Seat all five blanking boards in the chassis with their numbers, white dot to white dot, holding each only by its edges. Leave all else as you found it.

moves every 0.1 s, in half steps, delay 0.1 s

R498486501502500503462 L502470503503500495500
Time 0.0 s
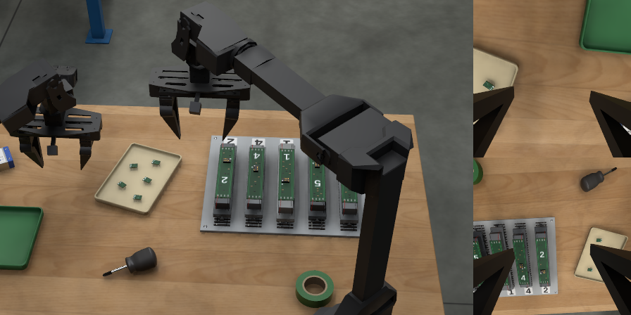C544 R482707482501600499400501497066 L416739499498600498400498499066

R495490504505498503500 L496470498
R486494508505496503500 L484470492
R476504518505490503500 L460462478
R465520527504486502500 L432446465
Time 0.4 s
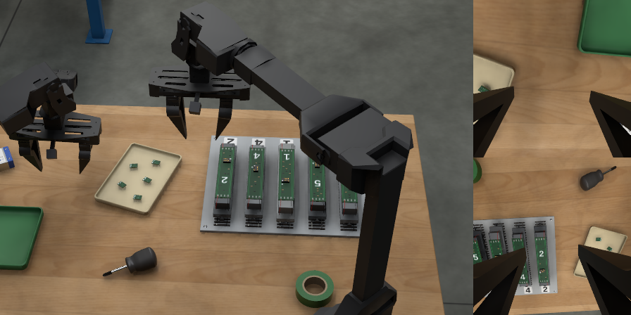C544 R482707483501600499400501497041 L414741498497600497400497499066

R453532537505480503500 L406442451
R445544543505478503500 L388446445
R439552548507474505500 L383450444
R434556549507470505500 L384454446
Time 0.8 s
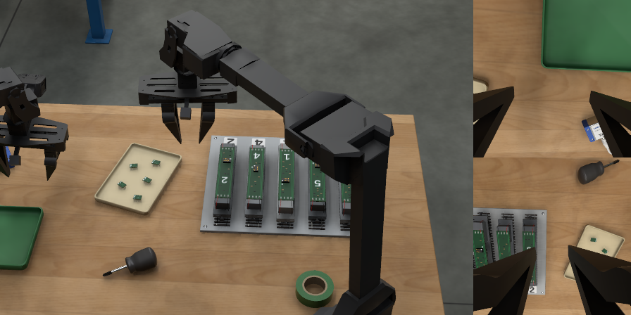C544 R476714488502600499401502487028 L401738490498600497400498499066

R431560551507468505500 L400458454
R427564549505466503500 L420464463
R429566548507464502500 L447470478506500495500
R430566547507462502500 L470474488
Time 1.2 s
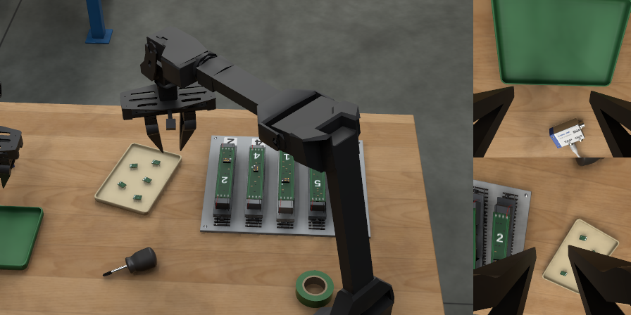C544 R467727495501600500404501471028 L385735482498600498400498499066

R432562543508460504500
R434558539508460504500
R437552534508462504500
R439548530507462505500
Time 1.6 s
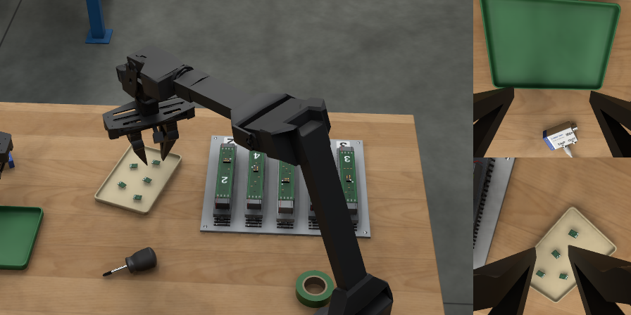C544 R458739502502600502413502451028 L383735481498600498400498499066

R441542526507462505500
R443534522507464505500
R448526518505468503500
R450518514505470503500
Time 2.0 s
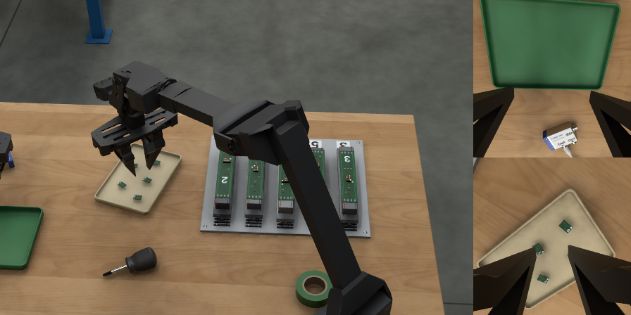C544 R451749505501600503424503435028 L383735481498600498400498499066

R456510512505474503500
R461504512507478505500
R466498511507482505500
R472494509507486505500
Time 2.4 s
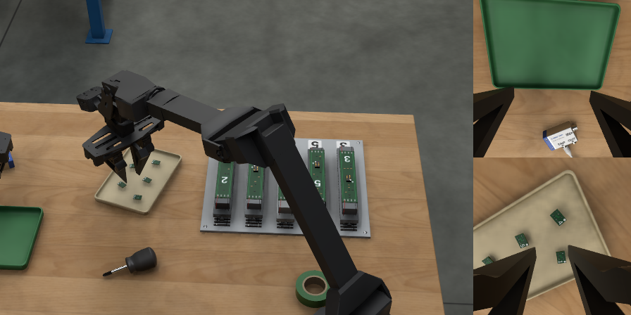C544 R446754506501600503434503425028 L383735481498600498400498499066

R476488508
R479484506505494503500
hold
L499474506
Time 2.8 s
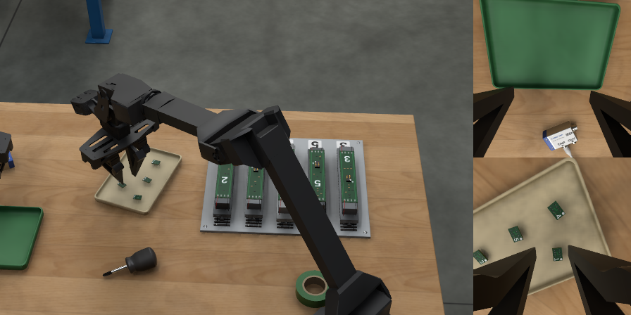C544 R444756507501600504437504423028 L383735481498600498400498499066

hold
hold
R482488506504498505494
R477498510
R475506510
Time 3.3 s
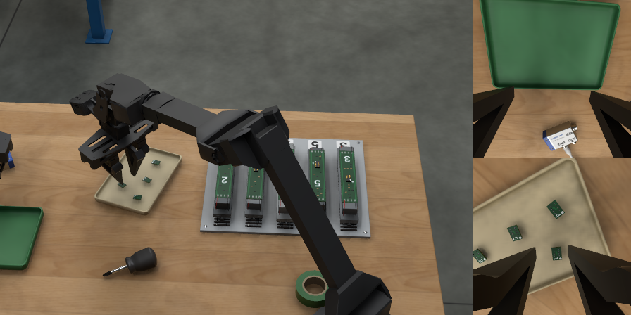C544 R444756507501600504437504423024 L383735481498600498400498499066

R473506508
R473502508
R475496507
R479490506
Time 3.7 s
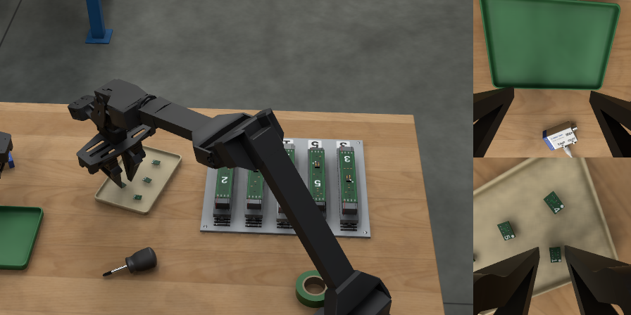C544 R442760508501600504437504422022 L383735481498600498400498499066

R481484505505498506497
R484480505505498506497
hold
hold
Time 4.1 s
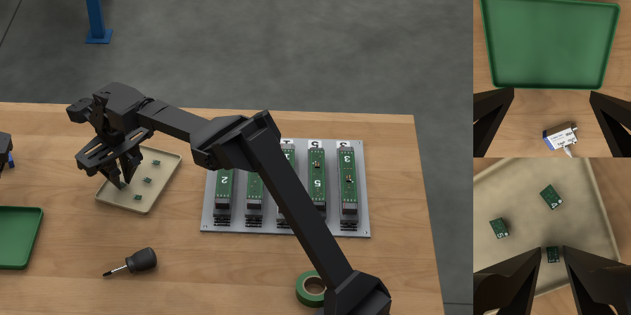C544 R441761508501600504437504422019 L383735481498600498400498499066

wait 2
R487480503504498505497
hold
R487480503504498505497
hold
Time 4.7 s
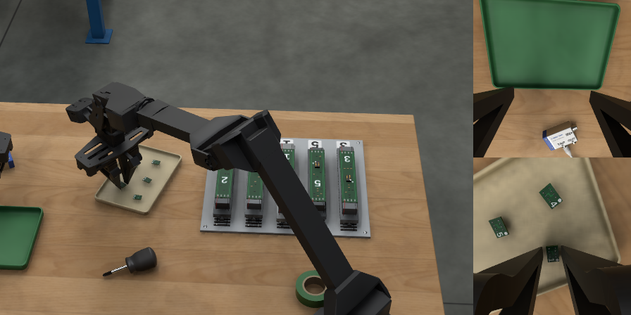C544 R441761508501600504437504422013 L383735481498600498400498499066

R487480503504498505497
hold
R487480503504498505497
hold
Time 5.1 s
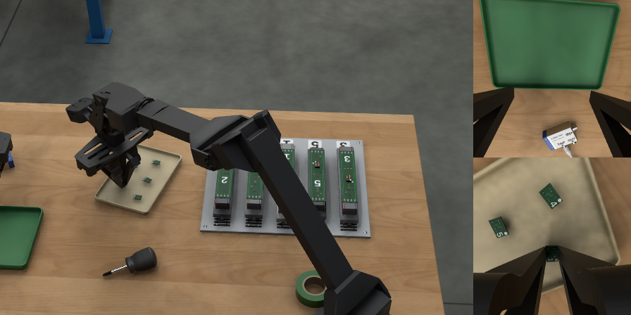C544 R441761508501600504437504422010 L383735481498600498400498499066

L499474506
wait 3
R485456504507500505500
R487434505509500508500
R498420507508498507500
R513408510506498508500
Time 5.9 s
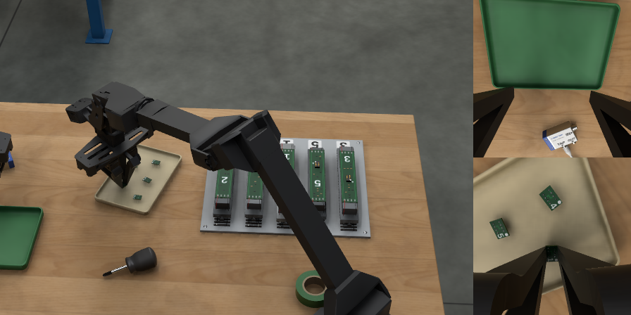C544 R441761508501600504437504422009 L383735481498600498400498499066

R540400515505492506500
R572400520505486506500
R609406529504478505500
R637412535505470503500
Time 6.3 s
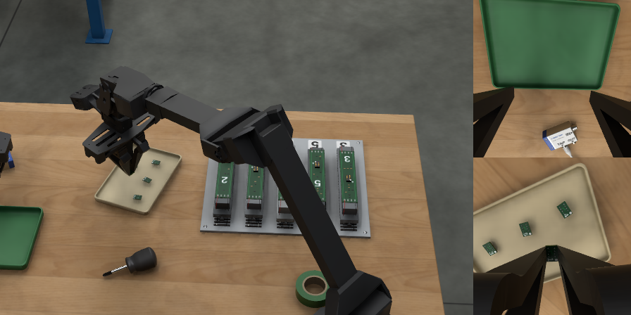C544 R448752508501600504443504418009 L383735481498600498400498499066

R660426530505464503500
R677440519504460502500
R685454503502456503500
R687466489502456503500
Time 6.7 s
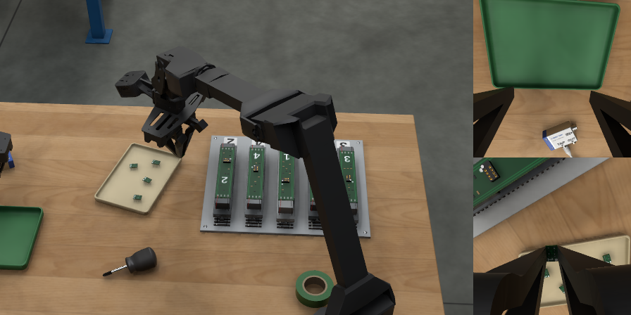C544 R473745512501600503462503407009 L383735481498600498400498499066

R679474472502456503500
R668480462502458503500
R646486457504462502500
R622492455504468502500
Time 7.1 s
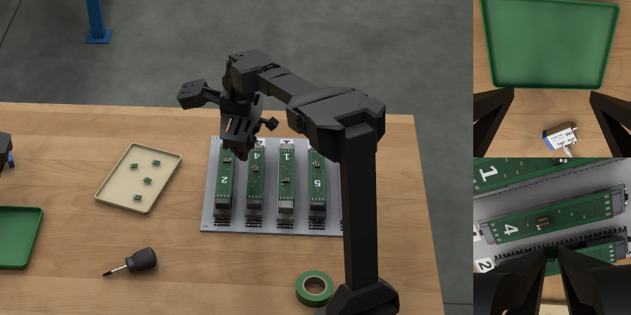C544 R501744507500600501488501401009 L383735481498600498400498499066

R592498461504476502500
R565500472504482502500
R537500486502490503500
R518498496
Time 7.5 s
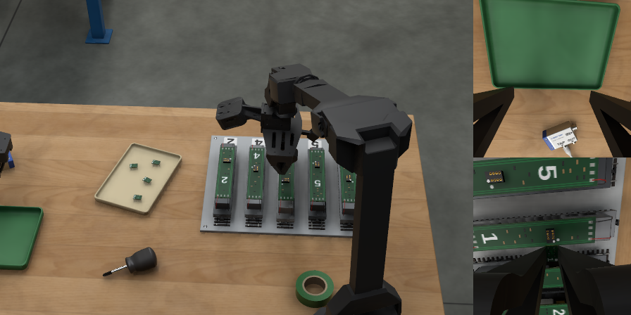C544 R516746501500600500502500400009 L383735481498600498400498499066

hold
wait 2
R499494506
R499498508
R499502511
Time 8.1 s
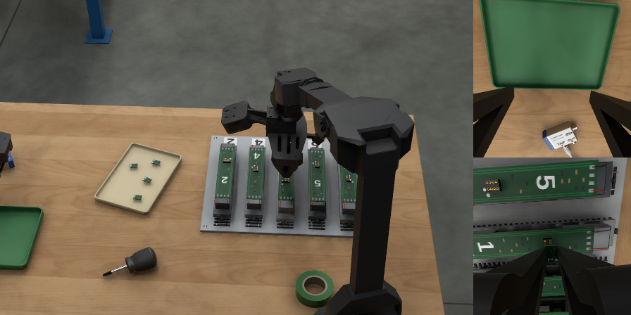C544 R517747500500600500503500400009 L383735481498600498400498499066

R500504510
R499504508
hold
R499498508503500500500
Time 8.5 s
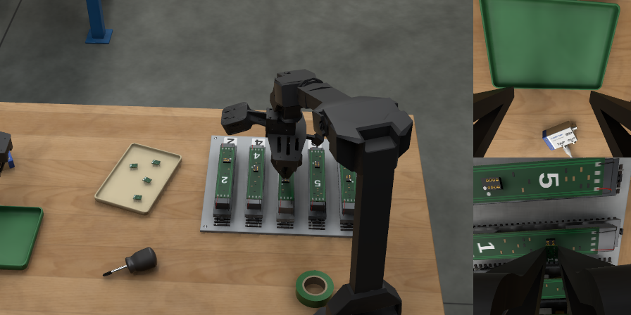C544 R517748501500600501503501400009 L383735481498600498400498499066

hold
hold
hold
hold
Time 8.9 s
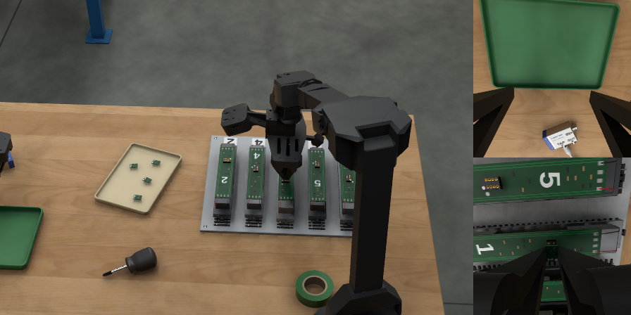C544 R517749501500600500503500400009 L383735481498600498400498499066

R499498506
R498502504
R501502504
hold
R500498503
R500500503
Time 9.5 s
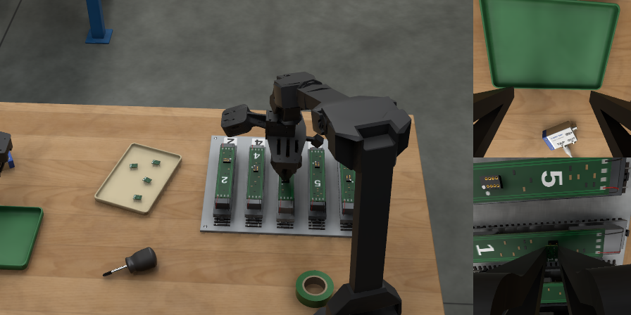C544 R516750502500600501503501400009 L383735481498600498400498499066

R498502504
R498502504
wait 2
R501498504
R502494503
R504494502500500500500
hold
R506494501499500498500
R506494501
R502496503
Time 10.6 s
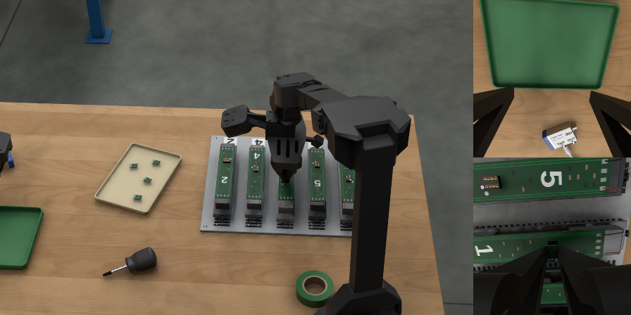C544 R517750501500600500503500400009 L383735481498600498400498499066

R499498506
hold
R498498507
hold
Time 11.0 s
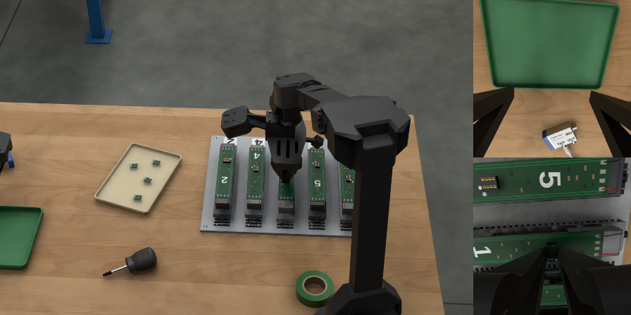C544 R517750501500600500503500400009 L383735481498600498400498499066

hold
R498498501500500500495
R500502497
R501508494497500500500
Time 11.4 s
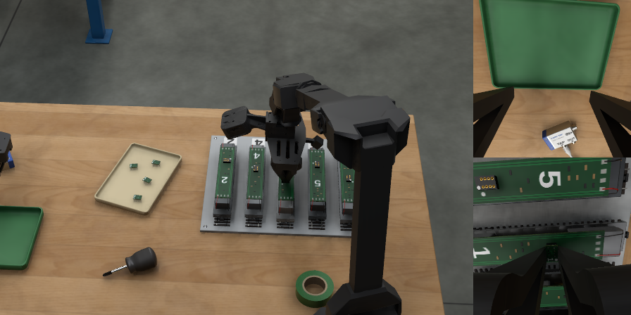C544 R517751501500600500503500400009 L383735481498600498400498499066

R501514492496500498500
R503522488493500498500
R504528482490500497500
R505530481
R504530479
R504530479489500496500
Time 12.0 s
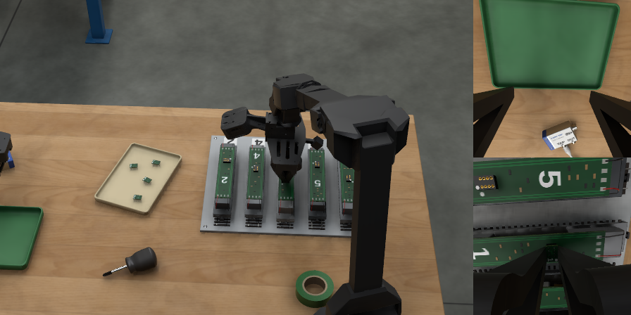C544 R517751501500600499503499400009 L383735481498600498400498499066

R505526481490500497500
R503514488493500498500
R501504494497500500500
R499500496
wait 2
R500500497500500500509
R499498498
R497492502503500500509
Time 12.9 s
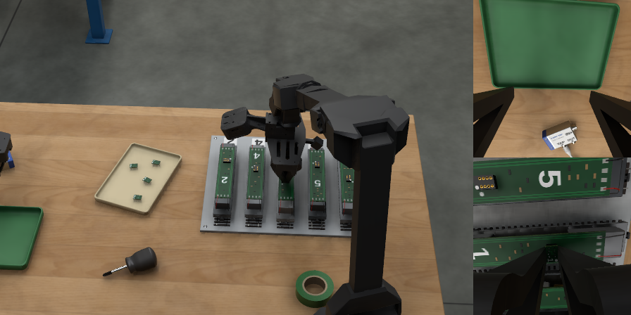C544 R517751501500600500503500400009 L383735481498600498400498499066

R495486507504500502509
R496478508507500502509
R495472509
R495470509507500502509
hold
R495470509507500502509
R495470509507500502509
hold
R495472509
R495472509510500503510
hold
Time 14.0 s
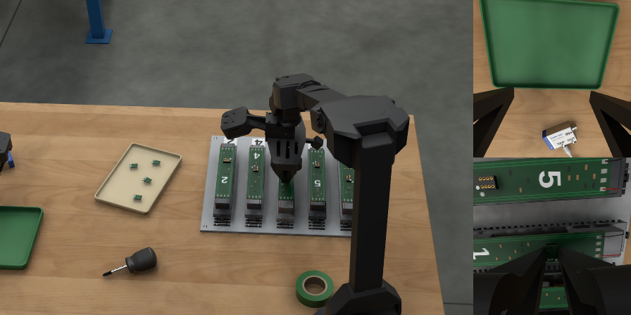C544 R517751501500600499503499400010 L383735481498600498400498499066

hold
R496478508507500502500
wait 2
R497472505
R494462502
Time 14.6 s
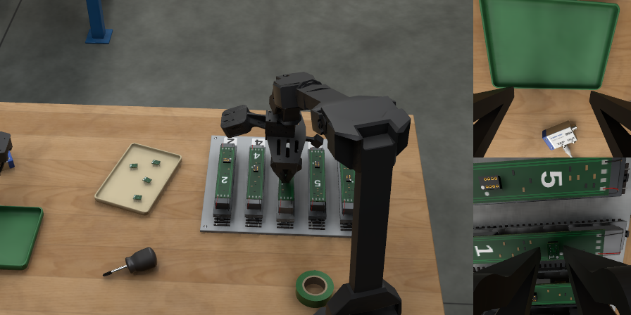C544 R517750501500600501503501400020 L383735481498600498400498499066

R482450504508500501500
R468444507
R439450520508502501500
R413462528506502501500
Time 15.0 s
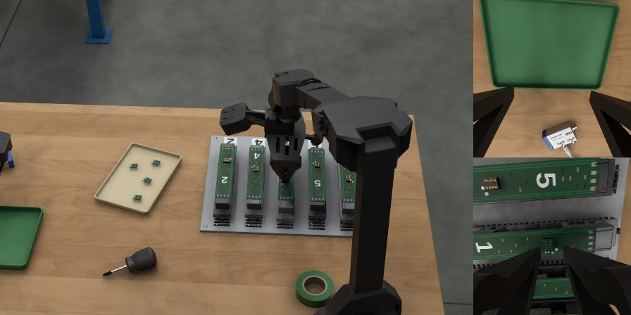C544 R516747500501600500503500400020 L383735481498600498400498499066

R385474532506504501500
R360488528503504500500
R338492520503504500500
R322498510506504501500
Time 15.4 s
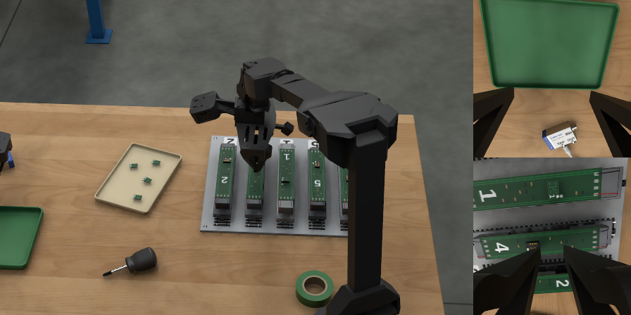C544 R501744504501600501499501400020 L383735481498600498400498499066

R318508498506504501500
R319518489506504501500
R332528479506504501500
R349530476
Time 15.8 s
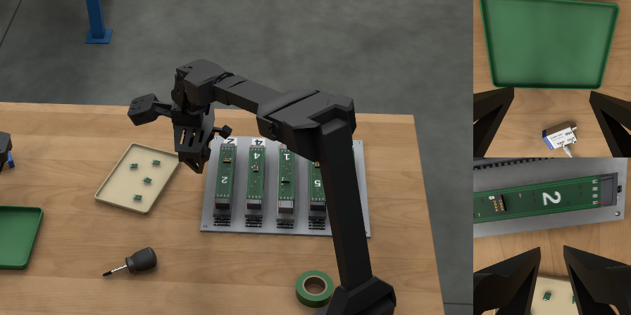C544 R475747504503600501496501400020 L383735481498600498400498499066

R376528478505502503500
R403522487507502505500
R436512496
R459504506
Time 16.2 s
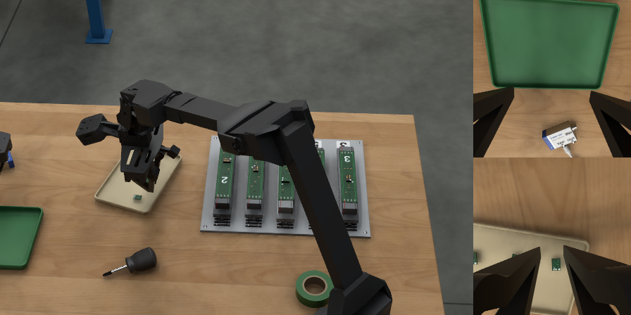C544 R455755499504600501494502400020 L383735481498600498400498499066

R475496510
R483490511
hold
hold
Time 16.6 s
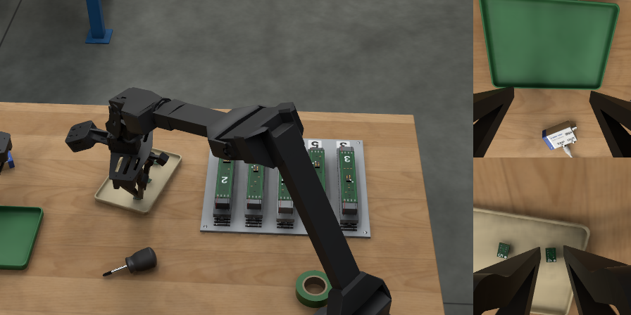C544 R451758499503600502494502400020 L383735481498600498400498499066

hold
R485486507
R481492508
R479496509
R479496509
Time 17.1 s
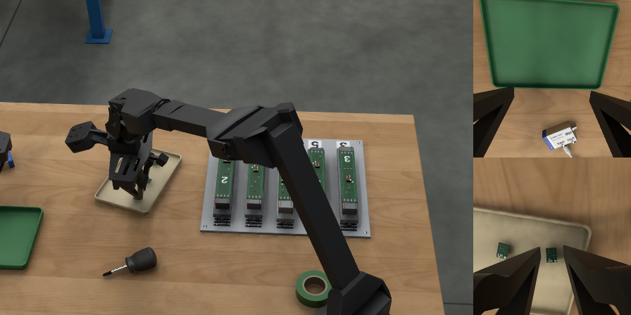C544 R451758499503600502493502400020 L383735481498600498400498499066

R481494508
R481490508
R482488506
hold
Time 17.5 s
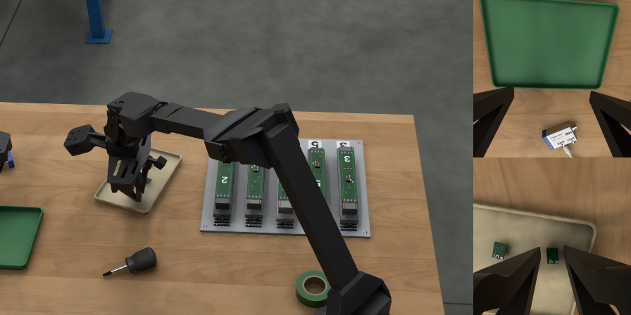C544 R450761500503600502493502400020 L383735481498600498400498499066

hold
hold
hold
R485482507504500505497
hold
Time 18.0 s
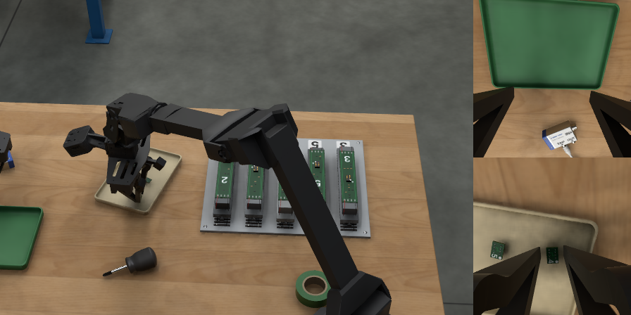C544 R449761500503600502493502400020 L383735481498600498400498499066

R487480505504500505497
hold
R487480505504500505497
hold
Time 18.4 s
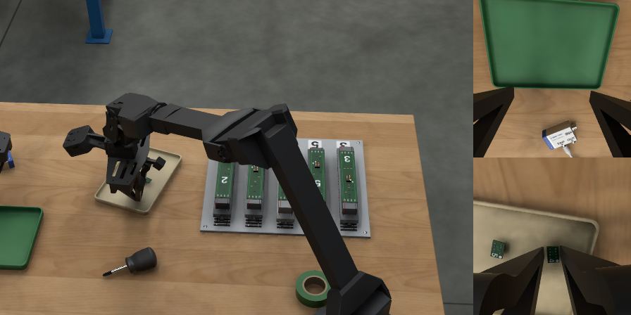C544 R449761500503600502493502400011 L383735481498600498400498499066

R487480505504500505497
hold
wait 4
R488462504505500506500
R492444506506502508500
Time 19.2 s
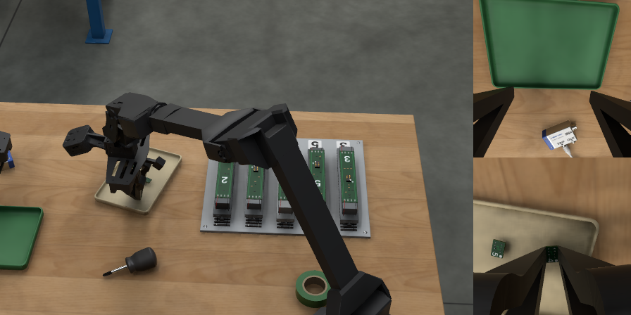C544 R449761500503600502493502400009 L383735481498600498400498499066

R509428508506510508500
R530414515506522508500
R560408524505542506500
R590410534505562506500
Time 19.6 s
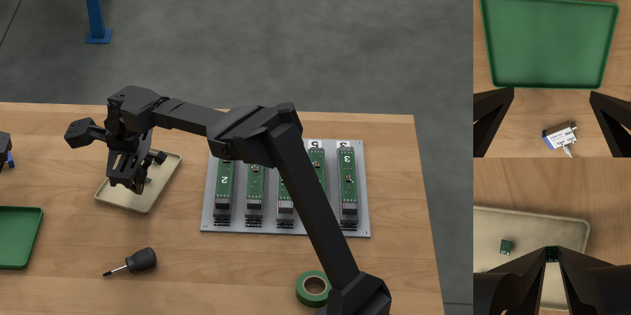C544 R451756500503600502488503401010 L383735481498600498400498499066

R615412540507582505500
R629418539507594505500
R637430532507602505500
R639444528508606507500
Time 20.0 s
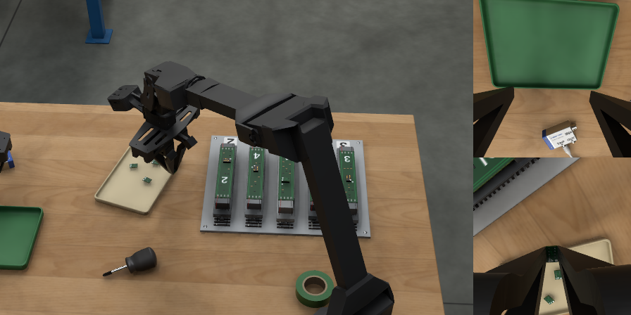C544 R468747505504600501446503416009 L383735481498600498400498499066

R637458522508606507500
R630472520508602507500
R618482514507594505500
R604490510505582503500
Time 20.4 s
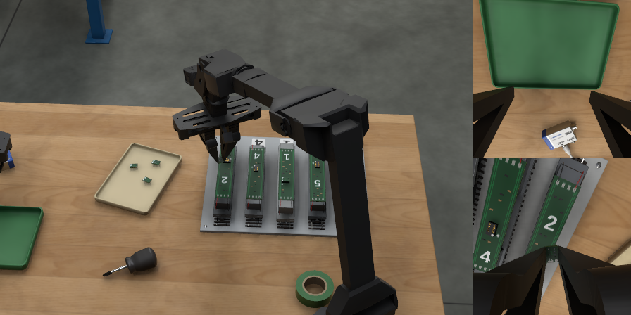C544 R490744508504600501408504460009 L383735481498600498400498499066

R581492506505564503500
R556492504507546502500
R531492504507528502500
R512492506
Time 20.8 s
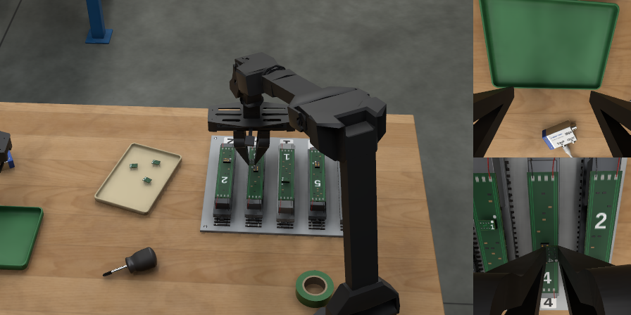C544 R503746508504600500400504495009 L383735481498600498400498499066

R505488506
R502484506504502502500
hold
hold
hold
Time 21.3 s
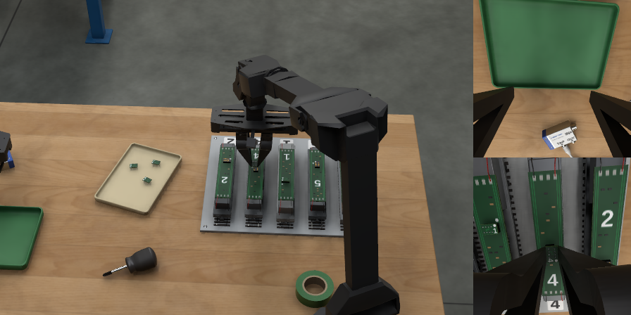C544 R504747508504600499400504498009 L383735481498600498400498499066

hold
R503488510
R504492515
R505496516
R505498519
R504498518
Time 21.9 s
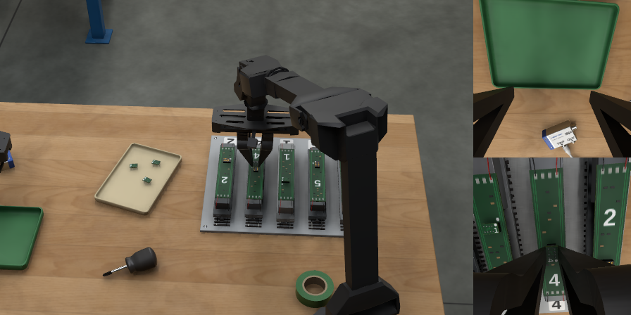C544 R504748508504600500400504498009 L383735481498600498400498499066

hold
R498490514
hold
hold
hold
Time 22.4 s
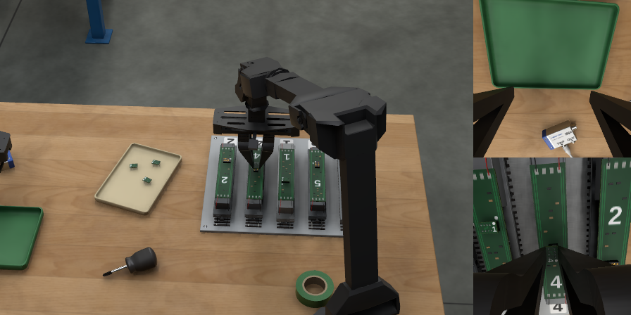C544 R504749509504600499400504498009 L383735481498600498400498499066

hold
R497488512
R494492512
R493492513
R494492515
R493492513
hold
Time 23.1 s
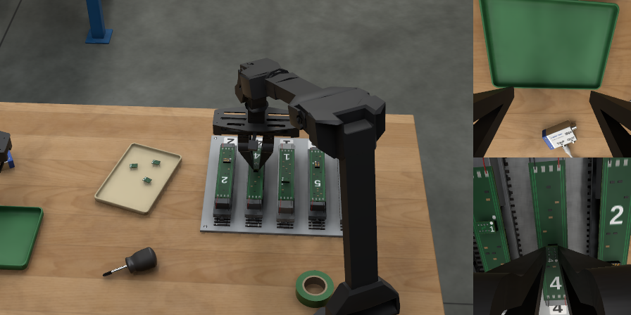C544 R504750509504600499400504498009 L383735481498600498400498499066

R493490513
R494492512
hold
hold
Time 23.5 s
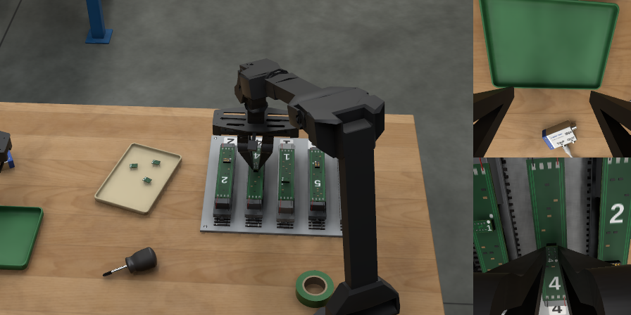C544 R504750509504600499400504498009 L383735481498600498400498499066

hold
R495488509504500502504
hold
R496490508
R496490508504500502497
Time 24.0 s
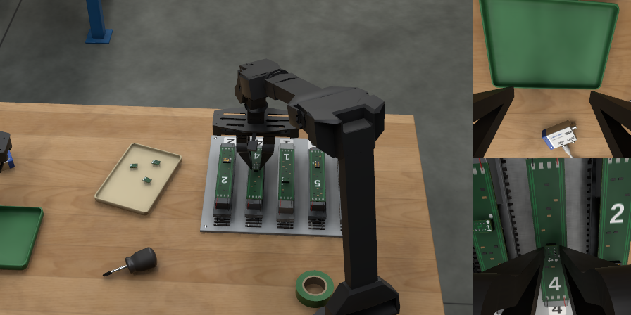C544 R504750509504600499400504498013 L383735481498600498400498499066

hold
R496490508504500502497
hold
hold
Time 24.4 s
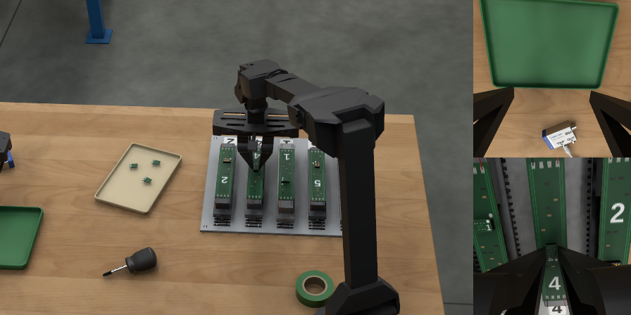C544 R504750509504600499400504498009 L383735481498600498400498499066

hold
R495490507504500502504
hold
R495492507
R495492507503500500497
hold
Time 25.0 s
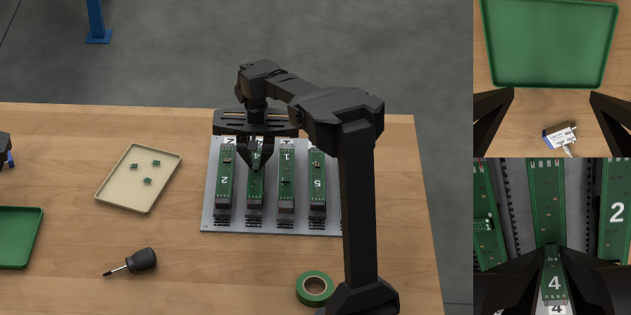C544 R504750510504600500400504498013 L383735481498600498400498499066

R495492507503500500497
hold
hold
hold
R497494502501500502495
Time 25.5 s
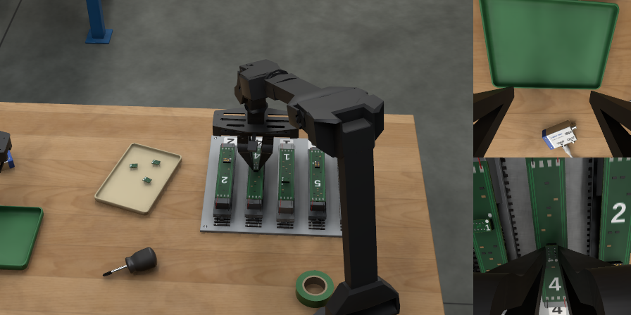C544 R504751509504600499400504498009 L383735481498600498400498499066

R499500498500500500495
R502506496497500500500
R502514493496500498500
R503522488493500498500
R505530483490500497500
R506534482489500496500
R506536482
hold
R506534482
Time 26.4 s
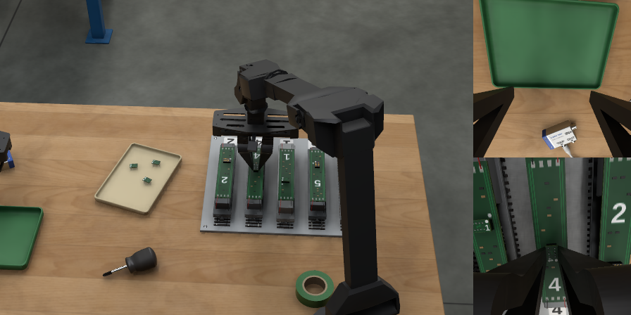C544 R504751509504600499400504498009 L383735481498600498400498499066

R504518489493500498500
R502506496497500500500
R500502497500500500500
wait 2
R502500499500500500509
R501496502
R498488504503500500509
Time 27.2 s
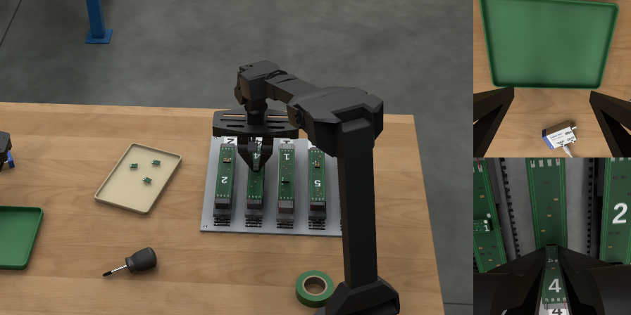C544 R504751509504600499400504498009 L383735481498600498400498499066

R496480508504500502509
R496470511507500502509
R494462512508500504500
R494462512508500504509
R494462512508500504509
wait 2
R494464512511500504510
hold
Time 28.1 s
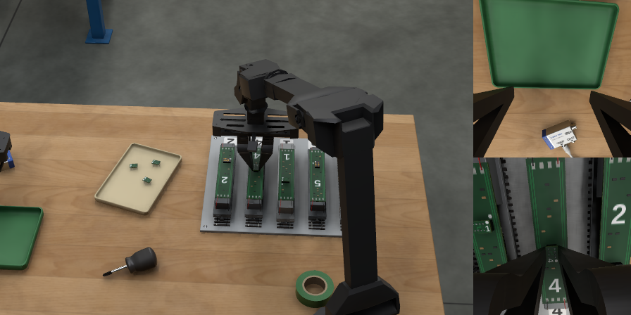C544 R504751509504600498400504498014 L383735481498600498400498499066

hold
hold
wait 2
R498464507
R495456504507498502500
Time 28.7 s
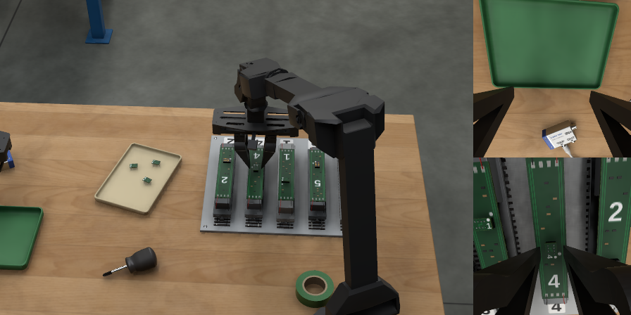C544 R504750510504600500400504498020 L383735481498600498400498499066

R485444504507490502500
R469438506508480504500
R444446513508462504500
R420462517505448503500
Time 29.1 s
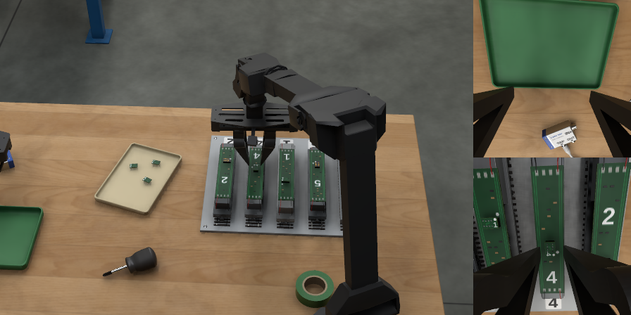C544 R503746509504600499400504492020 L383735481498600498400498499066

R395476519504432502500
R377492518501422502500
R360506516501414502500
R353518513501410502500
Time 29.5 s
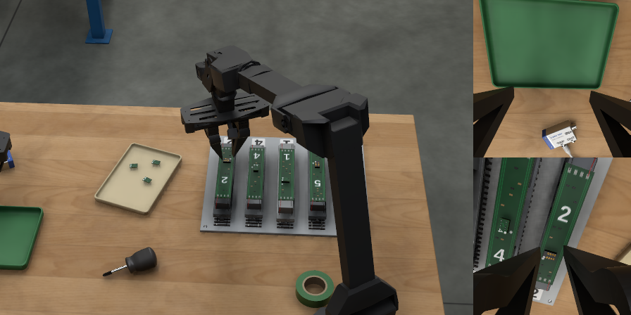C544 R486745511504600500413504451020 L383735481498600498400498499066

R352528506503412500500
R358532500504418502500
R372528496504430502500
R389524495502442503500
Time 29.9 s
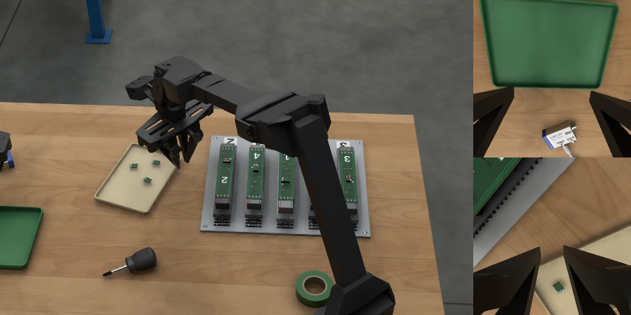C544 R467752511504600501440503420020 L383735481498600498400498499066

R418514498504460505500
R442506504504476505500
R463496508
hold
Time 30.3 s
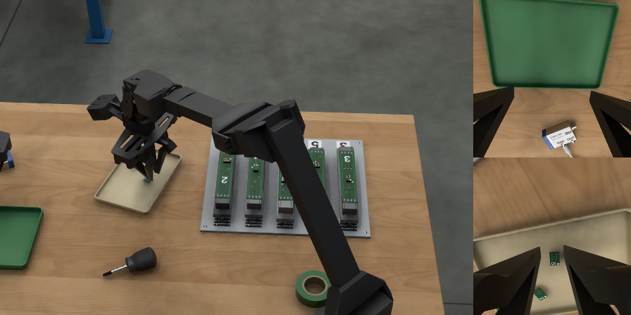C544 R455757510504600501459503409020 L383735481498600498400498499066

hold
hold
hold
R482486506
R481492508
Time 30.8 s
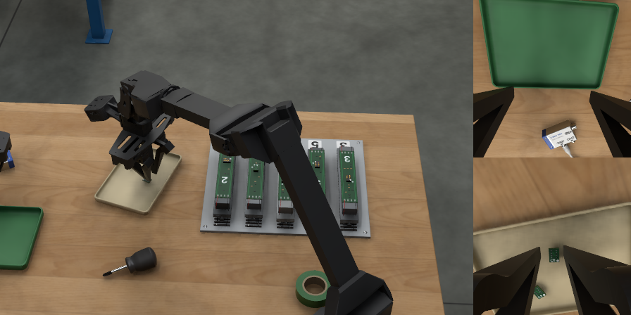C544 R455758510504600501459503409020 L383735481498600498400498499066

R478494507
R477494506
R477492506
R478490507
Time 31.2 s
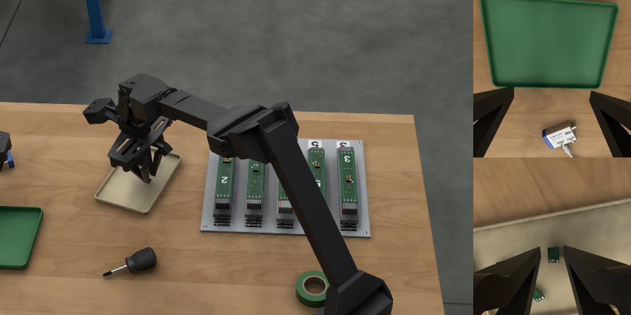C544 R453760511504600501460503408020 L383735481498600498400498499066

hold
R483484508
hold
hold
hold
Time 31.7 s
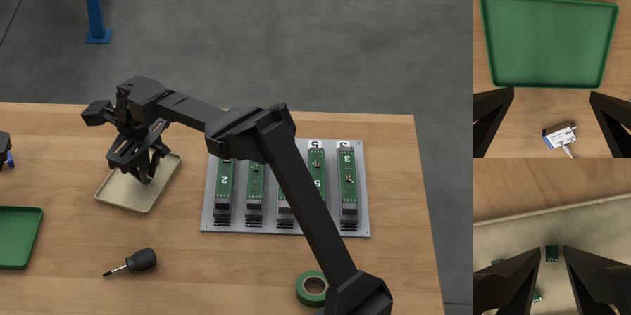C544 R453761511504600501460503408020 L383735481498600498400498499066

R487480505507500505497
hold
hold
R488480501504500505497
hold
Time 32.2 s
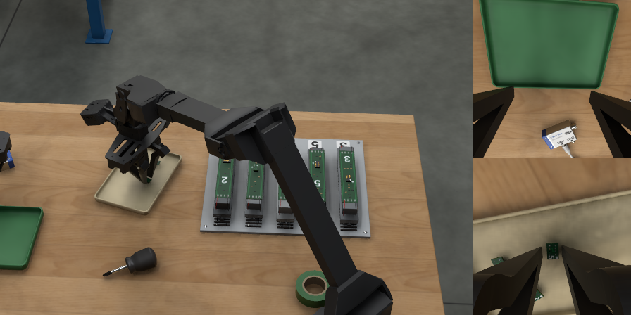C544 R452761511504600502460503408017 L383735481498600498400498499066

R490480503502500503497
R490480503
R490480503504498505497
hold
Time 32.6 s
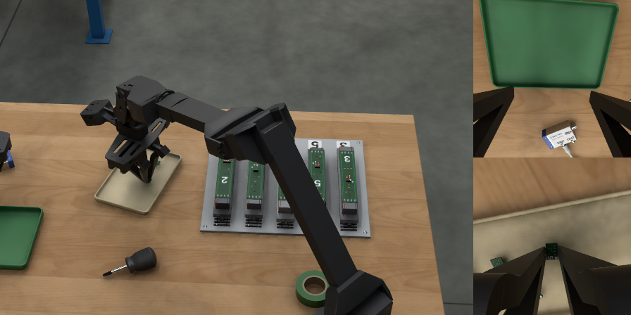C544 R452761511504600501460503408011 L383735481498600498400498499066

hold
hold
hold
R490460503505498503500
R492442503507500505500
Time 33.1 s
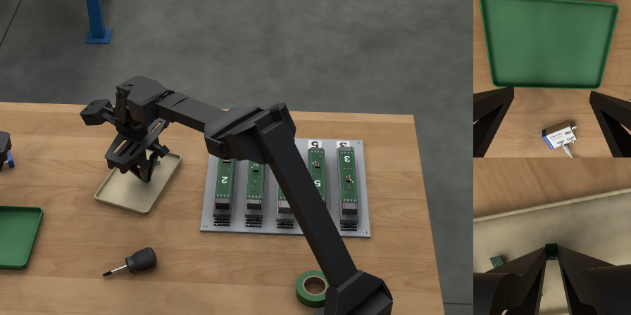C544 R452761511503600502460503408009 L383734481498600498400498499066

R501426504508502507500
R511412507508506507500
R534402514508514507500
R562404520507524505500
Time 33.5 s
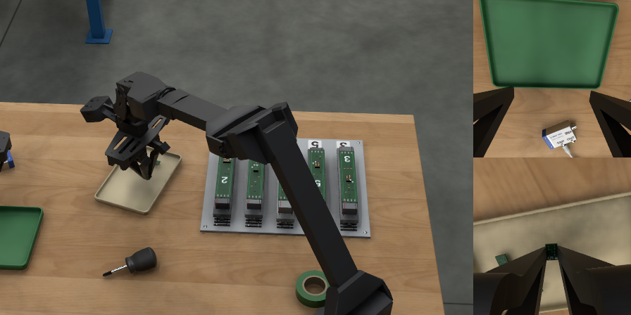C544 R453756511503600502459503409009 L383734481498600498400498499066

R596406532507536505500
R620408540507546505500
R642422542507556505500
R656436538507562505500
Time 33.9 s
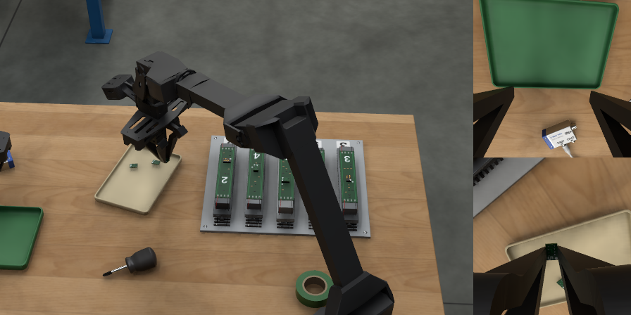C544 R464748513504600502446503416009 L383734481498600498400498499066

R666452530507566505500
R672462523508568504500
R674468508508570504500
R671472498508570504500
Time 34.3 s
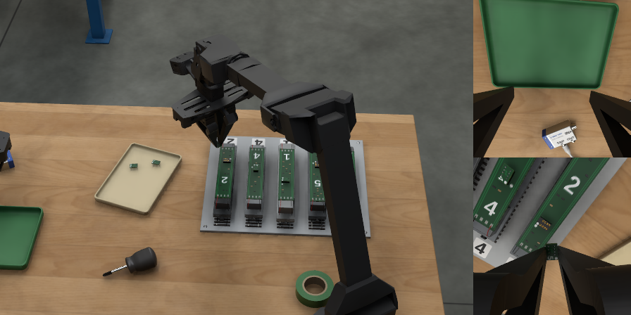C544 R489744518504600501421504439009 L383734481498600498400498499066

R661474486508566504500
R646480479507562502500
R627488477507556502500
R605494479507548502500
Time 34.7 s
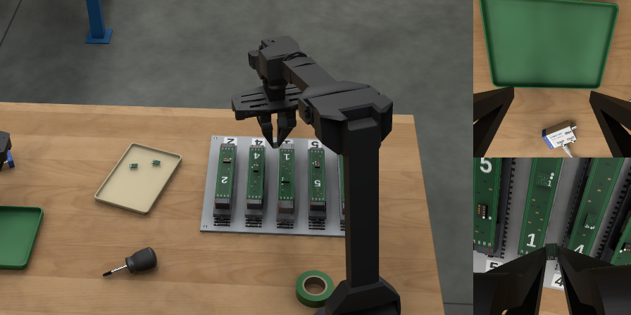C544 R515743516504600500404504473009 L383734481498600498400498499066

R580496483507536502500
R559494487506526501500
R533494494
R517492499
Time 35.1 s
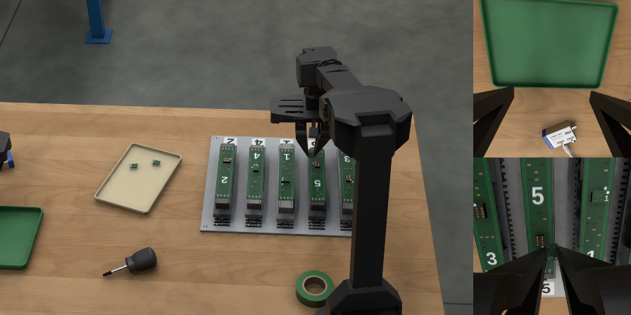C544 R530745512504600499400504495009 L383734481498600498400498499066

R507490505
R504486505506502501500
hold
hold
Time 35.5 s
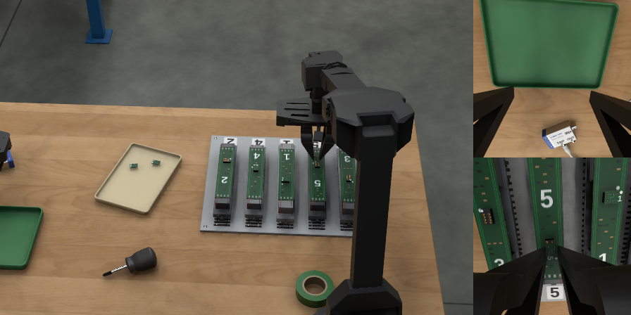C544 R532747512504600500400504497009 L383734481498600498400498499066

R505488506
R506492508
R507494509
R507496509
R507498509
R506498511
R504498512
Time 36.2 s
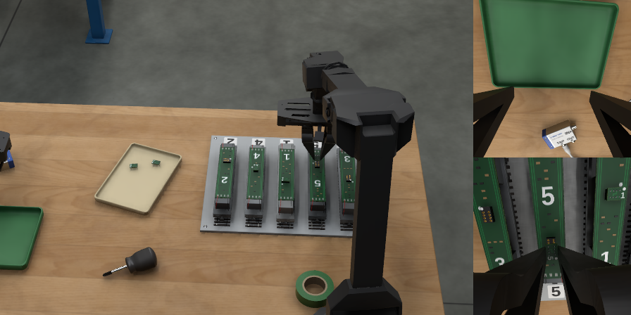C544 R532747512504600500400504498009 L383734481498600498400498499066

hold
R501492512
hold
hold
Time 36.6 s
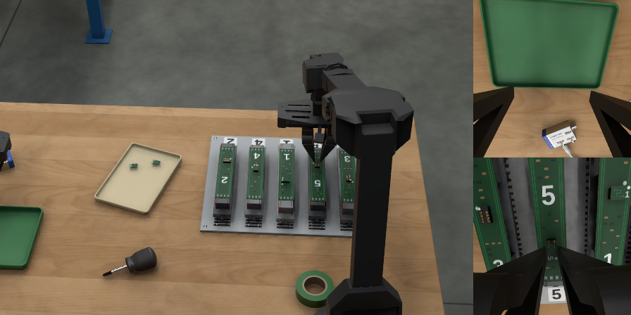C544 R532748512504600499400504498009 L383734481498600498400498499066

R500496510
R501502507
R499502506
R499500498
R500500497
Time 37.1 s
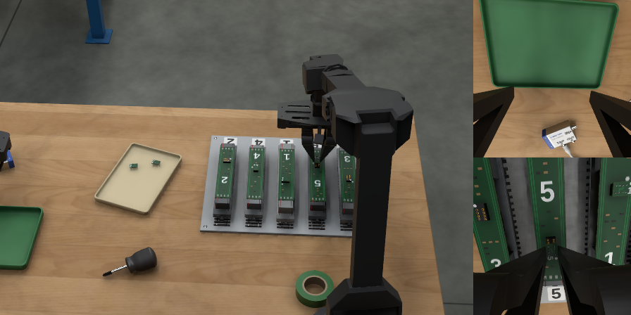C544 R532749513504600501400504498009 L383734481498600498400498499066

R500500500
R501502504
hold
R504504505
R502504503
hold
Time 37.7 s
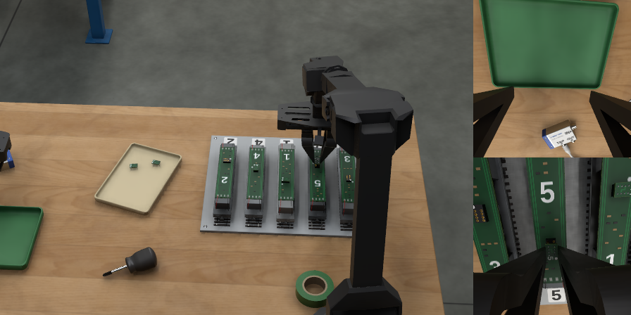C544 R532750513504600501400504498009 L383734481498600498400498499066

hold
R503484500503500500500
R502464499506500501500
R498450497
R493438498508500501500
R491442502
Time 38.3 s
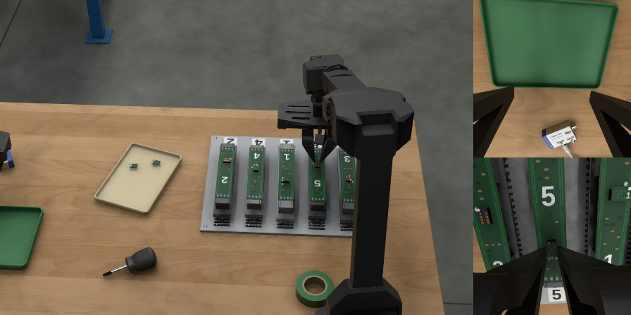C544 R532747511504600500400504498009 L383734481498600498400498499066

R488454507
R487474510507500502500
R488490514504498502500
R492496516
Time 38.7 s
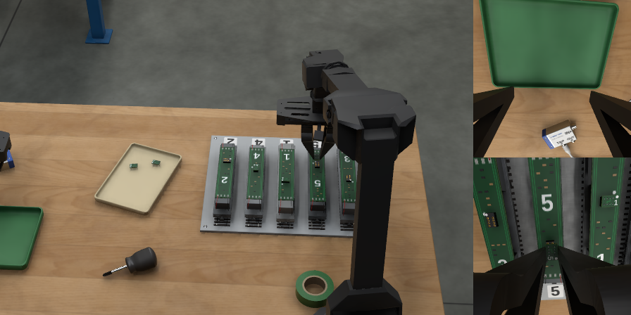C544 R532745511504600500400504498009 L383734481498600498400498499066

R496500518
R500500516
R500496513
R501492512503500500500
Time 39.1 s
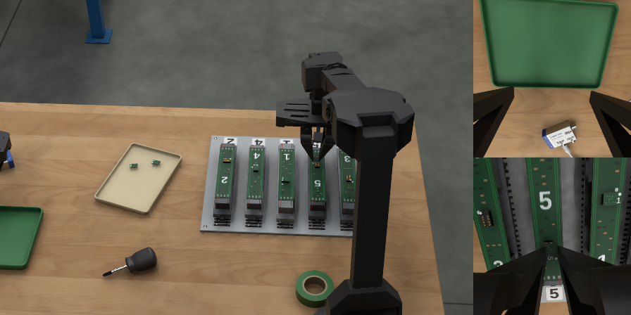C544 R531747511503600500400503497009 L383734481498600498400498499066

R502490509503500500500
hold
hold
R505492513
R508496517
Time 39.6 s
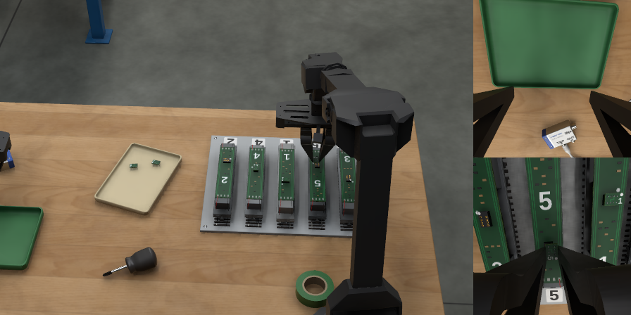C544 R531747511503600499400503497009 L383734481498600498400498499066

R509498518
hold
hold
R503488513
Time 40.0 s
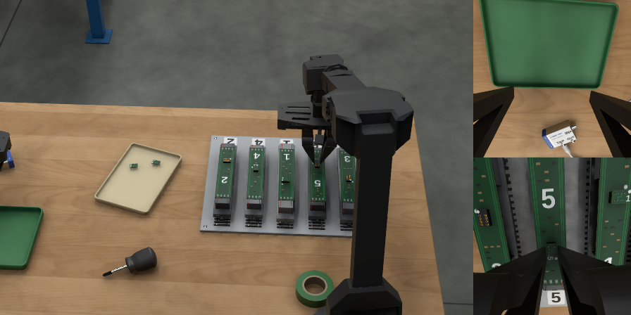C544 R532749512503600499400503497009 L383734481498600498400498499066

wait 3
R503490513
R503492513
R503494513
R502494516
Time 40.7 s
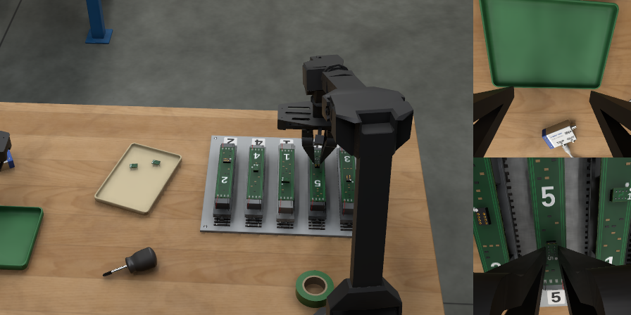C544 R532749512503600499400503497009 L383734481498600498400498499066

hold
R501492514
R501490514
R501490514
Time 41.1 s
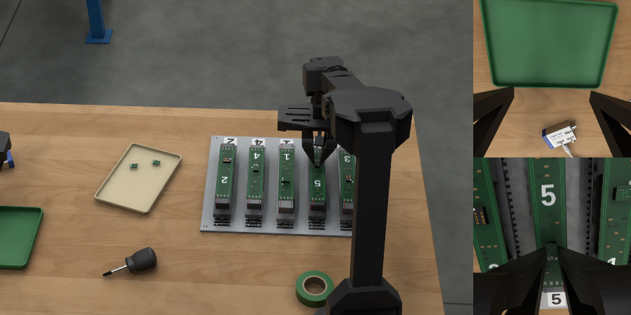C544 R532750512504600499400503497009 L383734481498600498400498499066

hold
hold
R500490513506500501504
R499492508503500500500
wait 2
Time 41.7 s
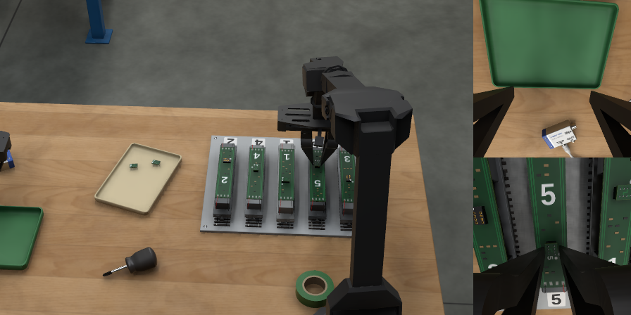C544 R532751512503600499400503497013 L383734481498600498400498499066

hold
R499488508506500501497
hold
R499488508506500501497
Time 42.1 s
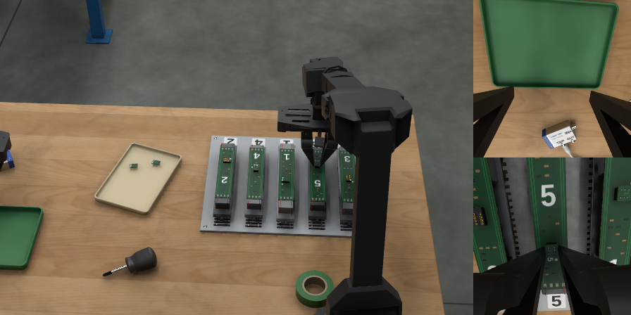C544 R532751512504600498400503497010 L383734481498600498400498499066

hold
hold
hold
R501494504503500500495
R501498502500500500495
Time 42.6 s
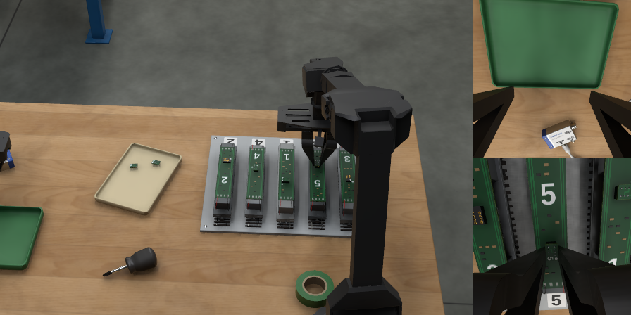C544 R532751512504600499400503497009 L383734481498600498400498499066

R502500499
R502504499
R501508494497500500500
R501514492494500499500
R503522488492500499500
R502530483
R504532482489500499500
R502534480
hold
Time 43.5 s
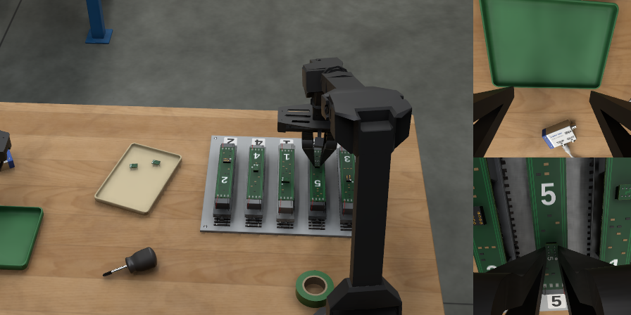C544 R532751512504600498400504497009 L383734481498600498400498499066

R504530482
R501518489494500499500
R502506496497500500500
R502502499
R502502499500500500500
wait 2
R502500499500500500509
R500498500
R501490504503500500509
R500482510506500501509
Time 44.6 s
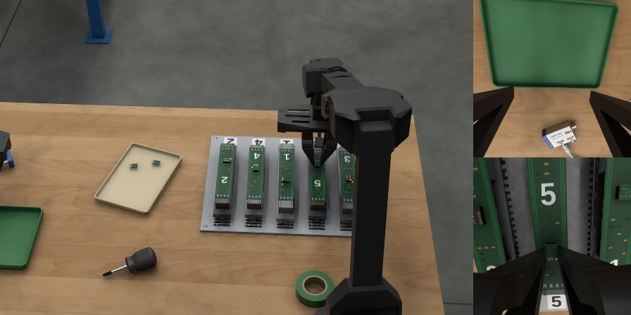C544 R532751512504600498400504497010 L383734481498600498400498499066

R500474513508500501509
R500466513
R500464513508500501509
hold
R500464513508500501509
hold
R500466516
hold
R500466516511500501510
hold
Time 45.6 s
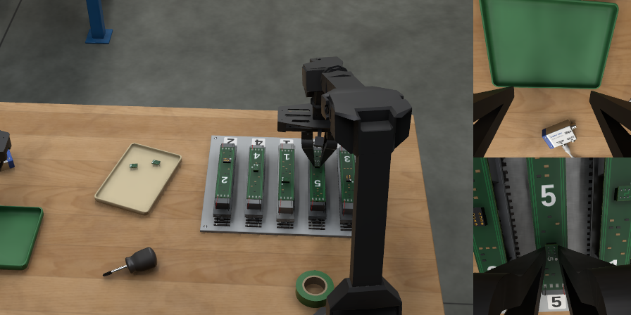C544 R532751512504600497400504497014 L383734481498600498400498499066

hold
hold
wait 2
R501466507508500501500
R499460506
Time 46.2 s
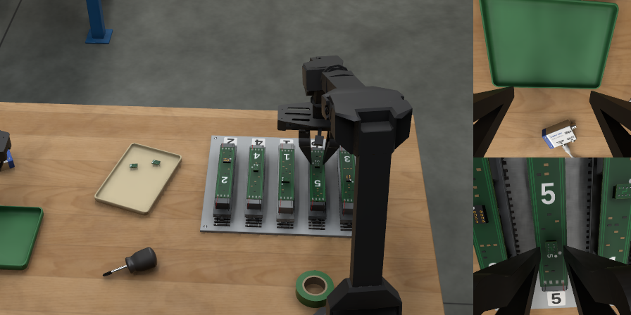C544 R532750513504600498400503497020 L383734481498600498400498499066

R488448507508492501500
R474442513507484502500
R450446527507470502500
R424458539507456502500
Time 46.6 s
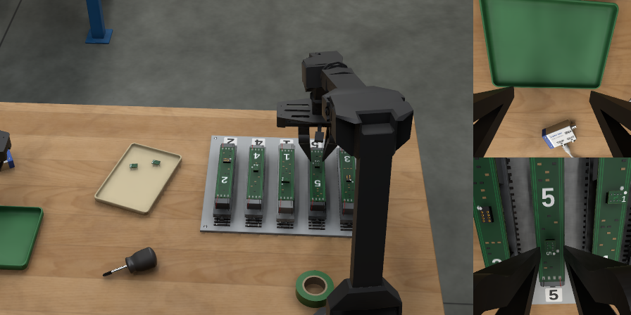C544 R530746513503600498400503491020 L383734481498600498400498499066

R399470549505440503500
R377482553504430505500
R357482554505420503500
R339482550507414505500
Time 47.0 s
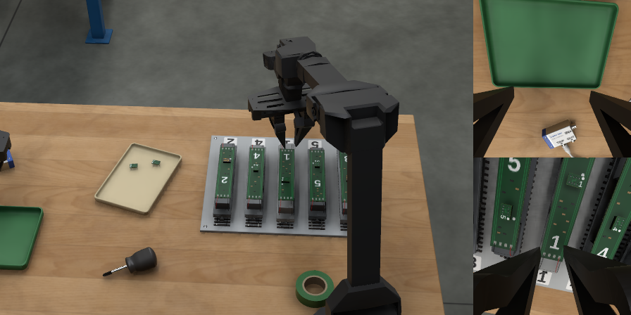C544 R517744518502600499408502462020 L383734481498600498400498499066

R324484541507406505500
R314490531507404505500
R311502521507404505500
R311516511507406505500
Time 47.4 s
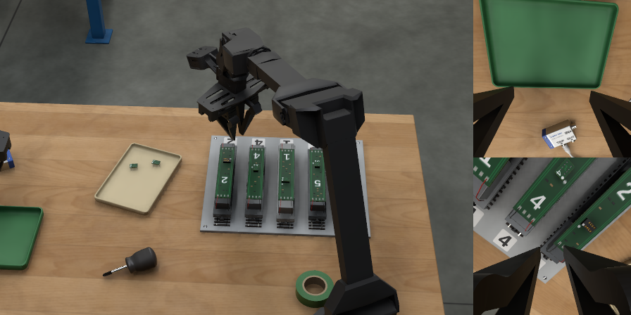C544 R491745524501600501438501421020 L383734481498600498400498499066

R316526499505410506500
R325528487506416508500
R343524478506428508500
R363518475508438507500
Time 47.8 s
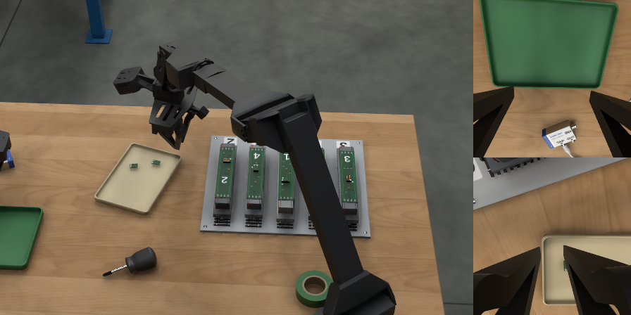C544 R464752523498600501484501401020 L383734481498600498400498499066

R394508479507452505500
R422500485507466505500
R451492495504480505500
hold
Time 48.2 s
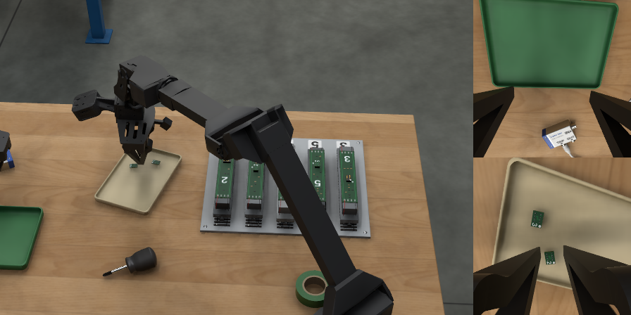C544 R448757519497600501510502400020 L383734481498600498400498499066

R482482506504496505500
hold
hold
R485484507
R483492508
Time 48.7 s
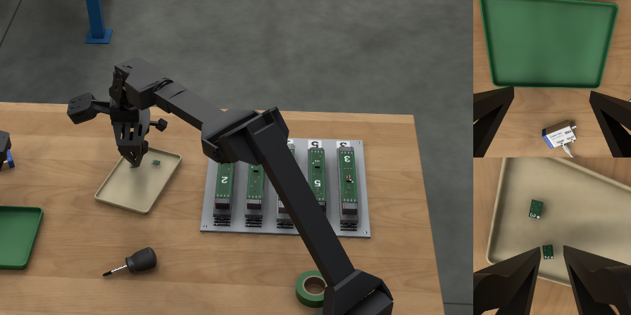C544 R447757519497600501512501401020 L383734481498600498400498499066

R482496509
R479496509
R479490509
R481486508
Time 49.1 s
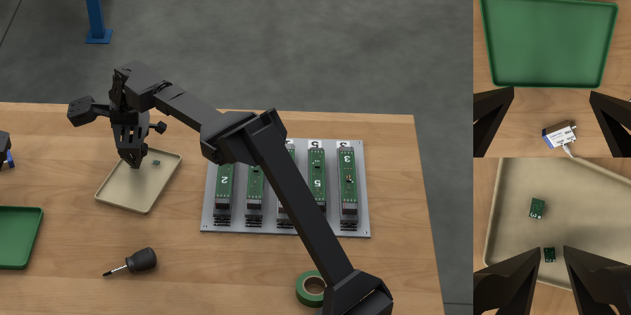C544 R446760520497600501512501401020 L383734481498600498400498499066

R482484506
hold
R484480505
hold
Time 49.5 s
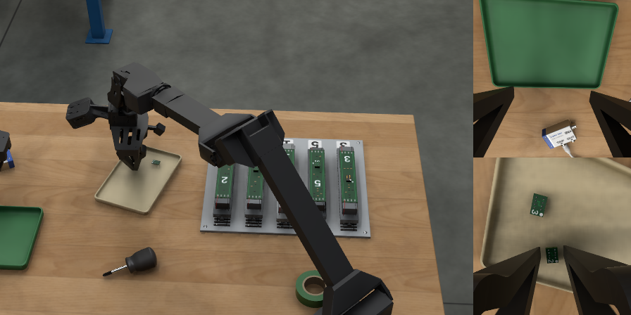C544 R446761520497600501512501401020 L383734481498600498400498499066

hold
hold
hold
R487476505507500505497
hold
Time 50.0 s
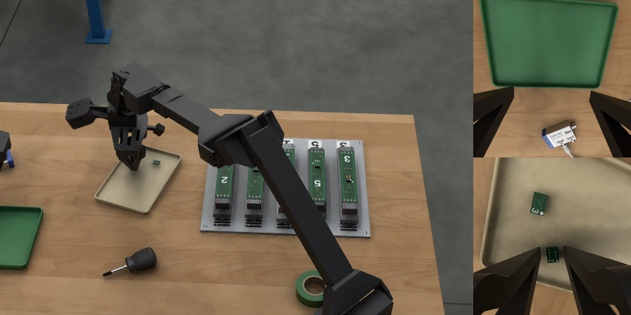C544 R445761520497600501512501401017 L383734481498600498400498499066

R487476505507500505497
hold
R488478501504498505497
hold
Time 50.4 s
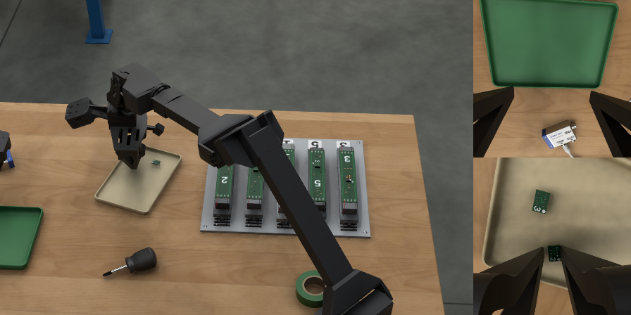C544 R445761521496600502512502401011 L383734481498600498400498499066

R488478501504498505497
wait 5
R494458502505502503500
R498438504507506505500
R509422505507518505500
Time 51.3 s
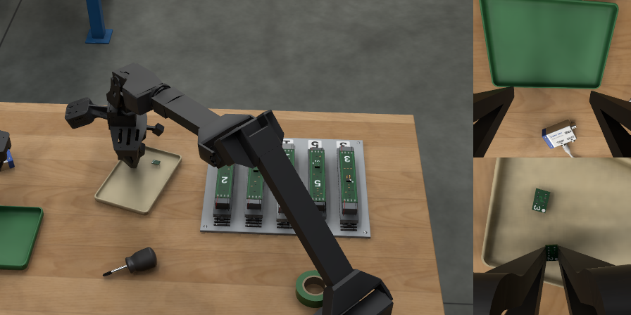C544 R445761520496600501512502401009 L383734481498600498400498499066

R518404506508530507500
R528394506507548505500
R539392505505562506500
R549396505504578505500
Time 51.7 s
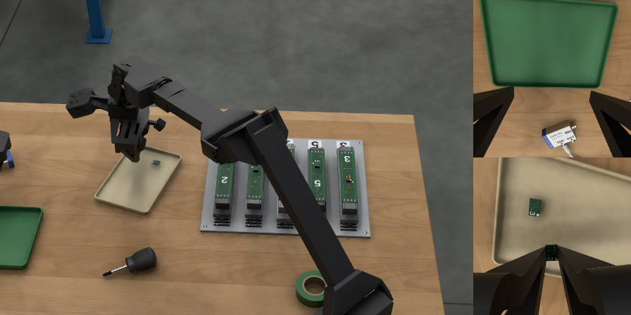C544 R447755520497600502498502400009 L382734481498600498400498499066

R556400504504590505500
R561414506504604505500
R562430505505612503500
R565444505505620503500
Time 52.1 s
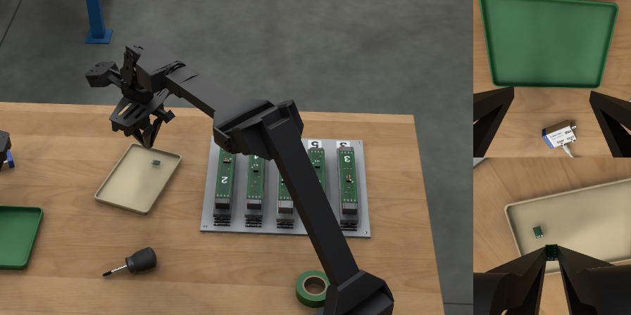C544 R455746519498600502452501412009 L382734481498600498400498499066

R566456504505626503500
R568462503507630502500
R570464501507632502500
R568464500510632503500
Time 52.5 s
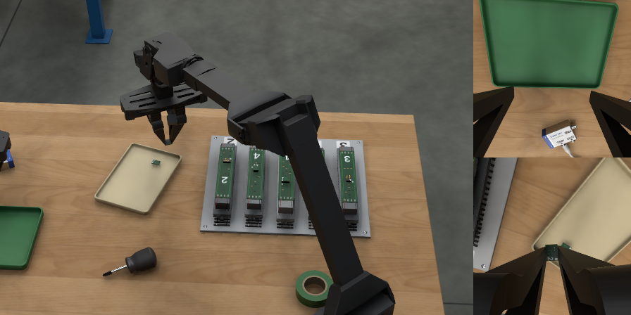C544 R465744518502600502406502465009 L382734481498600498400498499066

R569464497510632503500
R568466495511630501500
R565468492511628501500
R562470492511620501500
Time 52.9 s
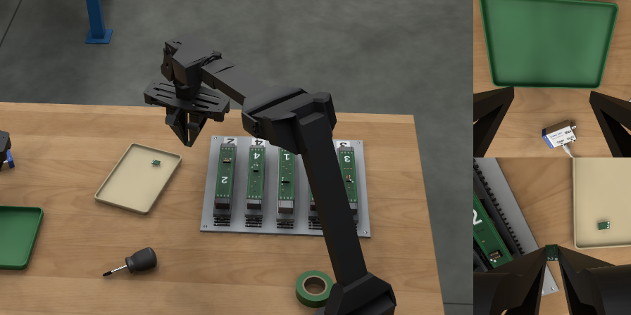C544 R476743517506600501412504547009 L382734481498600498400498499066

R558472490513612500500
R555474490513602500500
R551476491513594500500
R543480494511580501500
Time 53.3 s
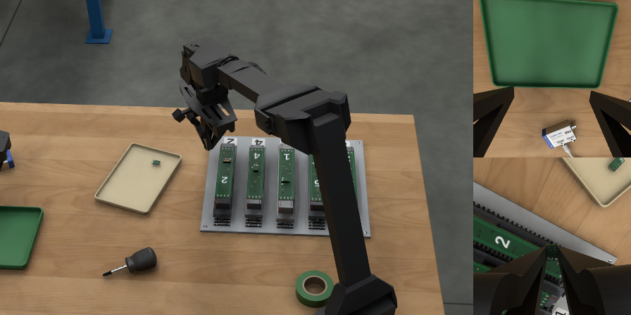C544 R484744515508600500451504587009 L382734481498600498400498499066

R537484499511566501500
R530490502510550503500
R521494504508534501500
R513494507507520502500
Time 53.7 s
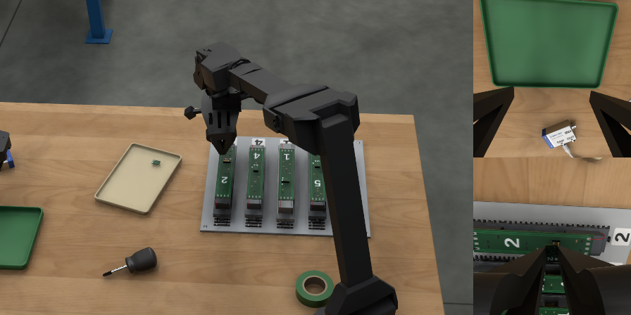C544 R490745513510600500490501599009 L382734481498600498400498499066

R506492508504510502500
R503490508
hold
hold
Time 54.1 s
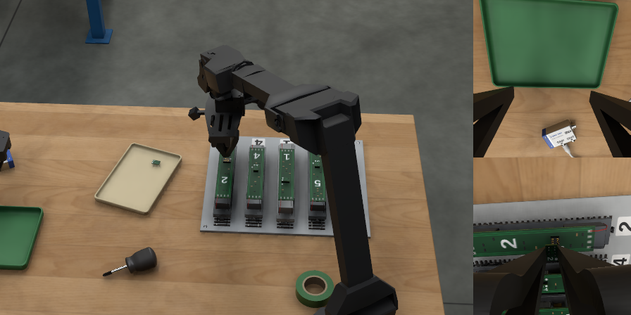C544 R491746513510599500497500600009 L382734481498600498400498499066

R503492508
R506494508
R507498509
R507500509
R505504506503502500500
R502504506
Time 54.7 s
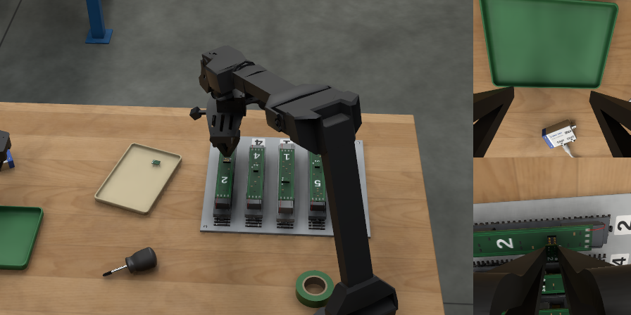C544 R492747514510600500498500600009 L382734481498600498400498499066

R501502504
R501500504
hold
hold
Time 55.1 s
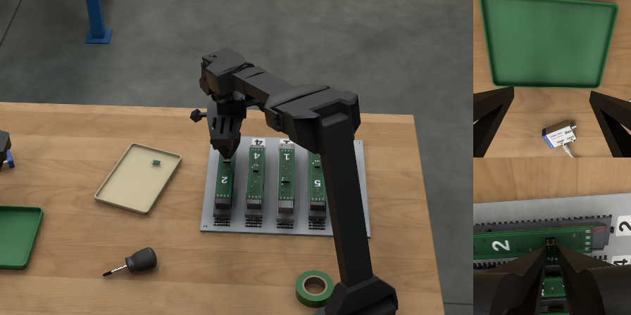C544 R492749514510599500498500600009 L382734481498600498400498499066

hold
R497492502
R493490501
R490492500
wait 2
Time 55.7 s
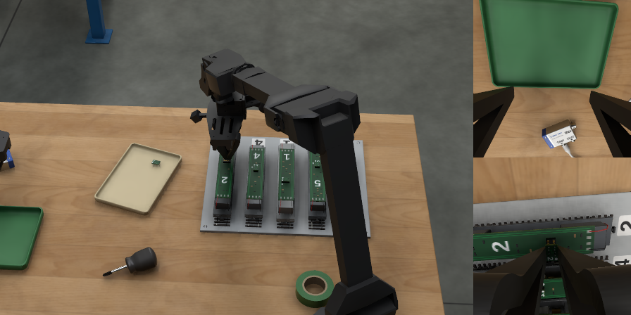C544 R492749514510599500499500600009 L382734481498600498400498499066

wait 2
R492490503
R492490506
R492492506
R492492509
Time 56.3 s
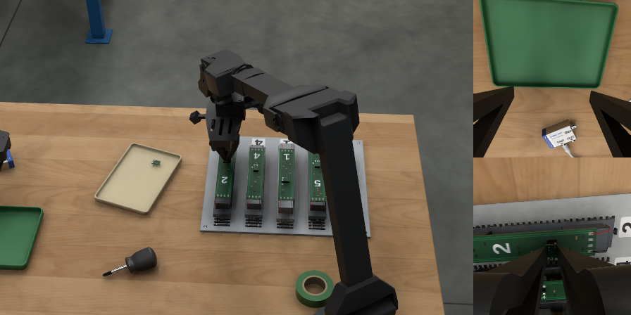C544 R492750514510599500499501600009 L382734481498600498400498499066

R492492509
R492492509
R492494509
hold
R492496509
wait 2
R497494510
R501492512
R503492513504502502500
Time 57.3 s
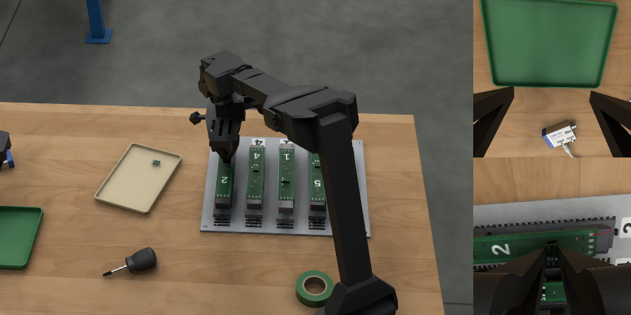C544 R492750514511599500499501600009 L382734481498600498400498499066

hold
R504490515507502502500
hold
R500490510504502502500
R498492507503500500500
R497492505
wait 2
R498498501500500500495
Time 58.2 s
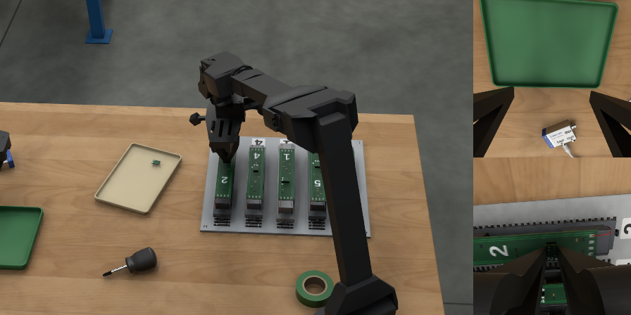C544 R492751514511599500498501600009 L382734481498600498400498499066

R500504497500500500495
R502512493497500500495
R503520490496500498500
R506530488492500496500
R508540484489500496500
R508544481488500494500
R510546480
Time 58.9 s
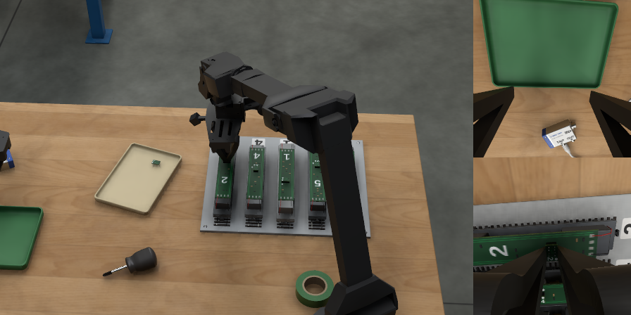C544 R492751514511599500498501600009 L382734481498600498400498499066

hold
R508542481
R506524488493500498500
R502508493497500500500
R501504494
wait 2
R502502496500500500509
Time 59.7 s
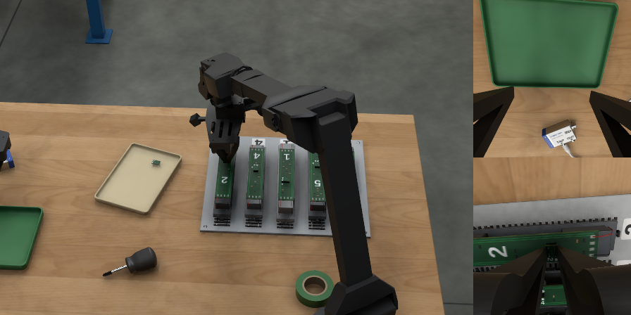C544 R492751514511599499498501600009 L382734481498600499400498499066

R500498497
R498490501501500502500
R497480505505500503500
R496470508508500504500
R496460508509500505500
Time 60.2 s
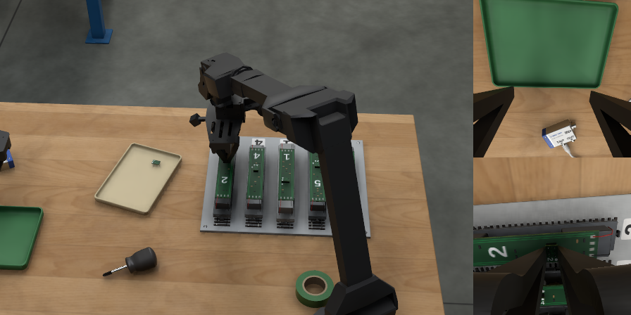C544 R492751514511599500498501600009 L382734481498600499400498499066

R496458508509500505509
R496458508509500505509
R496458508509500505509
hold
R496458508509500505509
hold
R496460508509500505510
hold
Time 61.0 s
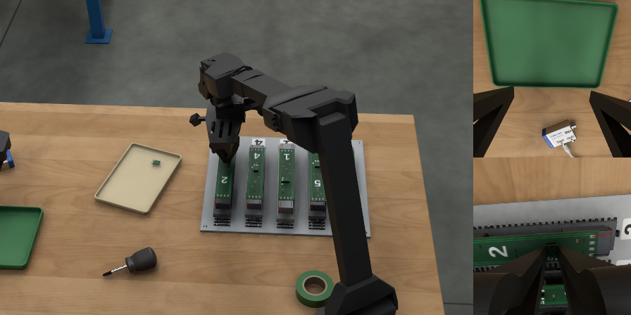C544 R492750514510599500498500600014 L382734481498600499400498499066

hold
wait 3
R497460505
R497450505509500505500
R487438505509502505500
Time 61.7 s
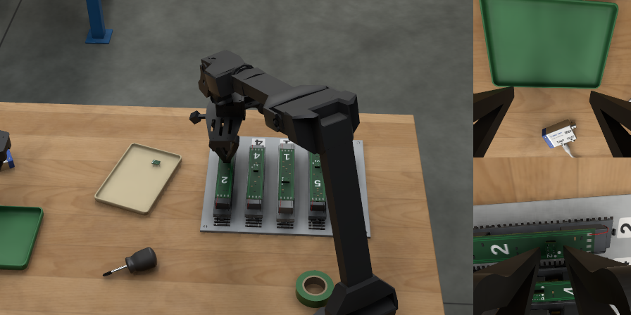C544 R492749514510599501498500600020 L382734481498600499400498499066

R475434507511504507500
R454450513509508508500
R432468517507510509500
R412492523506514511500
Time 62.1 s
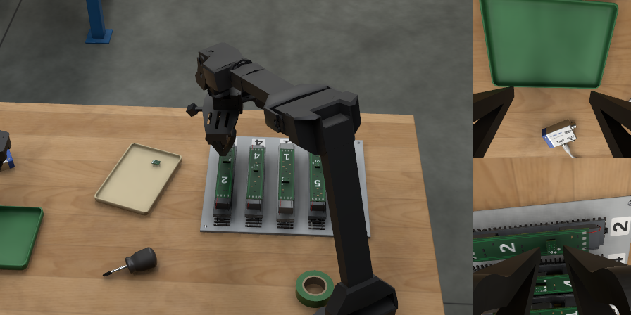C544 R489745514509600502502498600020 L382734481498600499400498499066

R398514529504516512500
R389526531504516512500
R388528529505516513500
R393528523505514513500
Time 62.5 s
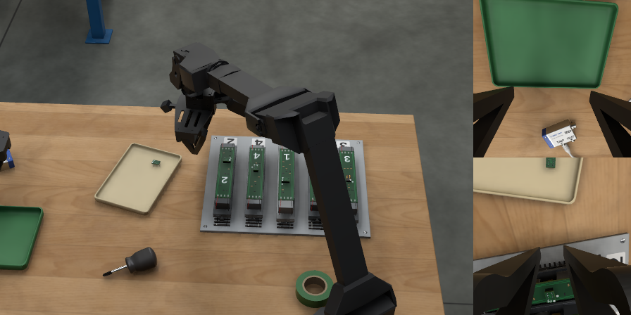C544 R475749518504600502511498599020 L382734481498600499400498499066

R402522518504514512500
R418514516503510510500
R436506512505508509500
R457496510
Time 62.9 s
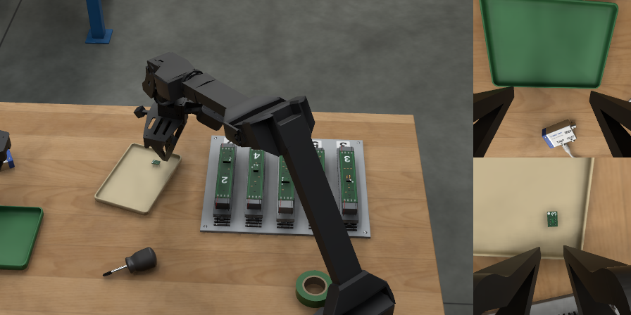C544 R462756520500600501518499598020 L382734481498600499400498499066

R472490509
R480484510
hold
hold
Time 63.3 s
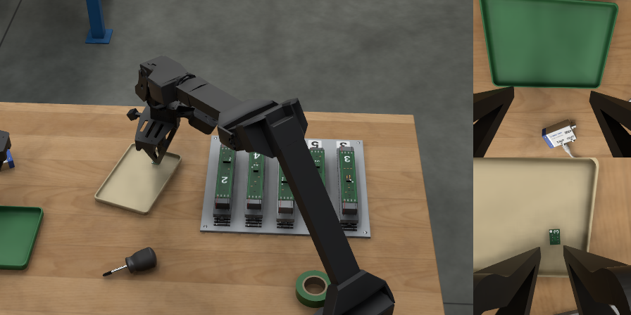C544 R459757521499600502520499598020 L382734481498600499400498499066

R487480505504500505500
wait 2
R486486508
R482492509
R480498510
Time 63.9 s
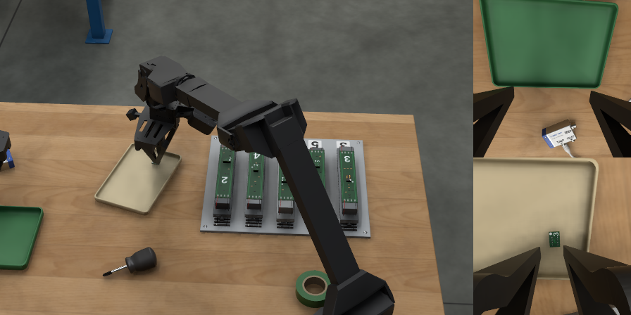C544 R459758521499600501520499598020 L382734481498600499400498499066

R479498512
R477494510
R479490509
hold
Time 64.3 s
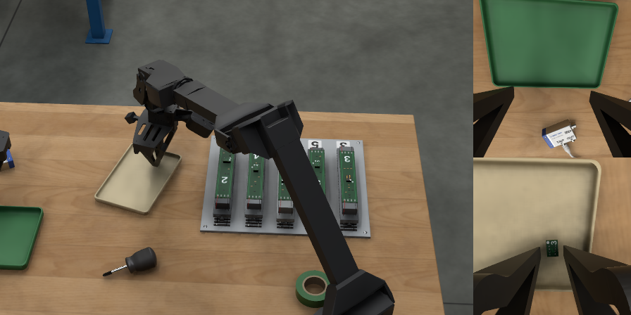C544 R457761522499600501520499598020 L382734481498600499400498499066

hold
R486480508
hold
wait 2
R487480505505500503497
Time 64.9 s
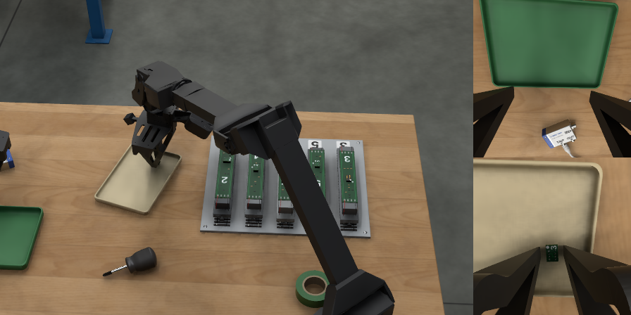C544 R457761522499600501520499598020 L382734481498600499400498499066

hold
R487478505505500503497
hold
R488478507504500505497
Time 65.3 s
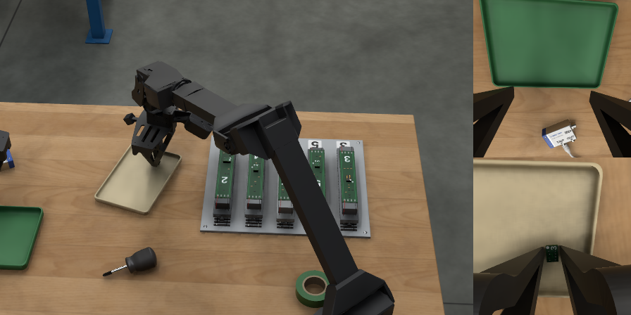C544 R457762522499600501520499598014 L382734481498600499400498499066

hold
R489478506504500505497
hold
hold
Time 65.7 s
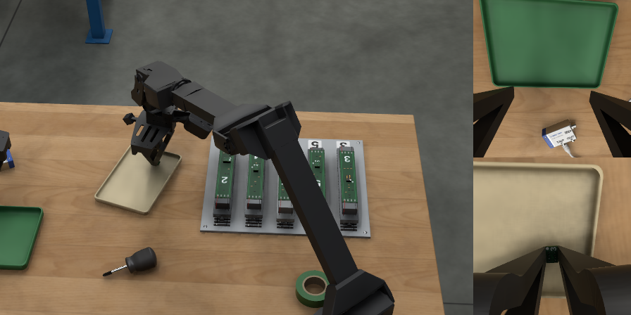C544 R457761522499600501520499598009 L382734481498600499400498499066

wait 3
R492458506507500505500
R495438507508498507500
R509424508509496505500
R526410510508490504500
R551404513507480502500
R574404516506470501500
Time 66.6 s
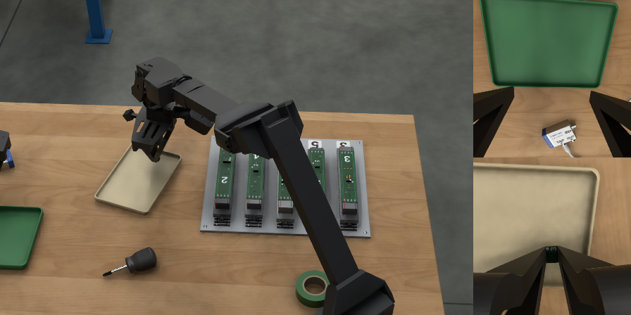C544 R457757522499600502517499598009 L382734481498600499400498499066

R597404520506460501500
R613410521506450501500
R630422520506442501500
R640434517506436501500
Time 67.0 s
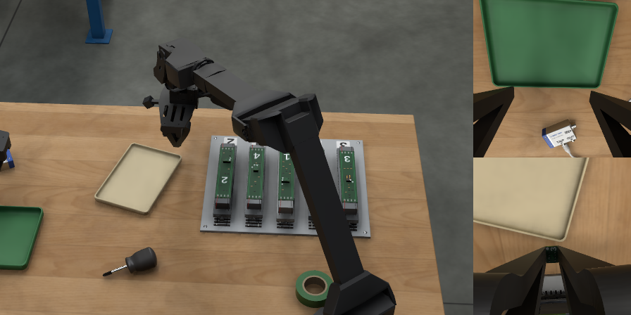C544 R472747523500600501491499600009 L382734481498600499400498499066

R650448510504430499500
R656458502504424499500
R658468491504422499500
R659472480503420498500
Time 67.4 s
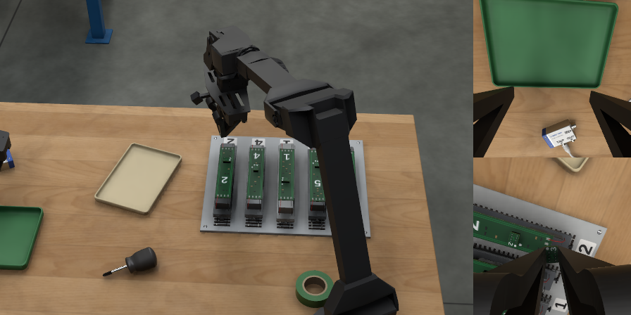C544 R493744524501600500456501590009 L382734481498600499400498499066

R655474468502420499500
R648474455502420499500
R639476447500422500500
R628480443500426500500
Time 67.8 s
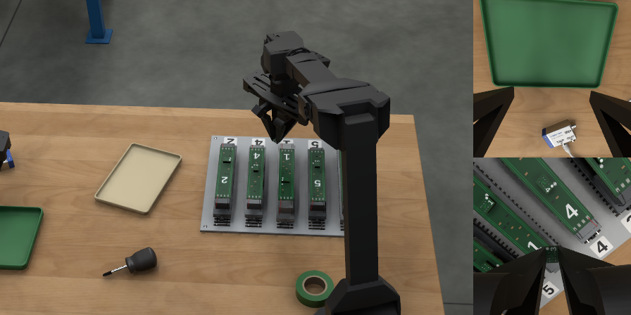C544 R517744519503600498420504559009 L382734481498600499400498499066

R614484441500432500500
R597488442501438502500
R581492447501446502500
R565496454501456502500
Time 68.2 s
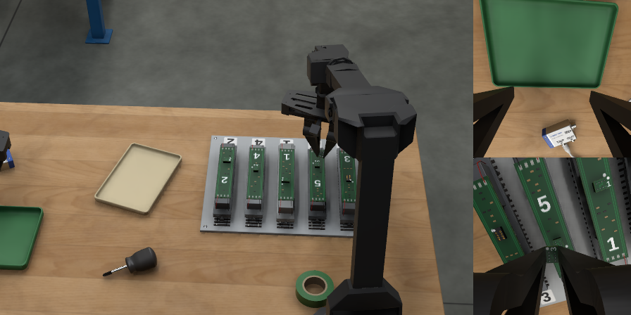C544 R536744509504600496402504521009 L382734481498600499400498499066

R550498466503468500500
R536496477503478500500
R523496490
R513496500
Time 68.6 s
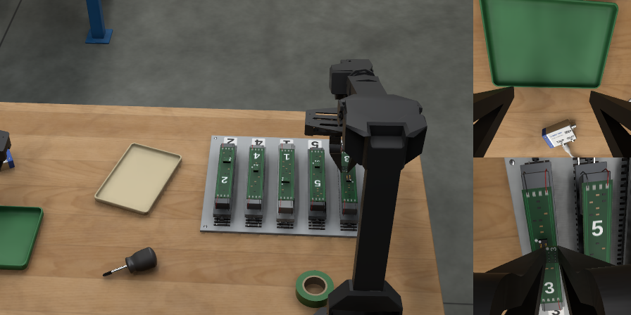C544 R545746502504600494400504499009 L382734481498600499400498499066

R508492504
hold
R505490503503498500500
hold
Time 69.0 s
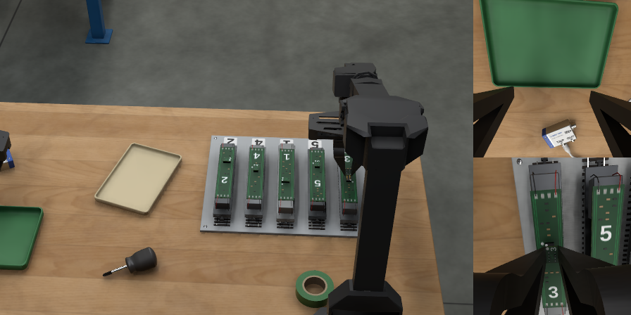C544 R545747502504600495400504498009 L382734481498600499400498499066

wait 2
R505494503
R505500503
R507504505
R505508503
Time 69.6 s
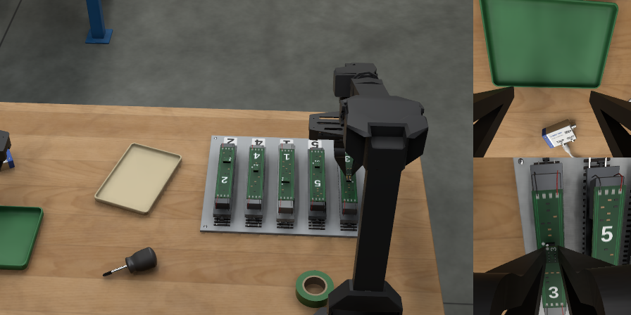C544 R546747502504600495400503497009 L382734481498600499400498499066

R505506503
R505502503
hold
R505496503
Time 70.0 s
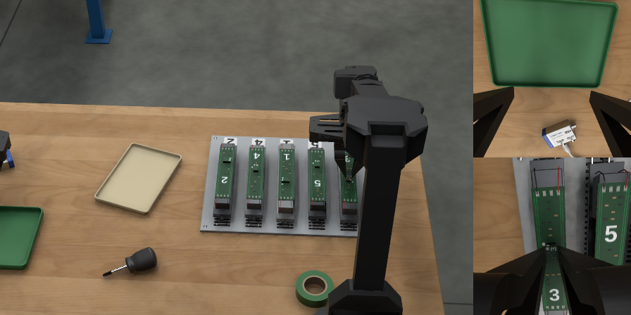C544 R546749502504600495400503497009 L382734481498600499400498499066

R505496503
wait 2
R502500503
R502506503
hold
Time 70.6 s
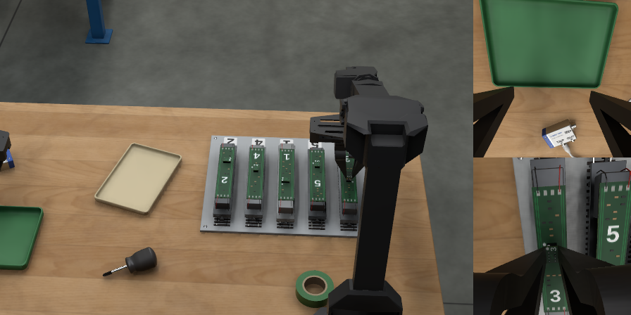C544 R546749503504600495400503497009 L382734481498600499400498499066

R501502504
R501498504
R501500504
R501502504
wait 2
R498498507503500500500
R495494509
R493494511
R491494512506498501500
hold
R491494515
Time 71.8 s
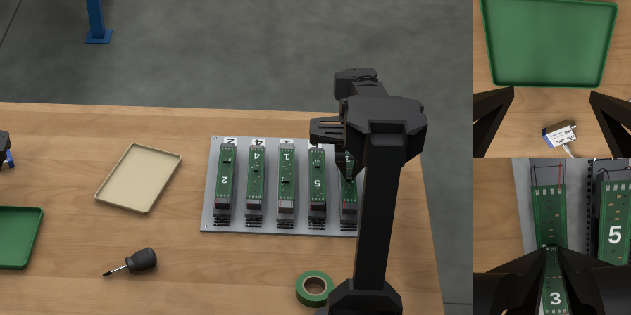C544 R546750503503600496400503497009 L382734481498600499400498499066

R496496508503500500500
R499498506500500500500
R501498504
hold
hold
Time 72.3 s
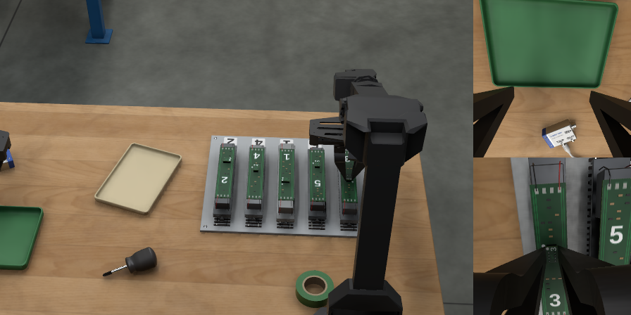C544 R546751503504600495400503497009 L382734481498600499400498499066

R500498503500500500495
R499502498500500500495
R501508494497500500495
R500512490496500501500
R500518487493500501500
R498524484490500500500
R498528481
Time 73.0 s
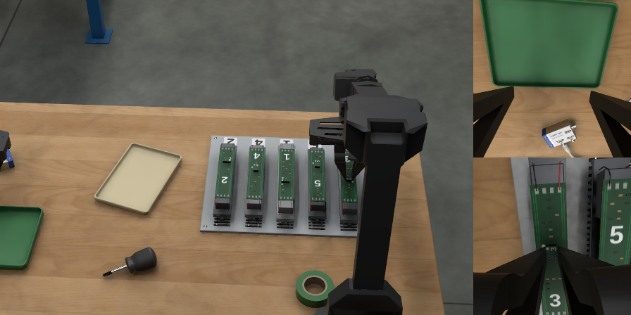C544 R546751503504600495400503497009 L382734481498600499400498499066

R498530481
hold
R498526481
R499514488493500501500
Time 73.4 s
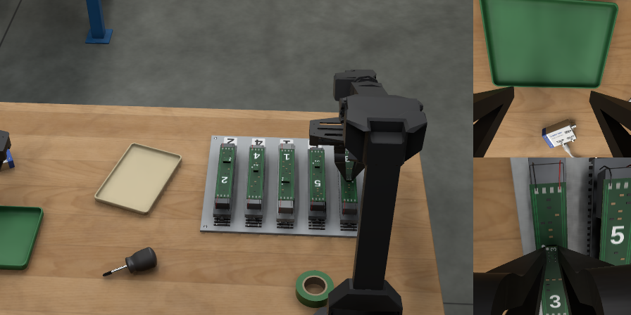C544 R546751503504600495400503497009 L382734481498600499400498499066

R498504494497500500500
R499502496
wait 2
R499500498500500500509
R500498500
R501492504503500500500
R500486510506500501509
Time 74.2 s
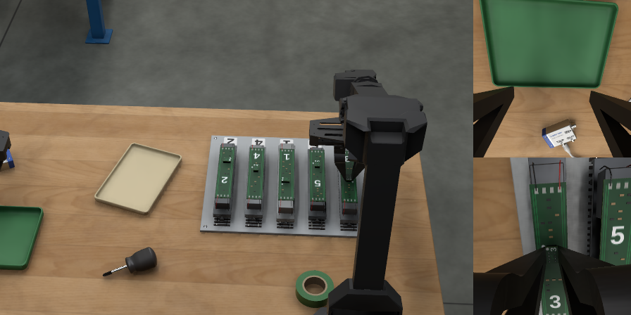C544 R546751503504600495400503497009 L382734481498600499400498499066

R501478512507500499509
R501470512
R501468512508500501509
hold
R501470512510500500509
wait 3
R501472514509500498510
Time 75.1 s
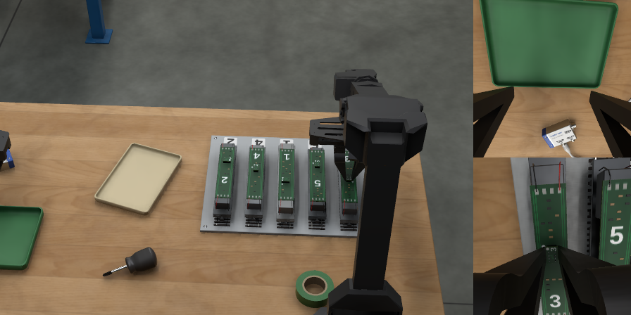C544 R546751503503600495400503497010 L382734481498600499400498499066

hold
hold
hold
R498476514508500501500
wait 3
R501464507
R502450499507500499516
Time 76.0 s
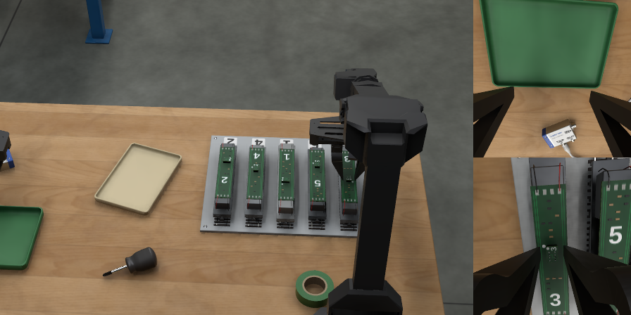C544 R546750503503600495400503497020 L382734481498600499400498499066

R503426488
R502406476507500499530
R501394466
R501390459
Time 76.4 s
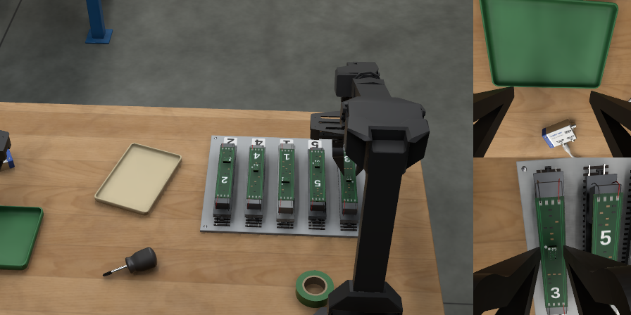C544 R546742499504600495400503497026 L382734481498600499400498499066

R502404460
R503422468
R502446480
hold
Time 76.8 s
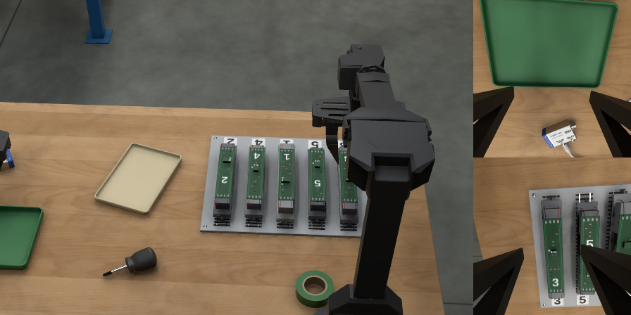C544 R546730493504600495400504497050 L382734481498600499400498499066

hold
R504482502
hold
hold
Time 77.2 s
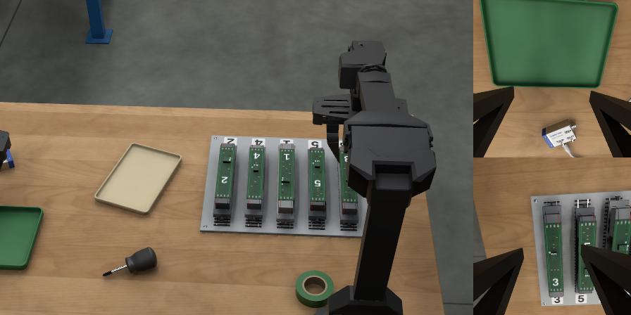C544 R546729492504600495400504497050 L382734481498600499400498499066

hold
hold
hold
hold
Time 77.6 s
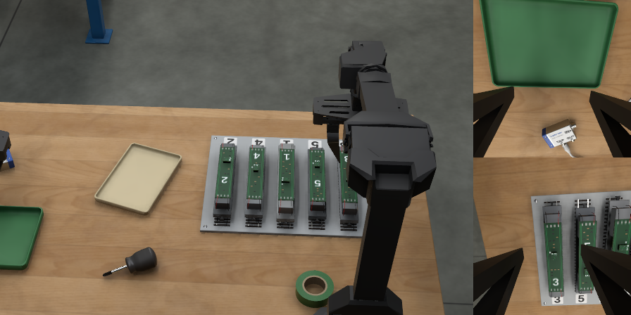C544 R546729492504600495400504497050 L382734481498600499400498499066

hold
hold
hold
hold
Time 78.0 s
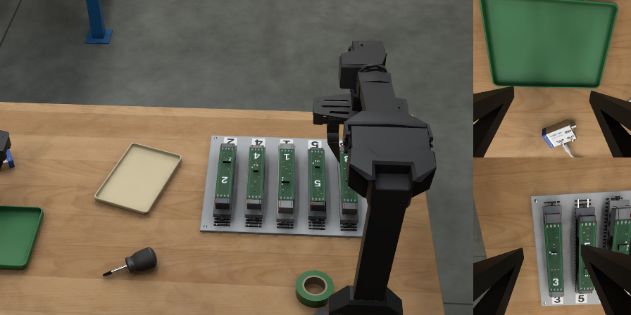C544 R546729492504600495400504497050 L382734481498600499400498499066

done
